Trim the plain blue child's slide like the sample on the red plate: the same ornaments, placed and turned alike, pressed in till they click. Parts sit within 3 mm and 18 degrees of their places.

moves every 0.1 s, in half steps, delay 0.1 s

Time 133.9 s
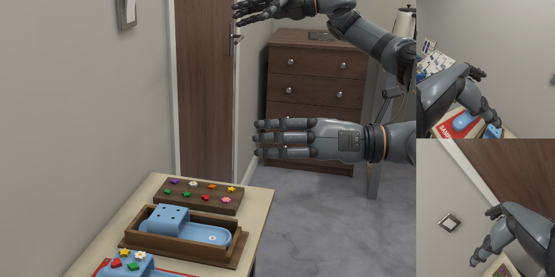C524 R525548538416526453452503588096t517487622i529606624m506607625r482607621e608568614 L531581432427530562569536563096t517513622i529394624m506393625r482393621e644631382

hold
Lm500502500
Lm500519499r501511502
Lm500544486r504542495
Li500501500m500556464r505563468
Lm500543457r504553450
Lm500520468r501526455
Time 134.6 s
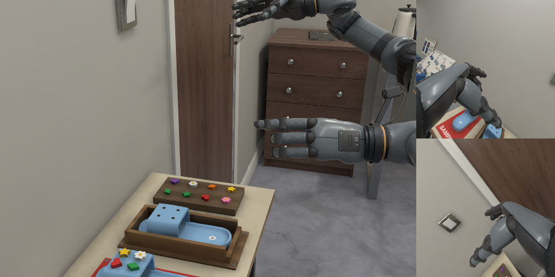C524 R525548538416526453452503588096t517487622i529606624m506607625r482607621e608568614 L531581432427530562569536563076t517513622i529395624m506445602r487447605e644631382

hold
Lm500502493r500501493
Li500501501m500500495r500499495
L500498500t500494502i499511502r500499496
L500496500t500489502i498517500
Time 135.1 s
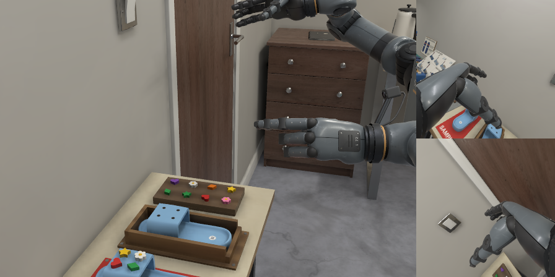C524 R525548538416526453452503588096t517487622i529606624m506607625r482607621e608568614 L531581432427530562569536563069t517512622i529398624m506456575r487460568e644631382

L500494500t500488502i499514499
Lt500489500i499510493
Lt500490494i499510486
Lt500491491i499511486
Lt500489485i499510491
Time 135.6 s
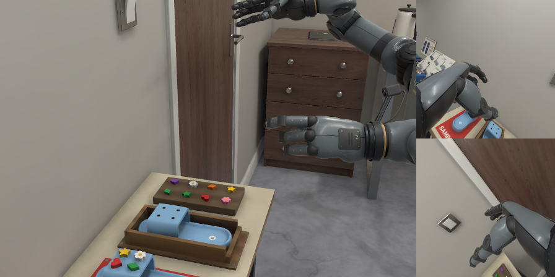C524 R525548538416526453452503588096t517487622i529606624m506607625r482607621e608568614 L531580432427530562569536563038t517493620i527421612m506456575r487460567e643631382

Lt500489488i499510497
L501498506504502500500t500489492i499506499
L501494516508508499500t500490497i499505500
L504490524514512501500t500498499i499504499e494498499
L505484534522516500500t501493498i499511496m500500497r500500498e492498497
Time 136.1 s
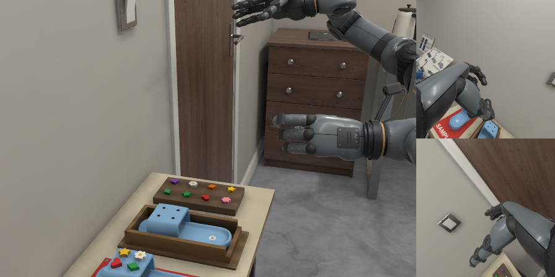C524 R525548538416526453452503588096t517487622i529606624m506607625r482607621e608568614 L532579435431526567572532562018t517478608i526432609m506456575r487460567e642631382

L508478541528522500500t500499500i500501500m500501500r500501500e486498495
L510472547534528499500t500498500i500497501m500500501r500500501e482498496
L512466551542530496500t500500501r500500501e478498496
L517460553548534494500t500499500e476496496
L520452550553538491500e473494494
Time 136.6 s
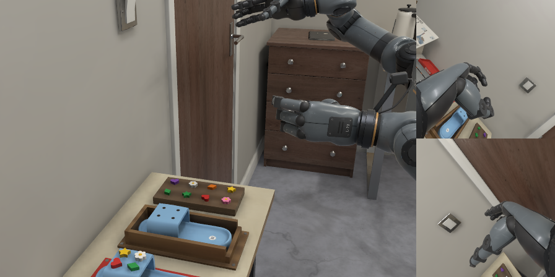C524 R525548538416526453452503588096t517487622i529606624m506607625r482607621e608568614 L535571448448504586585513551016t518476608i526432609m506456575r487460567e638630381

L520444544559540489500e469494495
L519438536565542484500e467494495
L516434527571542480500e465492495
L509432513574542473500e463490495
L498432500578544469500e461488495
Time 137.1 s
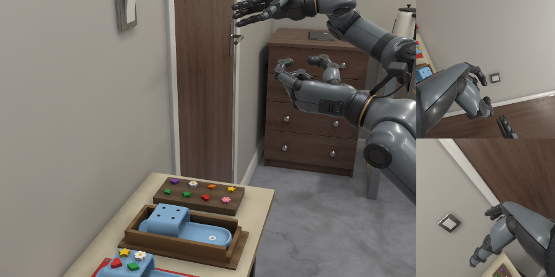C524 R525548538416526453452503588096t517487622i529606624m506607625r482607621e608568614 L541551457482450585597474506015t518475607i526432609m506456575r487460567e627627379

L485436487581544463500e462488497
L470442475583542457500e462488497
L453452466584540452500e460484498
L436466459584536447500
L422480453581532443500
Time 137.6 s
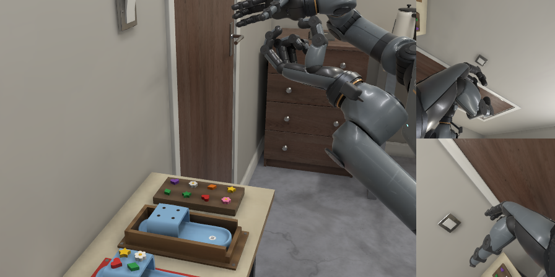C524 R525548538416526453452503588096t517487622i529606624m506607625r482607621e607568614 L533536450478411541574458448015t518475607i526432609m506456575r487460567e618624378

L411492450581530441500
L403508450579526439500
L399522453575520439500e468474497
L400538457571516438500e466474501
L401556465567514434500e470470499
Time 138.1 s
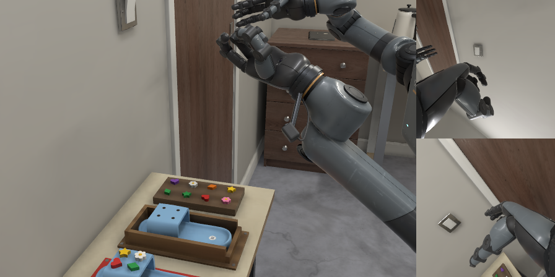C524 R525548538416526453452503588096t517487622i529606624m506607625r482607621e607568614 L506538435432427488537481409015t518475607i526432609m506456575r487460567e608617378

L407568472564510432500e472466496
L418580479562508432500e474466498
L428590484558504433500e478466498
L441596491554502431500e478466498
L456598498548500434500
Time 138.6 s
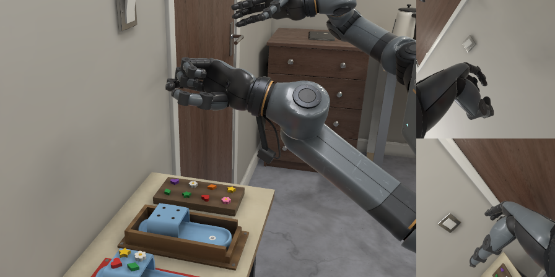C524 R525548538416526453452503588096t517487622i529606624m506607625r482607621e608568614 L480564428405503470530520407015t518475607i526432609m506456575r487460567e599608378

L470594503545498436500
L482586506541498438500
L495578508539498442500
L503568512534496447500e486472501
L509558513530496449500e490468499
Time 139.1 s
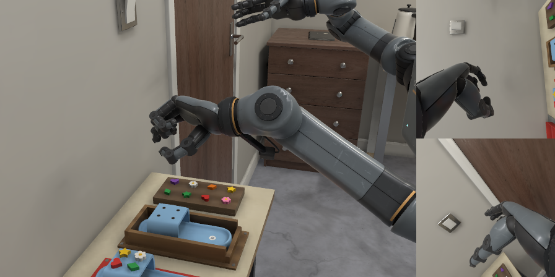C524 R525548538416526453452503588096t517487622i529606624m506607625r482607621e607568614 L476588430421558479546532417015t518475607i526432609m506456575r487460567e595602378

L515546515526498456500e488472501
L517538515523498460500e492478501
L519530514521498464500e494482501
L519522514517500470500e496486500
L517518513514500475500e492488503
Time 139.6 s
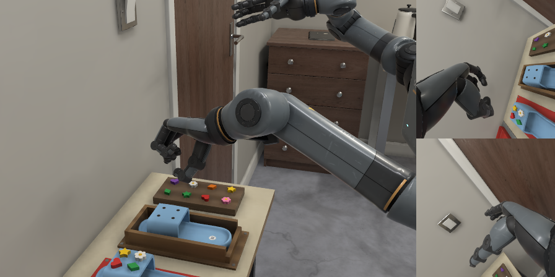C524 R525548538416526453452503588096t517487622i529606624m506607625r482607621e607568614 L482601435452587495560529425015t518475607i526432609m506456575r487460567e593595378

L515512511512500479500e492488503
L513510509511500483500e498492500
L511506507507500489500
L506502503503500494500
hold
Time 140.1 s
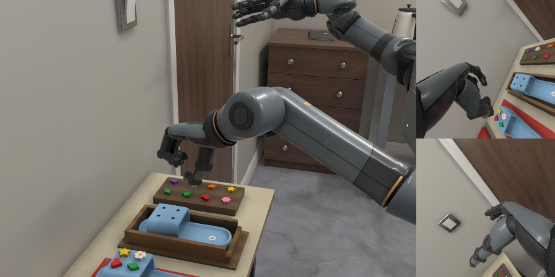C524 R525548538416526453452503588096t517487622i529606624m506607625r482607621e607568614 L486603437464593502564526428015t518475607i526432609m506456575r487460567e592593379

hold
hold
R500496500
R500488500e500488500 L500502500e502492498
R502480500e500478500 Le506484497
R502472500e502470502 Le506480497
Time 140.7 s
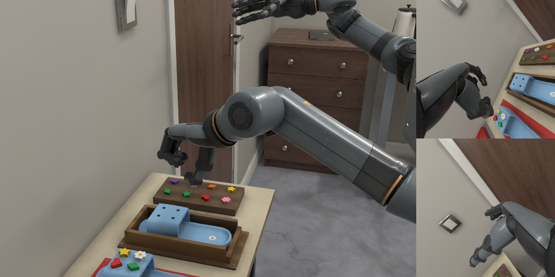C524 R525546538416526453452503588096t517487622i529606624m506607625r482607621e607566614 L485603437465593502564526428015t518475607i526432609m506456575r487460567e592591378

R502468500e500466500 Le506478497
R500464500e500464500 Le508476497
R500464500e500462500 Le508474497
R500464500e500464500 Le506476499
R500466500e500466500 Le506478499
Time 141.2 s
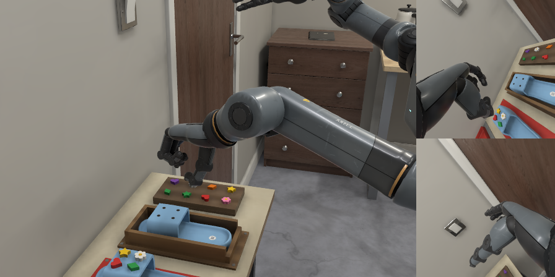C524 R525537538416526453452503588096t517487622i529606624m506607625r482607621e608558614 L485603437465593502564526428015t518475607i526432609m506456575r487460567e594586378

R500470500e500470500 L502500502e504482500
R500476500e500476500 L502498502e504484500
R500484500e500484500 L500498500e502490500
hold
hold
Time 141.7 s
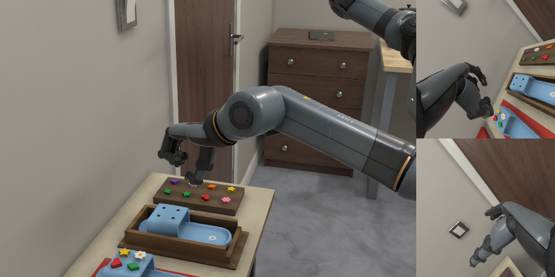C524 R525531538416526453452503588096t517487622i529606624m506607625r482607621e607551614 L486603437464593502564526428015t518475607i526432609m506456575r487460567e595581378

hold
hold
hold
L508508517500498498500t500499500i500501500
L515518537499498494500t500495499i499505498m500500498r500500498
L523530556499498492500t500498500i500502500m500500499r500500499
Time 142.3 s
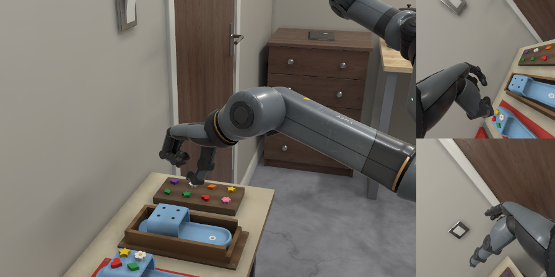C524 R525531538416526453452503588096t517487622i529606624m506607625r482607621e607551614 L487605441466594501565524428013t518474607i526433609m506456575r487460566e594582378

L528536572501498490500t500494499i499506498m500500498r500500498
L533544581501498490500t500501501i500499501m500500501r500500501
L534546585501498490500
L536546587501498488500
L536544587501498488500t500502500
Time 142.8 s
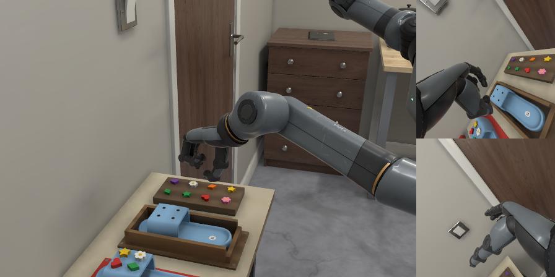C524 R525531538416526453452503588096t517487622i529606624m506607625r482607621e607551613 L496617462476597501569518430011t517473608i526434609m506456575r487460566e589591384

L536546585501496488500
L536546585501496488500
L536546585501498488500
L534548585501498488500
L533550583501498488500
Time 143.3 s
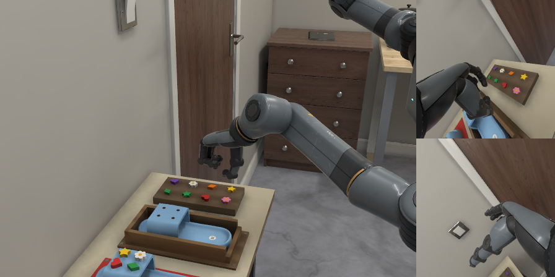C524 R525531538416526453453503588096t517487622i529606624m506607625r482607621e607551613 L506630485488599501573510432012t517474607i526434609m506456575r487460566e582602396

L533556579501498490500
L528562570501498490500
L523564558501498490500
L518552543501498492500
L513538529501498494500
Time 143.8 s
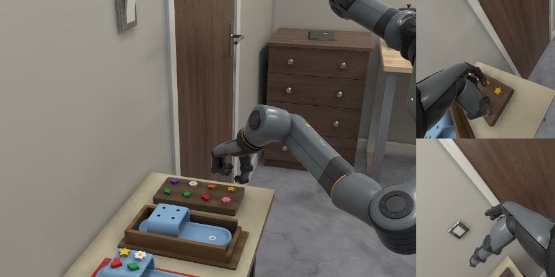C524 R525531538416526453453503588096t517487622i529606624m506607625r482607621e607551613 L514646503497600502575503434012t517474607i526434609m506456575r487460566e579611409

L507522515
L503508506
hold
L500500500
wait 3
L496514504
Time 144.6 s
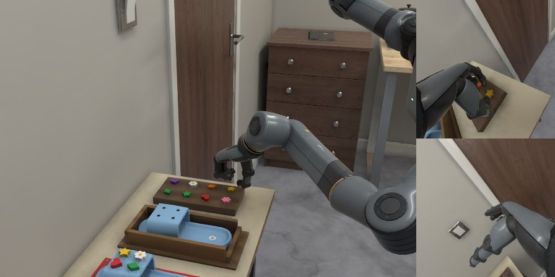C524 R525531538416526453452503588096t517487622i529606624m506607625r482607621e607551614 L515649505499600502575502434012t517474607i526434609m506456575r487460566e579612410

L491530509
L493530507500502500500
L496522502
L500514500
hold
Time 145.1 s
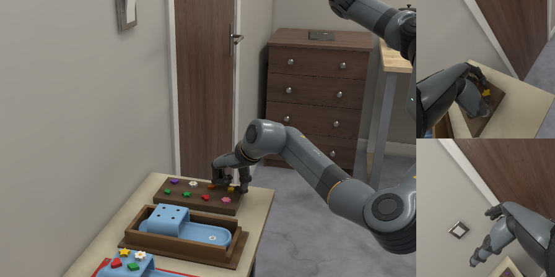C524 R525531538416526453452503588096t517487622i529606624m506607625r482607621e607551614 L513655506499600502575502433012t517474607i526434609m506456575r487460566e579614412

L500502500
hold
hold
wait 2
L502498500t500495500i500505500
hold
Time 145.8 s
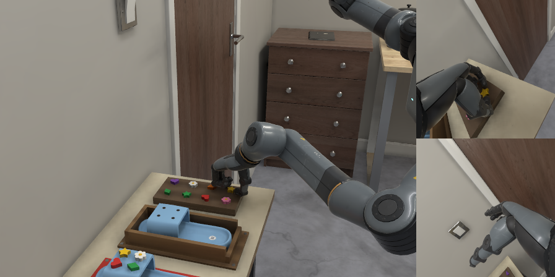C524 R525531538416526453452503588096t517487622i529606624m506607625r482607621e607551614 L513655506499600502575502433012t517474607i526434609m506456575r487460566e579614412

L502500500i500505500
Li500505500
Lt500502499i500501499
Lt500501499i500502499m500500498r500500498
L500500500i500501499m500500497r500500497
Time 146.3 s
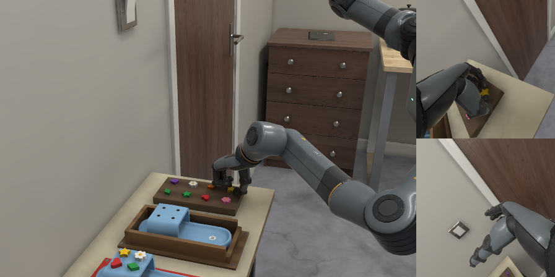C524 R525531538416526453452503588096t517487622i529606624m506607625r482607621e607551614 L514655506499600502575502433007t517471607i525439609m506456575r487460566e580614412

Lt501497500i500502500
Lm500500497r500500497
Lm500500497r500499498
Lt500497499i500503499m500500497r500499498
hold
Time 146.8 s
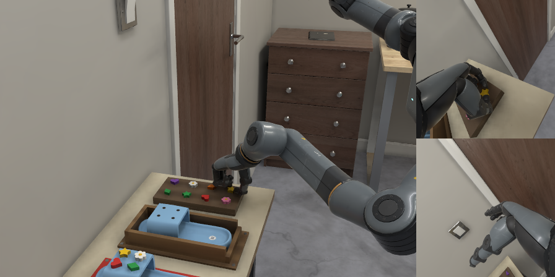C524 R525531538416526453452503588096t517487622i529606624m506607625r482607621e607551614 L513655506499600502575502434006t518471608i525440609m506456570r487459562e580614412

Lr500500499
L500492500m500500499r500500499e494490497
L500484500t501497499
L500476500i500504498m500500499
L498470500500498500500m500500499r500500499
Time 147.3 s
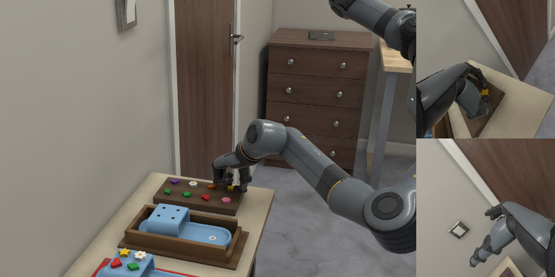C524 R525531538416526453452503588096t517487622i529606624m506607625r482607621e607551614 L513653506499600502575502434006t517470607i525440609m506456568r487459561e578612412

L492460495500494500500
L485454487500492500500m500500499
L478446478500490500500
L467440467500488500500t501496499
L456454458500486498500m500500499r500499499
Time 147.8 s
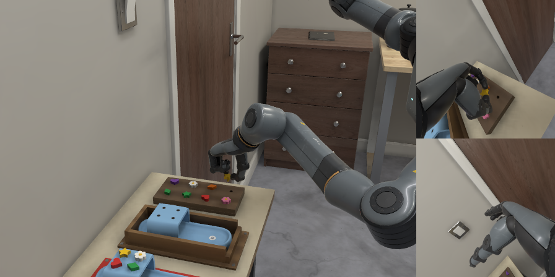C524 R525531538416526453452503588096t517487622i529606624m506607625r482607621e607551614 L509641503498600502579503439006t517471608i525440609m506456567r487459560e576608410

L445474449500486498500
L434490437498486500500
L428498430498484502500
L423502428500484500500m500500499
L423502428500484500500r500500499
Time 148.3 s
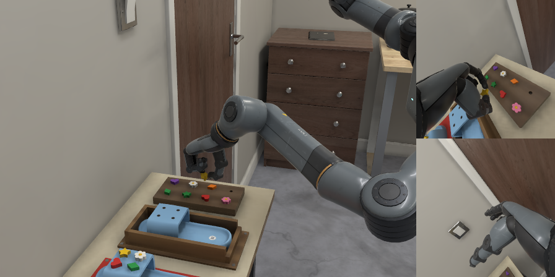C524 R525531538416526453452503588096t517487622i529606624m506607625r482607621e607551614 L493636487499600501587502451006t517470608i525440609m506456566r487458559e574603408

L428502430500484502500
L434502435500486502500
L447502450500488502500
L463500465500492502500
L480500482498496500500
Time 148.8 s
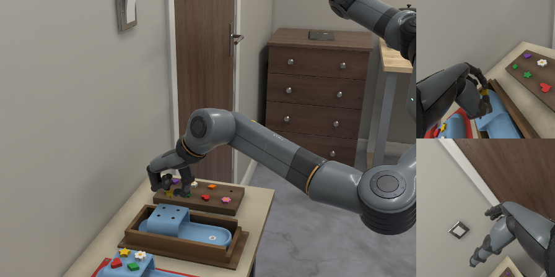C524 R525531538416526453452503588096t517487622i529606624m506607625r482607621e607551614 L476636472498600502592502461006t517470608i525440609m506456565r487458558e572601409

L493498493498498500500
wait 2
L500500500
hold
L500500500
hold
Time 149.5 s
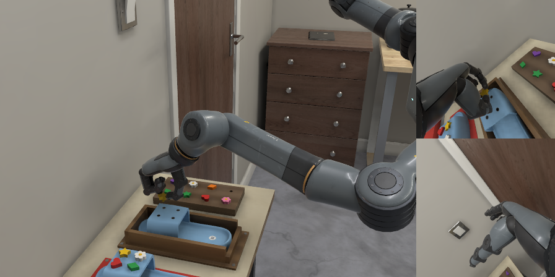C524 R525531538416526453452503588096t517487622i529606624m506607625r482607621e607551614 L473636469498600501593502463006t517470608i525440609m506456565r487458558e571600409

hold
L502510500500496500500
L502522500500494500500
L502524500500494500500
L502518500
L500514500
L500510500
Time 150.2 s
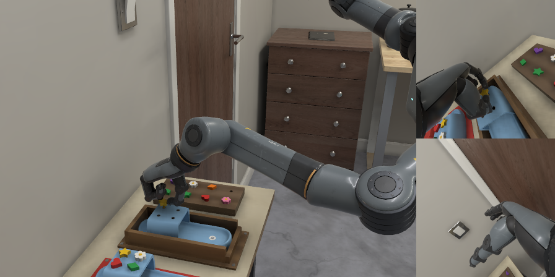C524 R525531538416526453452503588096t517487622i529606624m506607625r482607621e607551614 L474641469498600501594502467006t517470608i525440609m506456565r487458558e572602410

L500508500
L498508498
hold
hold
L500500500
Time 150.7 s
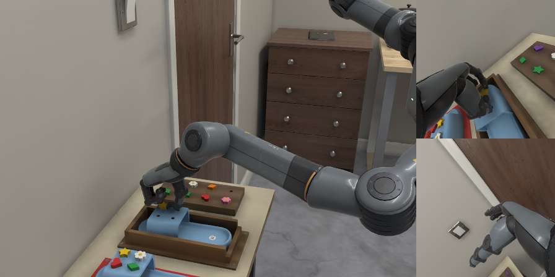C524 R525531538416526453452503588096t517487622i529606624m506607625r482607621e607551614 L473643469498600501594502467006t517470608i525440609m506456565r487458558e572603410

hold
Lt501497499
Lt500499500i500501500
Lt500501500i500499500
Lt500502500i500498500
Lt500502500i500497500
Lt500502500
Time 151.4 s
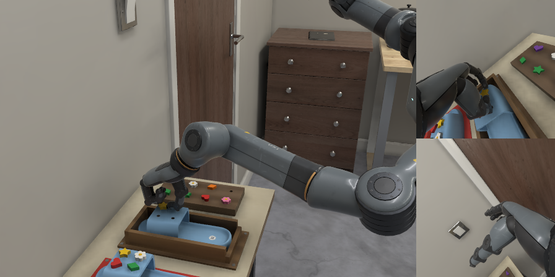C524 R525531538416526453452503588096t517487622i529606624m506607625r482607621e607551614 L473643469498600501594502467009t517472608i525438609m506456565r487458558e572603410

Lm500500501
L502490500t500499500i500499500m500501505r500501504e499492494
L502480500m500500506r500502506e497488492
L502476500500496500500m500500506r500502506
L502478500500492500500m500500505r500501505
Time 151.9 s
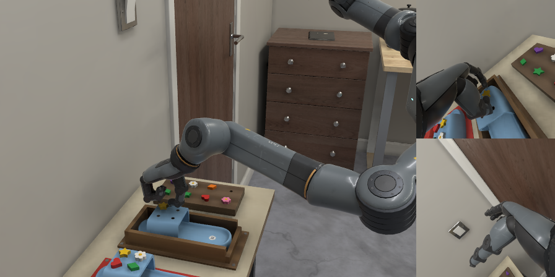C524 R525531538416526453452503588096t517487622i529606624m506607625r482607621e607551614 L474639469498600501595502468009t517472608i525436609m506456571r487460563e572601409

L506476505500486500500r500500503
L513476515500478500500m500500502
L527486534500470500500
L540498547500466500500
L547504552500464500500
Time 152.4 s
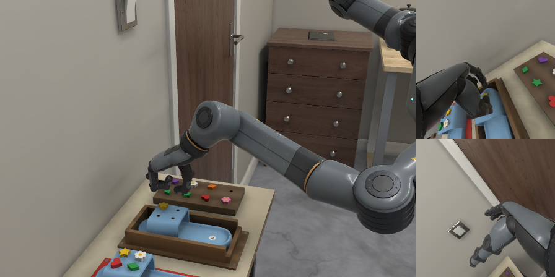C524 R525531538416526453452503588096t517487622i529606624m506607625r482607621e607551614 L479635475497600501599503490009t517472608i525436609m506456575r487460566e572603412

L547506552500464500500
L545512552500464498500
L542518548500462498500
L538530545498462500500
L536540541498464500500e500518548
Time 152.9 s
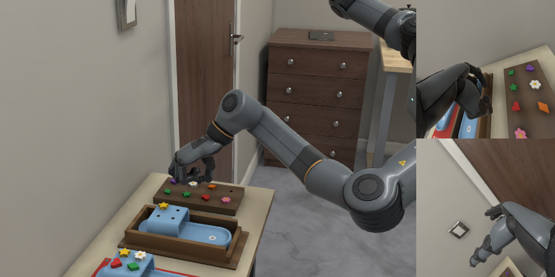C524 R525531538416526453452503588096t517487622i529606624m506607625r482607621e607551614 L491639488497600500597503525009t517472608i525436609m506456575r487460566e571610424

L533542537500466500500e500516546
L529536532500470500500
L522530526500478498500
L516520519500484498500
L509512509
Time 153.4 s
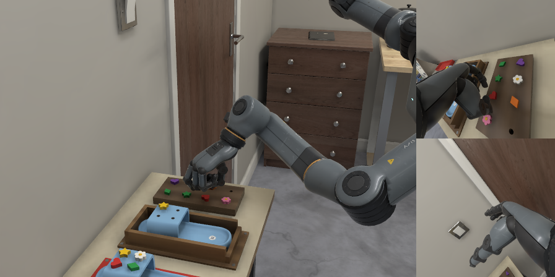C524 R525531538416526453452503588096t517487622i529606624m506607625r482607621e607551614 L498648496498600500588502547009t517472608i525436609m506456575r487460566e572614433

L504504502500496500500
hold
L500500500
hold
hold
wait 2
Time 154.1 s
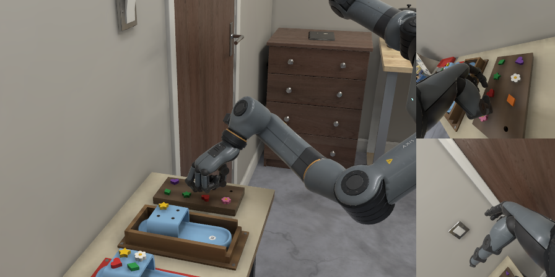C524 R525531538416526453452503588096t517487622i529606624m506607625r482607621e607551614 L498649497498600499587502550009t517472608i525436609m506456575r487460566e573614435

L494516497t500505500i500494499
L488530495
L490530497
L496522498i500498500
L500514500
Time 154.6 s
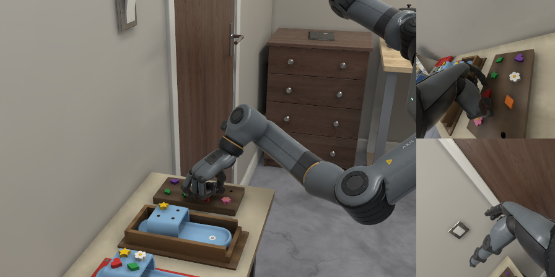C524 R525531538416526453452503588096t517487622i529606624m506607625r482607621e607551614 L496655496498600499587502550016t517476608i526431608m506456575r487460566e573615435

L502506500
hold
L500502500
Lt500501500
hold
L500502500
L500502500t501501501
hold
Lt501502501
Lt501498501i500502501
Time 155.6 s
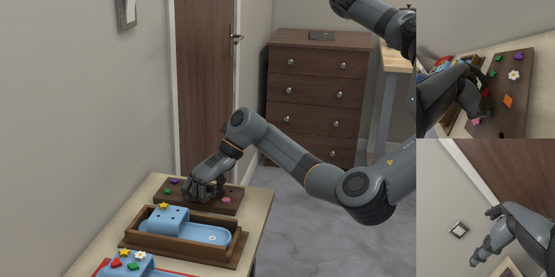C524 R525531538416526453452503588096t517487622i529606624m506607625r482607621e607551614 L496655496498600500587502550016t517477607i526431609m506456575r487460566e573615435

Lt500496500i500504500
L500500500i500505500
Li500505500
Lt500498500i500505500
Lt500498500i500505500
Lt500498500i500505500
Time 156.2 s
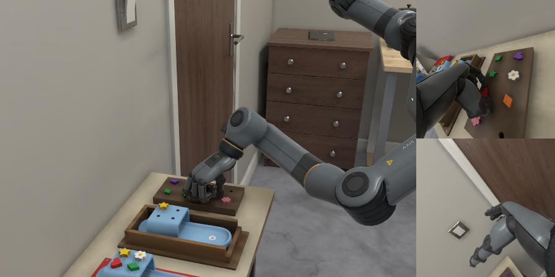C524 R525531538416526453452503588096t517487622i529606624m506607625r482607621e608551614 L496655496498600500587502550009t517472607i525438609m506456575r487460566e573615435

Lt500502500i500501500
L500500500t500499500i500502499m500500499
Lt500497499i500503498m500500497r500500497
hold
Lt501496499i500504499m500500497r500500497
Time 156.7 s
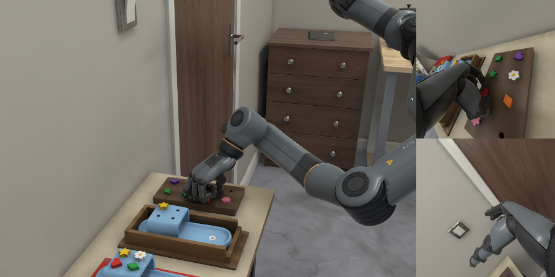C524 R525531538416526453452503588096t517487622i529606624m506607625r482607621e608551614 L496655496498600500587502550007t517472607i525440609m506456573r487460565e573615435

Lm500500497r500500497
L500498500m500500497r500500497
L500492500i500504498m500500497
L500484500m500500497r500499497
L500480500500502500500
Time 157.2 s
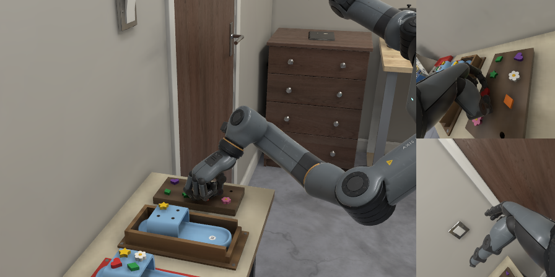C524 R525531538416526453452503588096t517487622i529606624m506607625r482607621e607551614 L496654496498600499587502550007t517471608i525440609m506456568r487460561e573615435

L500478500500504500500m500500498
L498474498500508500500
L495470494500514500500
L491462489500522500500
L488452483500528500500e490478459
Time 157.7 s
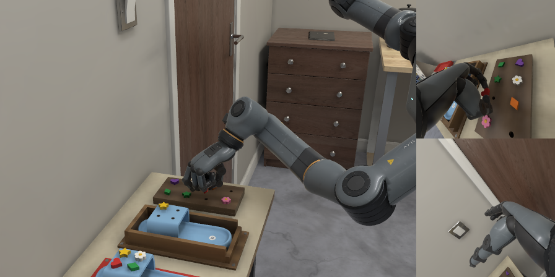C524 R525531538416526453452503588096t517487622i529606624m506607625r482607621e608551614 L495646495498600500592502540007t517471608i525440609m506456566r487459559e572613431

L484448475500532500500
L479450472500536500500
L473466462500536500500
L468484455500536500500
L463496449500534500500
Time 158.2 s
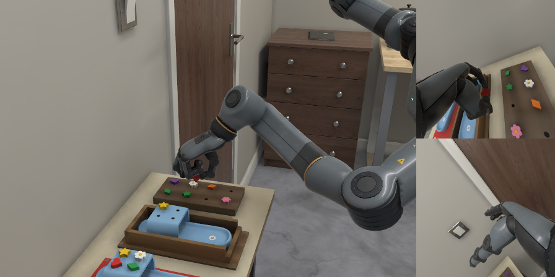C524 R525531538416526453452503588096t517487622i529606624m506607625r482607621e608551614 L489636486498600500600502508007t517471608i525440609m506456566r487459559e571607418

L461500445502534500500
L461502445502536500500
L461502445500536500500
L461502445500534502500
L461500447502534502500
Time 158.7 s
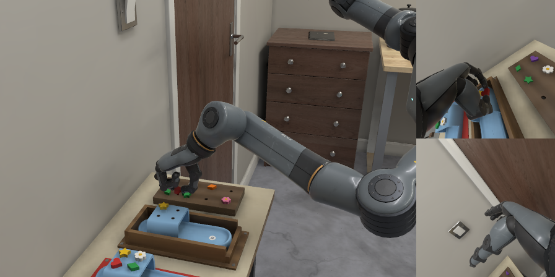C524 R525531538416526453452503588096t517487622i529606624m506607625r482607621e607551614 L478636472498600501597502475007t517471608i525440609m506456566r487459559e573602409

L466502451500532500500
L468500457500528500500
L475500466500522500500
L484500475500516500500
L491500487
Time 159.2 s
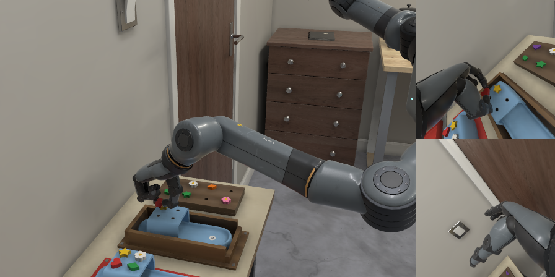C524 R525531538416526453452503588096t517487622i529606624m506607625r482607621e607551614 L471637462499600501589502454007t517471608i525440609m506456566r487459559e572598407

L497500494500502500500
Le500494496
hold
hold
hold
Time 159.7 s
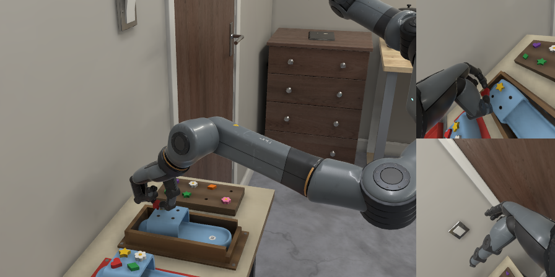C524 R525531538416526453452503588096t517487622i529606624m506607625r482607621e607551614 L470636461499600501588502452007t517471608i525440609m506456566r487459559e571596406

hold
L500512500
L500524500
L502526500
L500518500
L500512500
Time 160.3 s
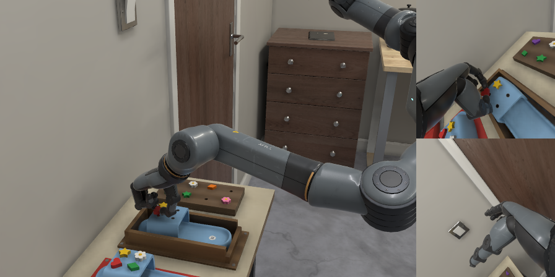C524 R525531538416526453452503588096t517487622i529606624m506607625r482607621e607551614 L470641460499600501588502452007t517471608i525440609m506456566r487459559e572598407

L500510500
hold
hold
hold
Lt500498499i500502499
Lt499500500i500501500
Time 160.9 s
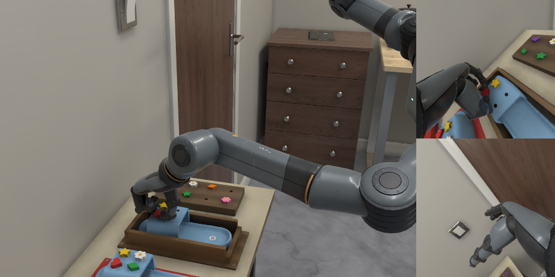C524 R525531538416526453452503588096t517487622i529606624m506607625r482607621e607551614 L470643460499600501588502452007t518471608i525440609m506456566r487459559e572599407

Lt500501500i500499500
Lt500502500i500498500
L500500500t500503500i500498500
Lt500504500i500497499
Li500496500m500500501r500500501
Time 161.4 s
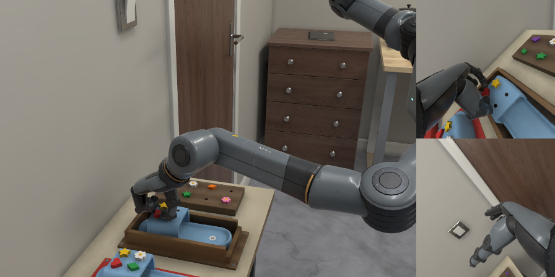C524 R525531538416526453452503588096t517487622i529606624m506607625r482607621e607551614 L470643460499600501588502452010t517474608i525438609m506456566r487459559e572599407

Lt501500500i500496500m500500505r500501504
L502494500t500499500m500500506r500501506
L502484500m500500506r500501506
L502476500m500500504
L500472500500496502500m500500503r500500502
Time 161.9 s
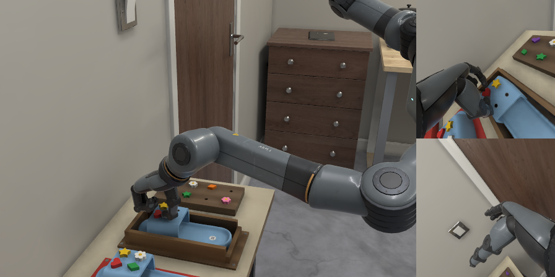C524 R525531538416526453452503588096t517487622i529606624m506607625r482607621e607551614 L470641460499600501588502452013t517475608i526433609m506456572r487460564e572598406

L501474508500490500500r500500501
L502478524500484500500
L504486548500478500500
L504496570500472500500
L505504586500466500500
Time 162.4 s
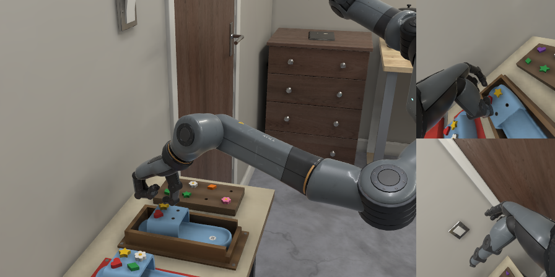C524 R525531538416526453452503588096t517487622i529606624m506607625r482607621e607551614 L471635467498600502594502465013t517475608i526433609m506456574r487460566e570599411

L506508594500464500500
L506518594498464500500
L506534588498462500500e483510580
L507544578500464500500
L506544566500470502500
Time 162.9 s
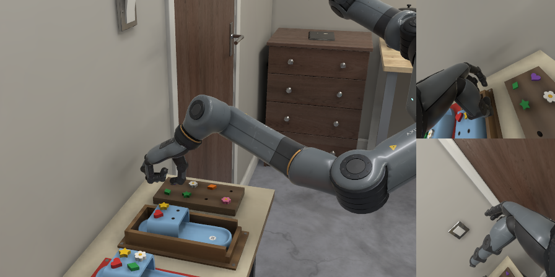C524 R525531538415526453453503588096t517487622i529606624m506607625r482607621e607551614 L472640490498600500600502495013t517475608i526433609m506456575r487460566e565602427

L505538552500476502500
L503528538500482500500
L502518524500488500500
L501510510
hold
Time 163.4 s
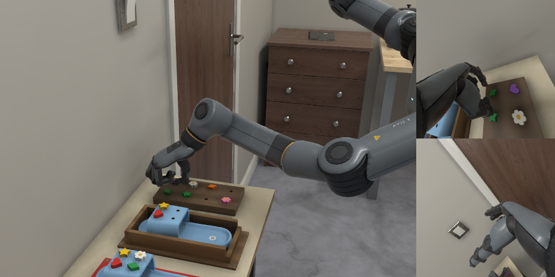C524 R525531538416526453452503588096t517487622i529606624m506607625r482607621e607551614 L474649503498600500599502517013t517475608i526433609m506456575r487460566e565604443

hold
hold
hold
hold
hold
L494514501500502500500t500498500i500501500
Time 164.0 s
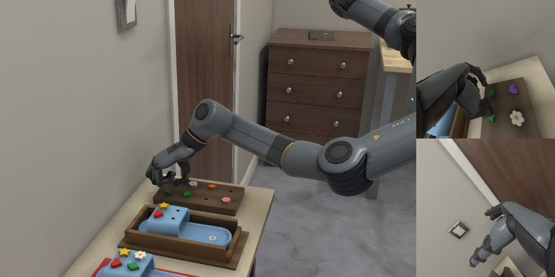C524 R525531538416526453452503588096t517487622i529606624m506607625r482607621e607551614 L473649503498600500599502517013t517475608i526433609m506456575r487460566e565604443

L486526501500504500500i500502499
L488528503500504500500i500501500
L496524502t500498499i500502499
L500516500t501497499i500503499m500500497r500500497
Lt501500500i500500501m500500501r500500501
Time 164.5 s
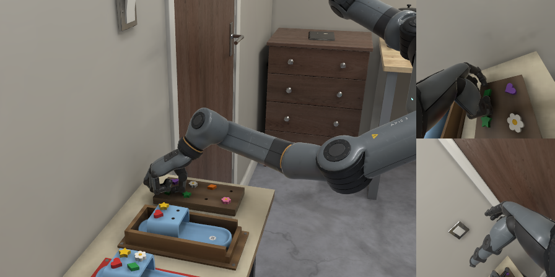C524 R525531538416526453452503588096t517487622i529606624m506607625r482607621e607551614 L471655503498600500599502514009t517472607i526436608m506456574r487460566e565604446

Lt500501501i500499501m500500501r500500501
L500500500
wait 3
Lt500495500i500505500
L500500502
Li500505500
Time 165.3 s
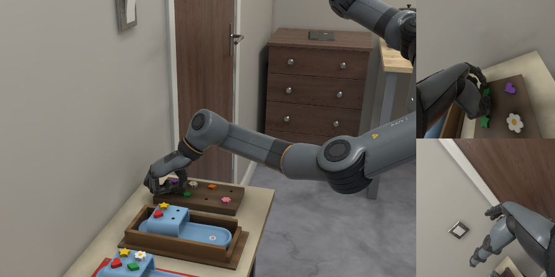C524 R525531538416526453452503588096t517487622i529606624m506607625r482607621e607551614 L471655503498600500599502514007t518471608i525437609m506456575r487460567e565604446

Lt500503500i500505500
Li500505500
Li499505500
Lt500498499i500501499m500500499
Lt500495498i500501498m500500497r500500497
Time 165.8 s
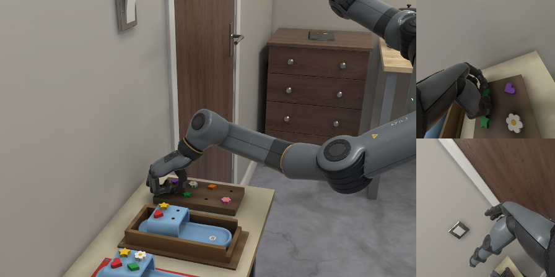C524 R525531538416526453452503588096t517487622i529606624m506607625r482607621e607551614 L471655503498600500599502514006t517472608i525444609m506456575r487460567e565604446

hold
Lt501495499i500503499m500500497r500500497
Lm500500497r500500497
Li500504499m500500497r500500497
L500498500m500500497r500500497
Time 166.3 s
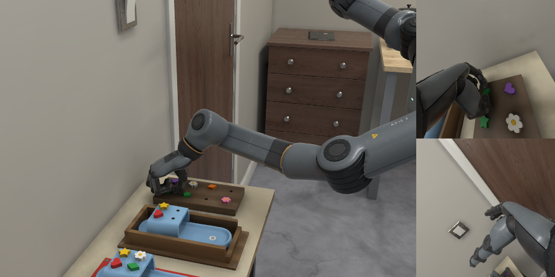C524 R525531538416526453452503588096t517487622i529606624m506607625r482607621e607551614 L471655503498600500599502514003t517469607i525443609m506456570r487460562e565604446

L500490500m500500497r500500497
L500484500
L500480500m500500497r500499498
L500478498500498500500
L500472496500492500500
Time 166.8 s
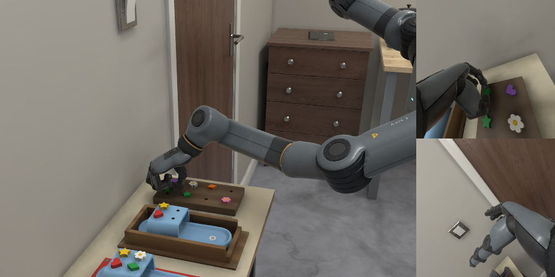C524 R525531538416526453452503588096t517487622i529606624m506607625r482607621e607551614 L471652503498600500599502515003t517469607i525443609m506456566r487459559e565603445

L501466492500486500500
L505456484500480500500
L506448471500474500500e491484489
L507446461500470500500e491484485
L510452449498466498500
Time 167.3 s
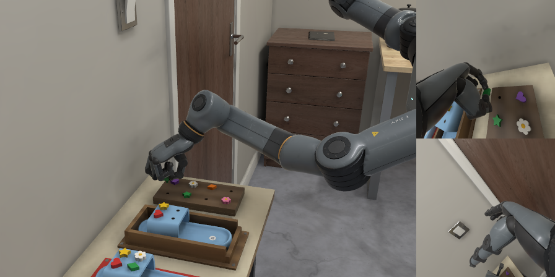C524 R525531538416526453452503588096t517487622i529606624m506607625r482607621e608551614 L472642500497600500596503529003t517469607i525443609m506456565r487459558e564601444

L512472435498464498500
L513492425500464500500
L515502420500466500500
L515504418498466498500
L515504420498464498500
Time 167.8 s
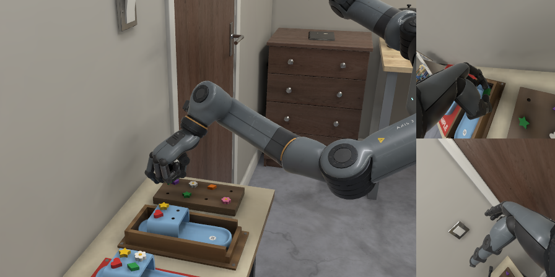C524 R525531538416526453452503588096t517487622i529606624m506607625r482607621e608551614 L476635480497600499579503561003t517469607i525443609m506456565r487459558e565603435

L515502422500464500500e507506467
L514502429500468500500
L511502437498474498500
L508502453498480498500
L505500467500486500500
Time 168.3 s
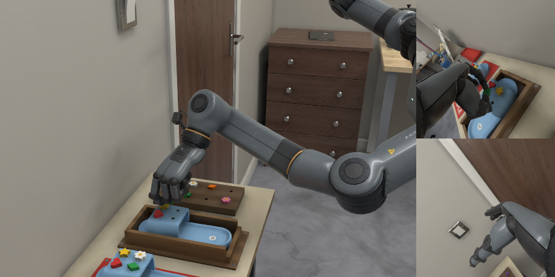C524 R525531538416526453452503588096t517487622i529606624m506607625r482607621e608551614 L479636462498600498560502580003t517469607i525443609m506456565r487459558e567605429

L505500484500492500500
L501500494
hold
hold
hold
hold
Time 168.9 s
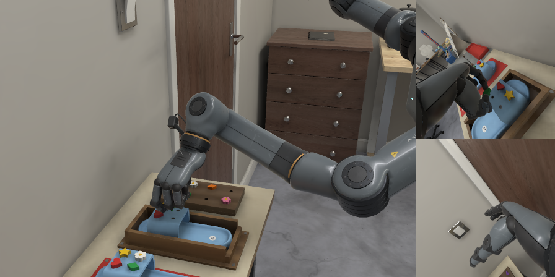C524 R525531538416526453452503588096t517487622i529606624m506607625r482607621e607551614 L479636457498600498554503584003t517469607i525443609m506456565r487459558e567605427

hold
L504514498500498500500
L504526498
L502524498500498500500
L500514500
L502512500
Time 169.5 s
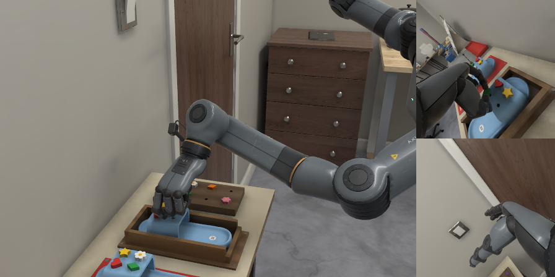C524 R525531538416526453452503588096t517487622i529606624m506607625r482607621e607551614 L480641457498600498553503585003t517469607i525443609m506456565r487459558e568607428

L502512500
hold
hold
hold
L500500500t500498500i500502499r500499500
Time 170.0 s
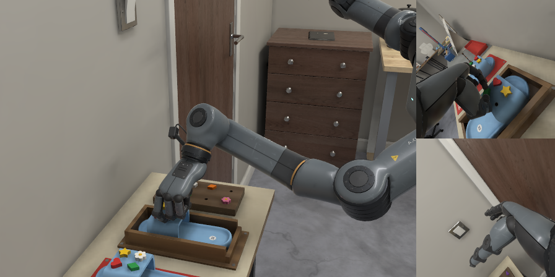C524 R525531538416526453452503588096t517487622i529606624m506607625r482607621e607551614 L480642457498600498553503585003t517469607i525443609m506456565r487459558e569608428

Lt501500500i500501500r500500499
Lt500501500i500499500r500501500
Lt500502500i500498500r500501500
Lt500502500i500497500
Lt500503500i500497500
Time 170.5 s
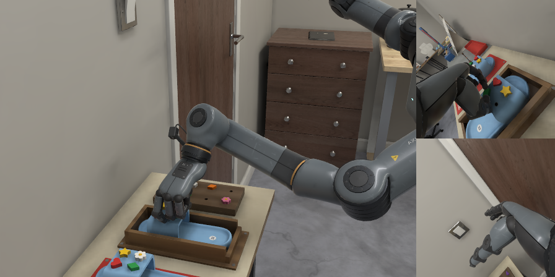C524 R525531538416526453452503588096t517487622i529606624m506607625r482607621e607551614 L480642457498600498553503585006t517471608i525441609m506456565r487459558e569608428

Lt500503500i500496500m500500501r500500501
Lt500501500i500495500m500500505r500500504
Lt500499500m500500506r500501506
Lt500498500m500500506r500501506
L500494500m500500505r500500505
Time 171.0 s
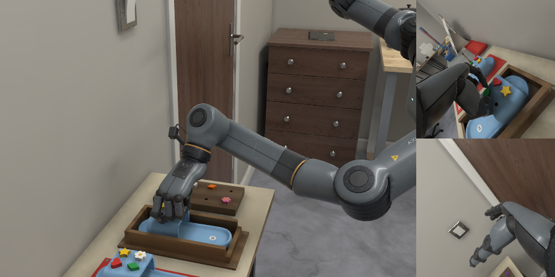C524 R525531538416526453452503588096t517487622i529606624m506607625r482607621e607551614 L480642457498600498553503585010t517473608i526435610m506456571r487460564e569608428

L502484502i500500499
L502476502500502500500
L500470500500504500500m500500501
L501472508500506500500
L504478522500508500500
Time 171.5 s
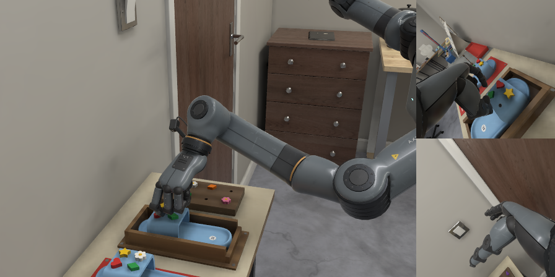C524 R525531538416526453452503588096t517487622i529606624m506607625r482607621e607551614 L480636458498600498556503583009t517472608i526435609m506457574r487460566e568606427

L508488541500512500500
L511496561500516498500e494496519
L515502579500518500500e492498527
L516502593500522500500e493500537
L517506601500524500500e494500543
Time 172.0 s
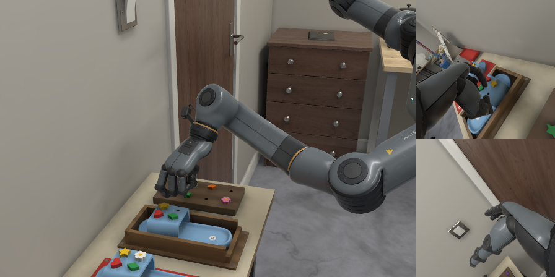C524 R525531538416526453452503588096t517487622i529606624m506607625r482607621e607551614 L483635473498600498566503575009t517472608i526435609m506457575r487460566e567606431

L519510601500524500500
L519520599500524500500
L518532595502524500500
L516542587502522500500
L515542577500520500500
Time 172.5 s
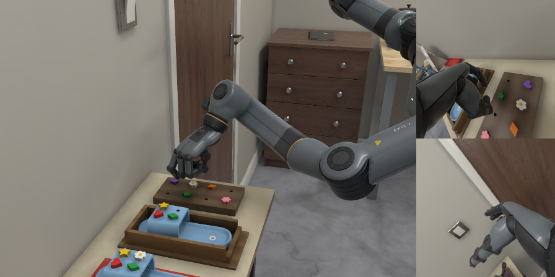C524 R525531538416526453453503588096t517487622i529606624m506607625r482607621e607551613 L488642502498600499582502557009t517472608i526435609m506457575r487460566e567607446

L512536563500518500500
L508528547502514502500
L504516528502508502500e501498510
L503508512
hold
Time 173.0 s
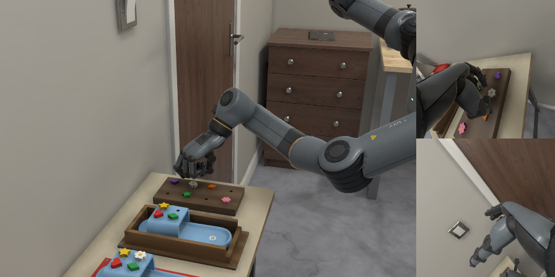C524 R525531538416526453452503588096t517487622i529606624m506607625r482607621e607551614 L490649513497600499588503548009t517472608i526435609m506457575r487460566e568607452

hold
hold
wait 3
L494514499t500506500i501494500
L486528495
L488530497
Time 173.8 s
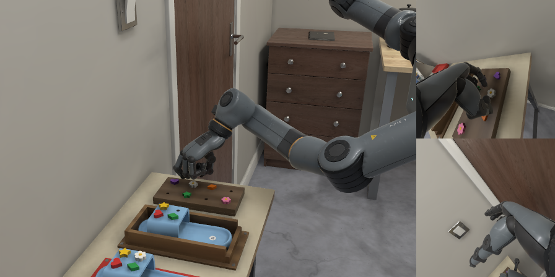C524 R525531538416526453452503588096t517487622i529606624m506607625r482607621e607551614 L489651512498600499588503548013t517474608i526433609m506457575r487460566e568607452

L496524498
L500514500t500501500
hold
L500500500
hold
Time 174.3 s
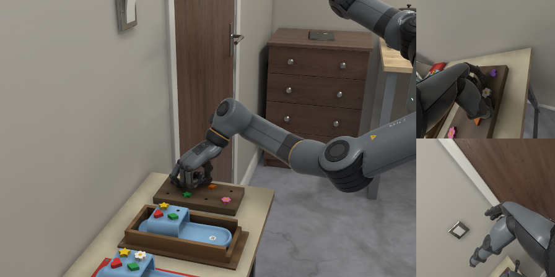C524 R525531538416526453452503588096t517487622i529606624m506607625r482607621e607551614 L488655512497600499588503548018t517478608i526429609m506457575r487460566e569608453

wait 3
Lt500495500i499505500
hold
hold
Li499505500
Lt500499500i499505500
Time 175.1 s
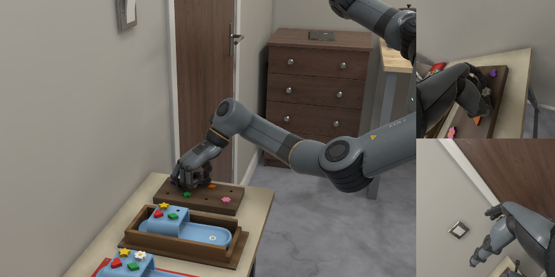C524 R525531538416526453452503588096t517487622i529606624m506607625r482607621e607551614 L488655512497600499588503548011t517473608i526435609m506457575r487460566e569608453

hold
Lt500502500i500501500
Lt500499499i500501499m500500499r500500499
Lt501497499i500503499m500500497r500500497
hold
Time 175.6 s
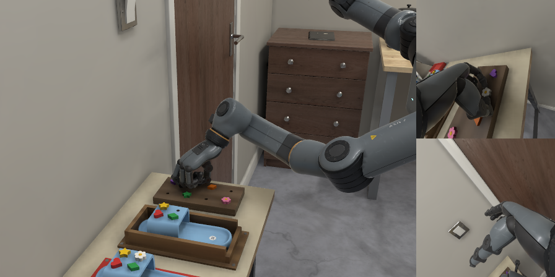C524 R525531538416526453452503588096t517487622i529606624m506607625r482607621e607551614 L488655512497600499588503548010t517474607i525438609m506457574r487460566e569608453

Lt501496499i500504499m500500497r500500497
Lt500496499m500500497r500500497
Li500504498m500500497
L500498500m500500497r500500497
L502490500m500500497
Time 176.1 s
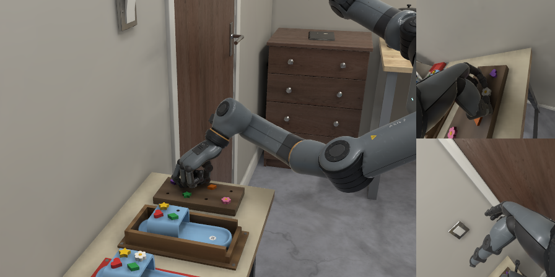C524 R525531538416526453452503588096t517487622i529606624m506607625r482607621e607551614 L488655512497600499588503548008t517472607i525439609m506456569r487460561e569608453

L502482500
L500478500500502500500m500499498r500499498
L500478498500506500500
L500474496500512500500
L499470492500518500500
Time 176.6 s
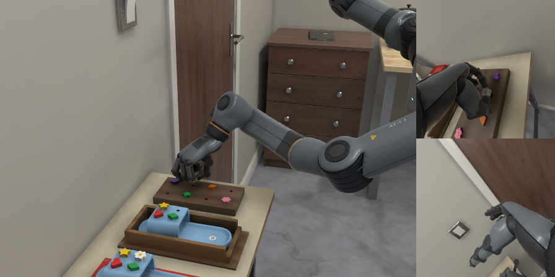C524 R525531538416526453452503588096t517487622i529606624m506607625r482607621e608551614 L488649512497600499590503544008t516472608i525439609m506455566r487459558e568607451

L497460484500528498500
L496452476500534498500e491490441
L497450470500536500500e492488434
L495454468500538500500
L492470459500538500500
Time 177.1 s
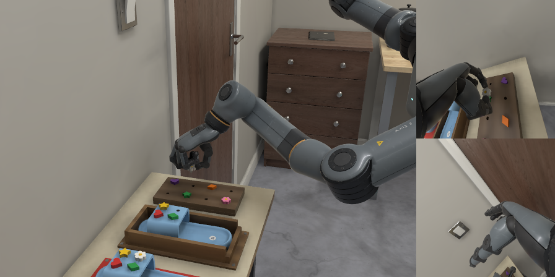C524 R525531538416526453452503588096t517487622i529606624m506607625r482607621e608551614 L487637506497600500599503514008t516472608i525439609m506455566r487459558e566605436

L491486449500538500500
L491494443502538500500
L491500441502538498500
L491502441500538498500
L489500441500538500500
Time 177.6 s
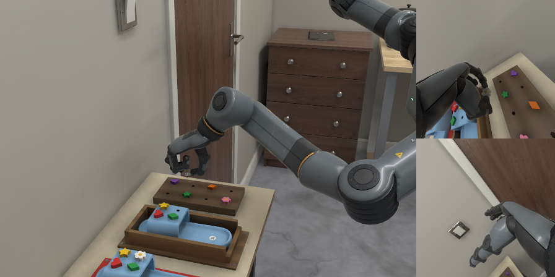C524 R525531538416526453452503588096t517487622i529606624m506607625r482607621e608551614 L485636491498600501598502478008t516472608i525439609m506455566r487459558e569604418

L489500443502538500500
L489500441502538500500e514478449
L491502441500538500500
L491502441500538500500
L491502443500536500500
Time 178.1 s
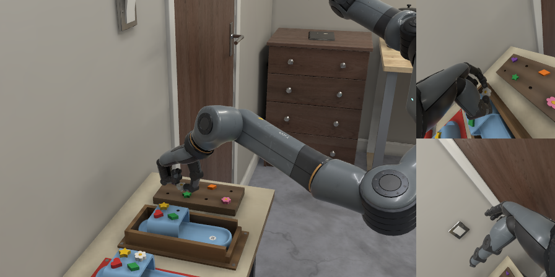C524 R525531538416526453452503588096t517487622i529606624m506607625r482607621e608551614 L482636475498600502583502445008t516472608i525439609m506455566r487459558e573599405

L491500449500532500500
L493500460500526500500
L494500472500518500500
L497500484500510500500
L499500494
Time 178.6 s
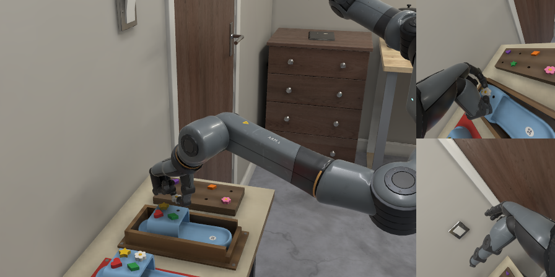C524 R525531538416526453452503588096t517487622i529606624m506607625r482607621e607551614 L480636466498600502570503429008t516472608i525439609m506455566r487459558e574596402

hold
hold
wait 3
L504512502
L506526503500498500500
L504526502
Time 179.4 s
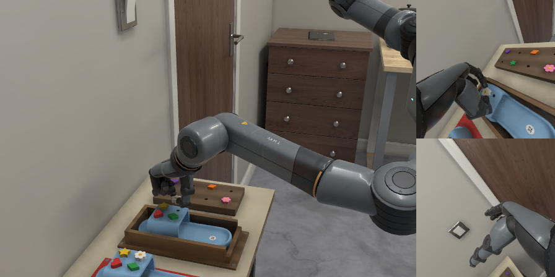C524 R525531538416526453452503588096t517487622i529606624m506607625r482607621e607551614 L480638465499600502570502428008t516472608i525439609m506455566r487459558e574597402

L500516500
L500514500
L502512500
Lt502497499m500500499r500499500
L500502500
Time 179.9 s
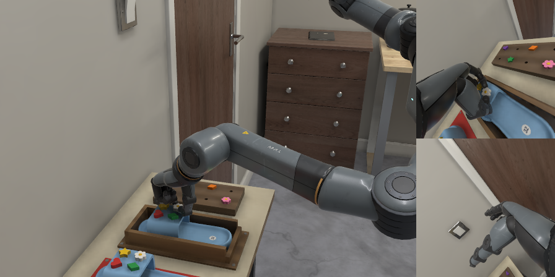C524 R525531538416526453452503588096t517487622i529606624m506607625r482607621e607551614 L481642465499600502570503429008t516472608i525439609m506455566r487459558e575598402

hold
hold
Li500503499
Lt500499500i500501500
Lt500501500i500499500
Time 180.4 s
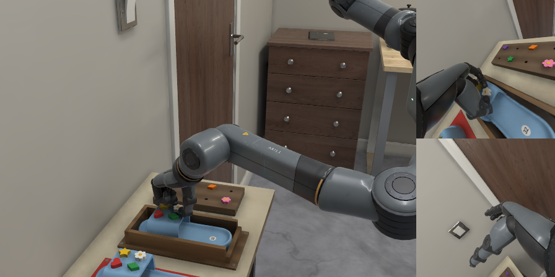C524 R525531538416526453452503588096t517487622i529606624m506607625r482607621e607551614 L481643465499600502570503429008t517472608i525439609m506455565r487458558e575598402

Lt500502500i500499500
Lt500502500i500498500
Lt500503500i500498499
Lt500504500i500496500
Lt500502500i500496500m500501503r500501502
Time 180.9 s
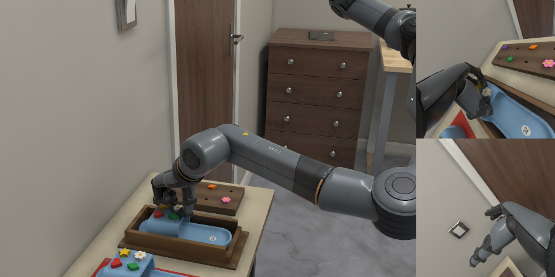C524 R525531538416526453452503588096t517487622i529606624m506607625r482607621e607551614 L481643465498600502570503429012t517474608i525436609m506455565r487458558e575598402

Lm500500506r500501505
Li500498500m500501507r500501505
L500498500m500500506r500501505
L500488500m500500504r500501504
L500478500
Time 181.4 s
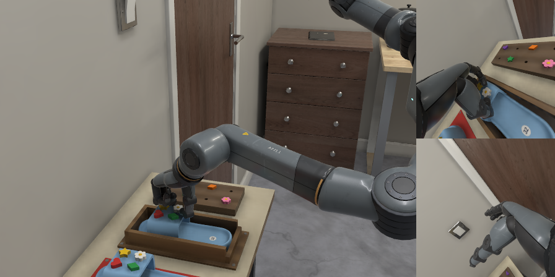C524 R525531538416526453452503588096t517487622i529606624m506607625r482607621e607551614 L481643465499600502570503429016t517476608i526432609m506457572r487459563e575598402

L502468498500498500500r500500502
L501464494502496502500m500500501
L497474486505490508500
L496488480509482513500
L496496474512478519500
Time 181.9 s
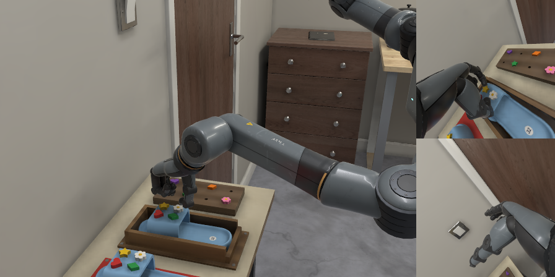C524 R525531538416526453452503588096t517487622i529606624m506607625r482607621e608551614 L480635464494600505574507433016t517476608i526432609m506456575r487460567e577597398

L495494470512476523500
L495494470514474523500
L494496472514474523500
L494498474514474521500
L494498474512476519500
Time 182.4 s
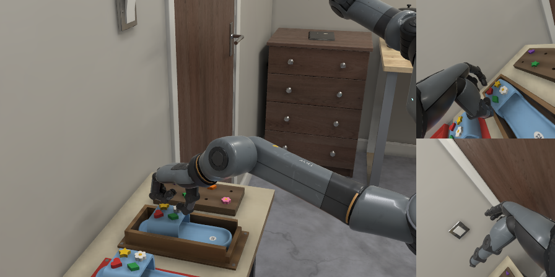C524 R525531538416526453452503588096t517487622i529606624m506607625r482607621e607551614 L478633457474596512583528452016t517476608i526432609m506456575r487460567e587603393

L496498478510480517500e530532501
L497500486507486511500e522526504
L499500492505492506500e512516505
hold
L500500500500500502500
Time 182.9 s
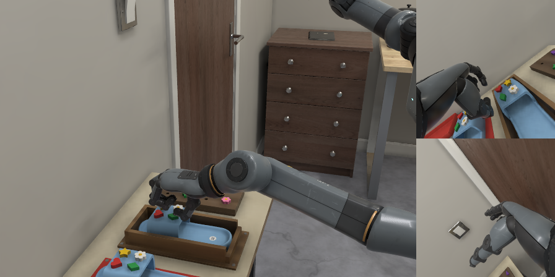C524 R525531538416526453452503588096t517487622i529606624m506607625r482607621e607551614 L476633452461591515585542468016t517476608i526432609m506456575r487460567e594611393

hold
hold
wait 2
Lt504498501i500497502m500500501
Lt525484503i501483508m500500515r500501507
Lt544465496i504458507m500471544r500491533
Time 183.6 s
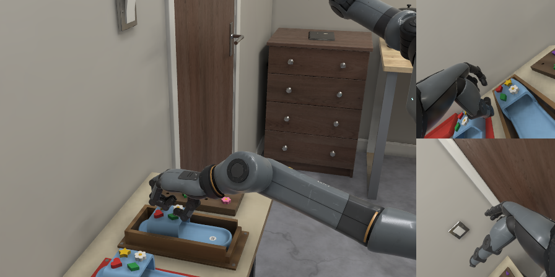C524 R525531538416526453452503588096t517487622i529606624m506607625r482607621e608551614 L476633452460590515585543468015t524473610i526427612m506457578r487460568e594612393

Lt546448482i506440493m500419543r497450552
Lt524440467i506445481m500399514r492407531
Lt499451469m500421487r491405497
Lt489471481
Lt491490494i500501501m500492494
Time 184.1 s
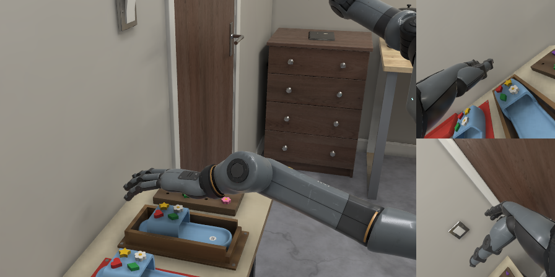C524 R525531538416526453452503588096t517487622i529606624m506607625r482607621e608551614 L476633452460590515585543468029t565402577i533360599m506354608r479362603e594611393

Lt496506505i497523519m500521513r500503503
Lt493521512i494556529m500569515r504544521
Lt483535511i492583521m500596483r508588506
Lt470544502i493571507m500578456r507590467
Lt470538495i496540498m500537455r504558451
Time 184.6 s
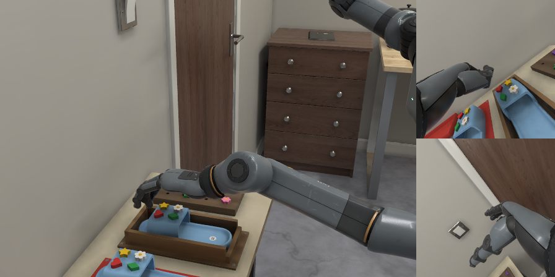C524 R525531538416526453452503588096t517487622i529606624m506607625r482607621e607551614 L476633452460590515585543468000t550424588i526425629m506437611r485423617e594611393

Lt480522495m500508477r501519463
Lt490509495i500502499m500501492
Lt490506496i500497500r500501494
L503500508t491504493i500495501r500500496
L512500519t492503494i501493503
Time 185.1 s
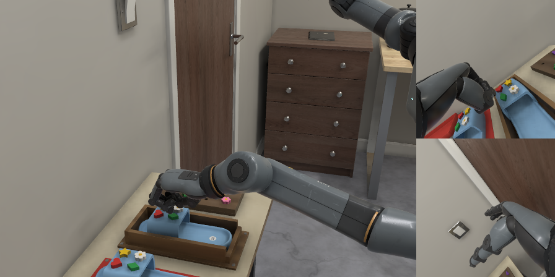C524 R525531538416526453452503588096t517487622i529606624m506607625r482607621e607551614 L477633453460590515585543468000t534455586i523463619m506456575r487460568e594612393

L516506523t492504496i501490504
L511516515500498500500t492504495i501489505
L505518508t493505496
L500512502t493504495i501488505
Lt493505496
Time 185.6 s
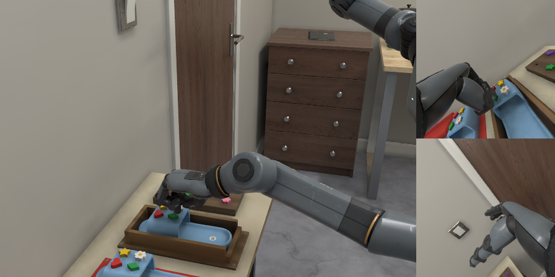C524 R525531538416526453452503588096t517487622i529606624m506607625r482607621e607551614 L479636456460590515585543469000t534456585i522466618m506456575r487460567e595615396

Lt494505496i501486505
L502500500t494504497i501486506
Lt494505496i501485506
L500500500
Lt495505496
hold
hold
Lt495505495
hold
Lt495504496
Lt495505495
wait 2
L500504500t495504496
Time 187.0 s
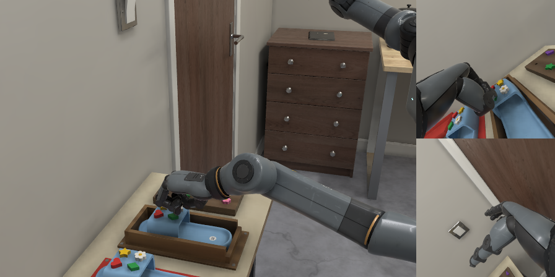C524 R525531538416526453452503588096t517487622i529606624m506607625r482607621e607551614 L479636456460590515585543469000t535457585i522465618m506456575r487460567e595615396

L500510500t495504495
L502514500t495504496i501486506
L504516498
L504516498t498503498i501493502
L502520498t498501498
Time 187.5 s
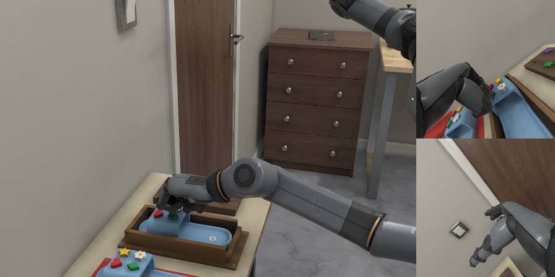C524 R525531538416526453452503588096t517487622i529606624m506607625r482607621e607551614 L480638456459590515585544469000t530459581i524452624m506456575r487460567e596616396

L500526496t498500498i500497501
L500530496t498500498
L500534496t497499498i500499500
L500536496t497499498i500502499
L498538496t498498499
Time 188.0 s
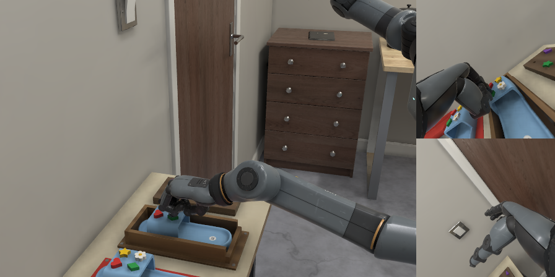C524 R526530538415526453452503588096t517487622i529606624m506607625r482607621e607551614 L480638455458589516584545469000t526459581i524448625m506456575r487460567e598617396

Lt498498499i499508497
Li499507498
Li499508497
L496534496
L494522501i499506498
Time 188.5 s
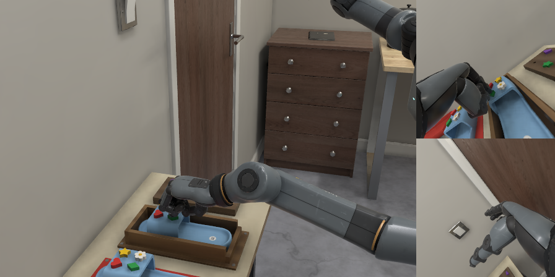C524 R526530538415526453452503588096t517487622i529606624m506607625r482607621e608551614 L480638456457589516584546469000t524457581i524449625m506456575r487460567e598617396

L492506503t499499500i499510496
L492492503i499510496
L492482503i499507497
L481476508
L467480511i500497501
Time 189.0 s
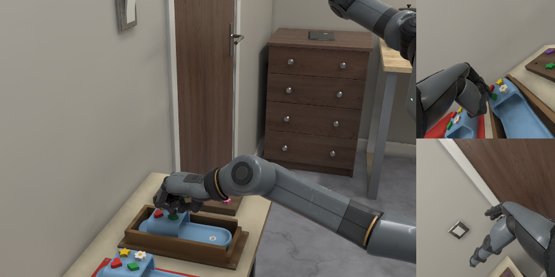C524 R525531538416526453452503588096t517487622i529606624m506607625r482607621e607551614 L477635457460590515585543469000t523456581i523458622m506456575r487460567e594615396

L463492511i500496502
L467500509i500496502
L482506506i500499501
L496508502i500499500
L502510500i500501500
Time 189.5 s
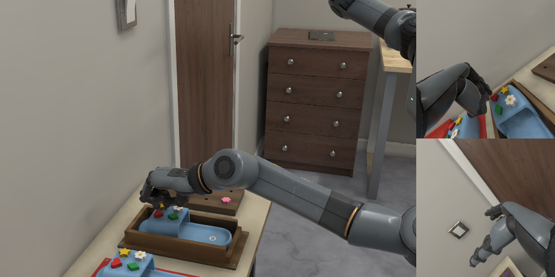C524 R525531538416526453452503588096t517487622i529606624m506607625r482607621e607551614 L471635459460591515585542469000t523456581i523453624m506456575r487460567e588614400

L502512500
L500516498
L502516498
L504516498
L504520498
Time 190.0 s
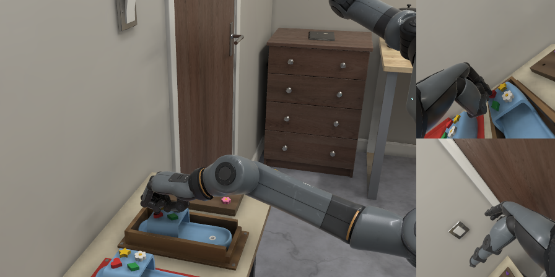C524 R525531538416526453452503588096t517487622i529606624m506607625r482607621e607551614 L471638458459590515585543469000t523456581i524452624m506456575r487460567e590615401

L502524496
L502528496
L502532496
L502536496
hold
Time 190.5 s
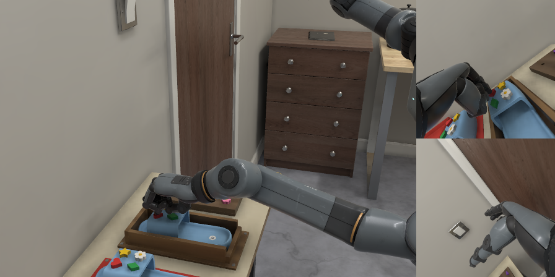C524 R526531538415526453452503588096t517487622i529606624m506607625r482607621e607551614 L472639458458589516584545469000t523456581i524449625m506456575r487460567e591616401

L500534496
hold
Li499507498
L498532496
L496518500i499509497
L494502503i499509497
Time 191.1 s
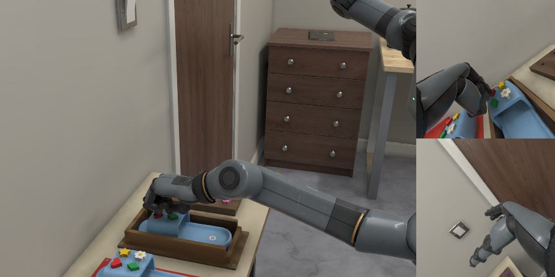C524 R526531538415526453452503588096t517487622i529606624m506607625r482607621e608551614 L472638458458589516584545469000t523456581i524450625m506456575r487460567e590616401

L492490503i499509497
R498500500 L496480504i499508497
L506476520i500505498
L511480533i500499500
L511490537i500498501
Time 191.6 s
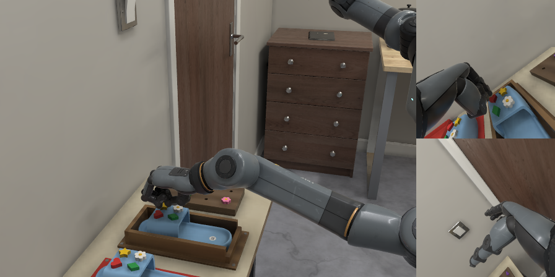C524 R525531538416526453452503588096t517487622i529606624m506607625r482607621e608551614 L472635461460590515585543469000t523457581i523455623m506456575r487460567e589615401

L507500530
L504508518
L503510506
L502512500
L502514500
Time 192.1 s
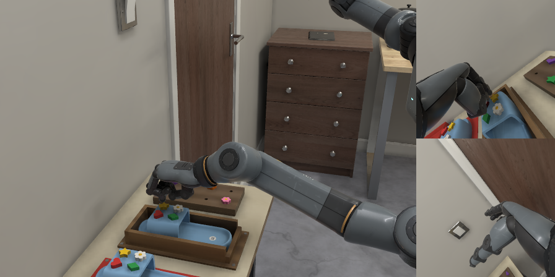C524 R525531538416526453452503588096t517487622i529606624m506607625r482607621e608551614 L473636466460590515585543469000t523456581i523453624m506456575r487460567e588617404

L502516498e502500496
L502516498
L502514498
L504518496
L504522496
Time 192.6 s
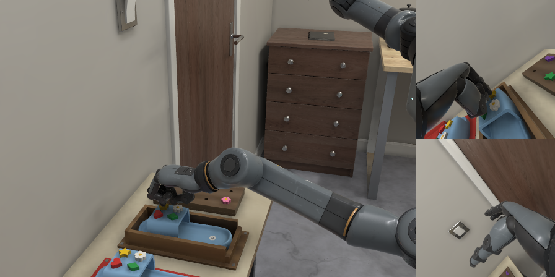C524 R525531538416526453452503588096t517487622i529606624m506607625r482607621e608551614 L474638466459590515585544469000t523456581i524451624m506456575r487460567e589617404

L502526496
L502532496i500504499
L501536494
Li499506498
hold
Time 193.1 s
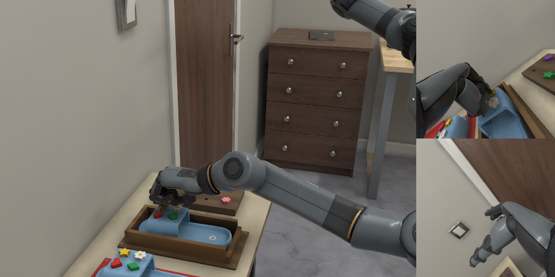C524 R526530538415526453452503588096t517487622i529606624m506607625r482607621e608551614 L474639466458589516584545469000t523456581i524448625m506456575r487460567e590618404

hold
L494518501i499509497
L492502503i499509497
L492488503i499510496
L500478500
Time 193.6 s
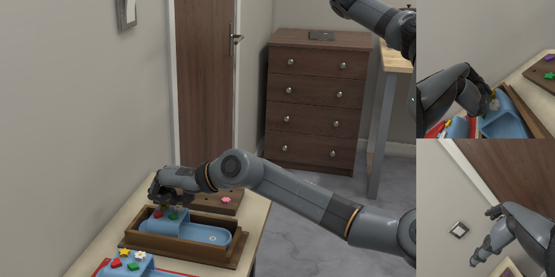C524 R525531538416526453452503588096t517487622i529606624m506607625r482607621e608551614 L473638466460590515585543469000t523456581i523454623m506456575r487460567e589617404

L520476494i500504498
L537482491i500499500
L539492489
L529500491i500498501
L516508495
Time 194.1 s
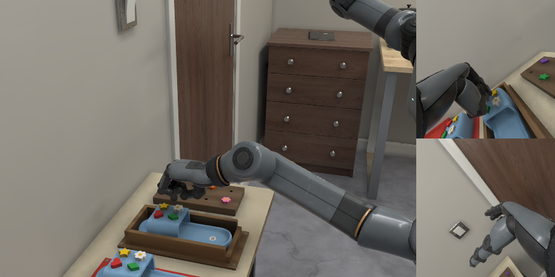C524 R525531538416526453452503588096t517487622i529606624m506607625r482607621e608551614 L481634464460590515585543469000t523457581i523454623m506456575r487460567e594618399

L506512499
L500512500
L500514500
L502516500
L502516500
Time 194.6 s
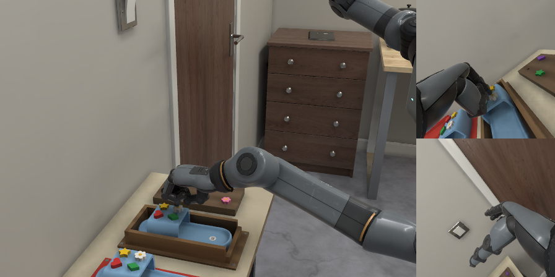C524 R525531538416526453452503588096t517487622i529606624m506607625r482607621e608551614 L481638464460590515585543469000t523456581i524452624m506456575r487460567e595619400

L502514498
L504518496
L502522496i500502499
L502528496
L502532496i500505498
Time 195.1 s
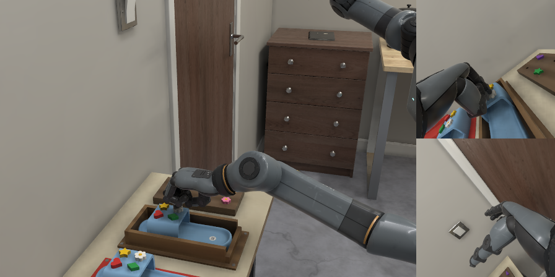C524 R526531538416526453452503588096t517487622i529606624m506607625r482607621e608551614 L482638463458590515584544469000t523456581i524449625m506456575r487460567e596620400

L502534496i500504499
L500534496i500505498
L498534496i499506498
hold
Li499508497
L496530496
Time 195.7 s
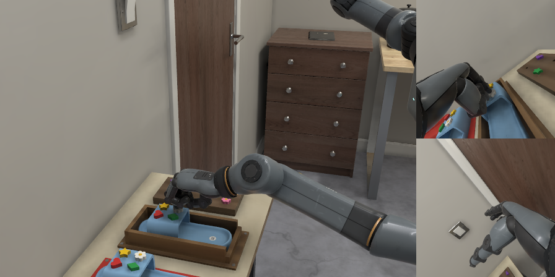C524 R526530538415526453452503588096t517487622i529606624m506607625r482607621e608551614 L483639463458589516584545469000t523456581i524447626m506456575r487460567e597620400

L494518499i499509497
L492502501i499510496
L492482499
L491464493i499510496
L488464477i500504499
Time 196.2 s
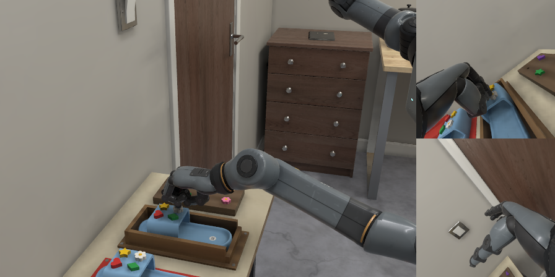C524 R524531538416526453452503588096t517487622i529606624m506607625r482607621e608551614 L481635463460590515585543469000t523456581i523457622m506456575r487460567e594618399

L485482461i500499501
L482494451i500497501
L480500454i500498501
L487502471
L495500488
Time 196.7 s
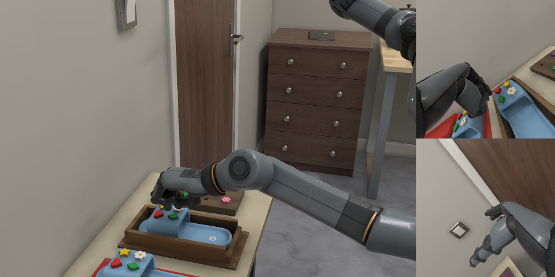C524 R525531538416526453452503588096t517487622i529606624m506607625r482607621e608551614 L476633452460590515585543469000t523456581i523453624m506456575r487460567e594613394

hold
hold
hold
hold
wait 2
L516488503e507490487
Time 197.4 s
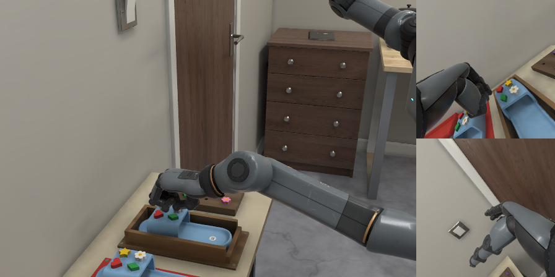C524 R525531538416526453452503588096t517487622i529606624m506607625r482607621e608551614 L476633452460590515585543469000t523456581i524452624m506456575r487460567e594613394

L533474507e516490481
L551460510
L565452514
L574444516
L576442517
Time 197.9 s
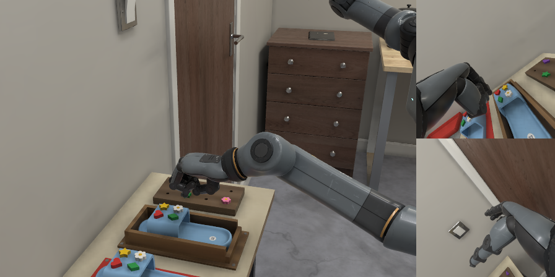C524 R525531538416526453452503588096t517487622i529606624m506607625r482607621e608551614 L491622455459590515585543469000t523456581i524452624m506456575r487460567e601610388

L572444518
L566450516
L553460511500502498500
L539470509
L520484504
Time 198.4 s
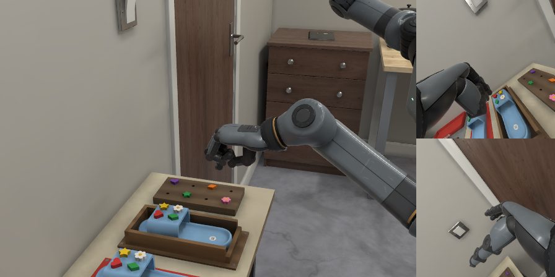C524 R525531538416526453452503588096t517487622i529606624m506607625r482607621e608551614 L506610458460590515585543469000t523456581i524452624m506456575r487460567e606608383

L506494501
hold
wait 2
Lt500499506i501492502m500500504r500500501
Lt498507526i502479504m500498520r500501513
Lt496530541i504459503m500478541r500488539
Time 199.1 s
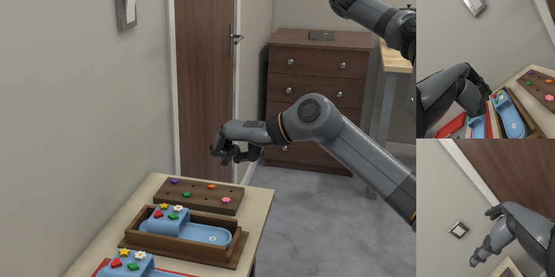C524 R525531538416526453452503588096t517487622i529606624m506607625r482607621e608551614 L508609459460591515585543468000t523456584i524449625m506456577r487460567e607607383

Lt494553534i505451498m500445544r497453553
Lt496548518i504463496m500446529r495436540
Lt498531502i502479495m500462509r496451517
Lt499513498m500481500r497472500
Lr499488498
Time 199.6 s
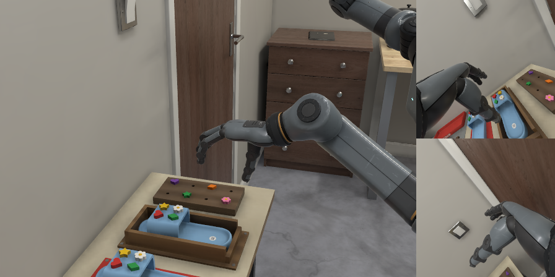C524 R525531538416526453452503588096t517487622i529606624m506607625r482607621e608551614 L508609459460591515585543468095t517509623i529396624m506401625r483402623e607607383

hold
hold
hold
hold
hold
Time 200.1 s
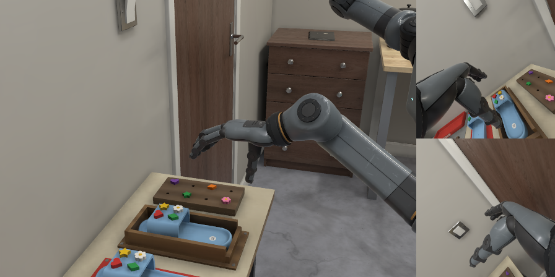C524 R525531538416526453452503588096t517487622i529606624m506607625r482607621e608551614 L508609459460591515585543468096t517513622i529397625m506393625r482393621e607607383

hold
hold
hold
hold
hold
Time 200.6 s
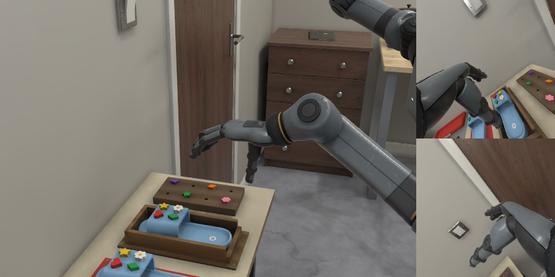C524 R525531538416526453452503588096t517487622i529606624m506607625r482607621e608551614 L508609459460591515585543468096t517513622i529397625m506393625r482393621e607607383

done
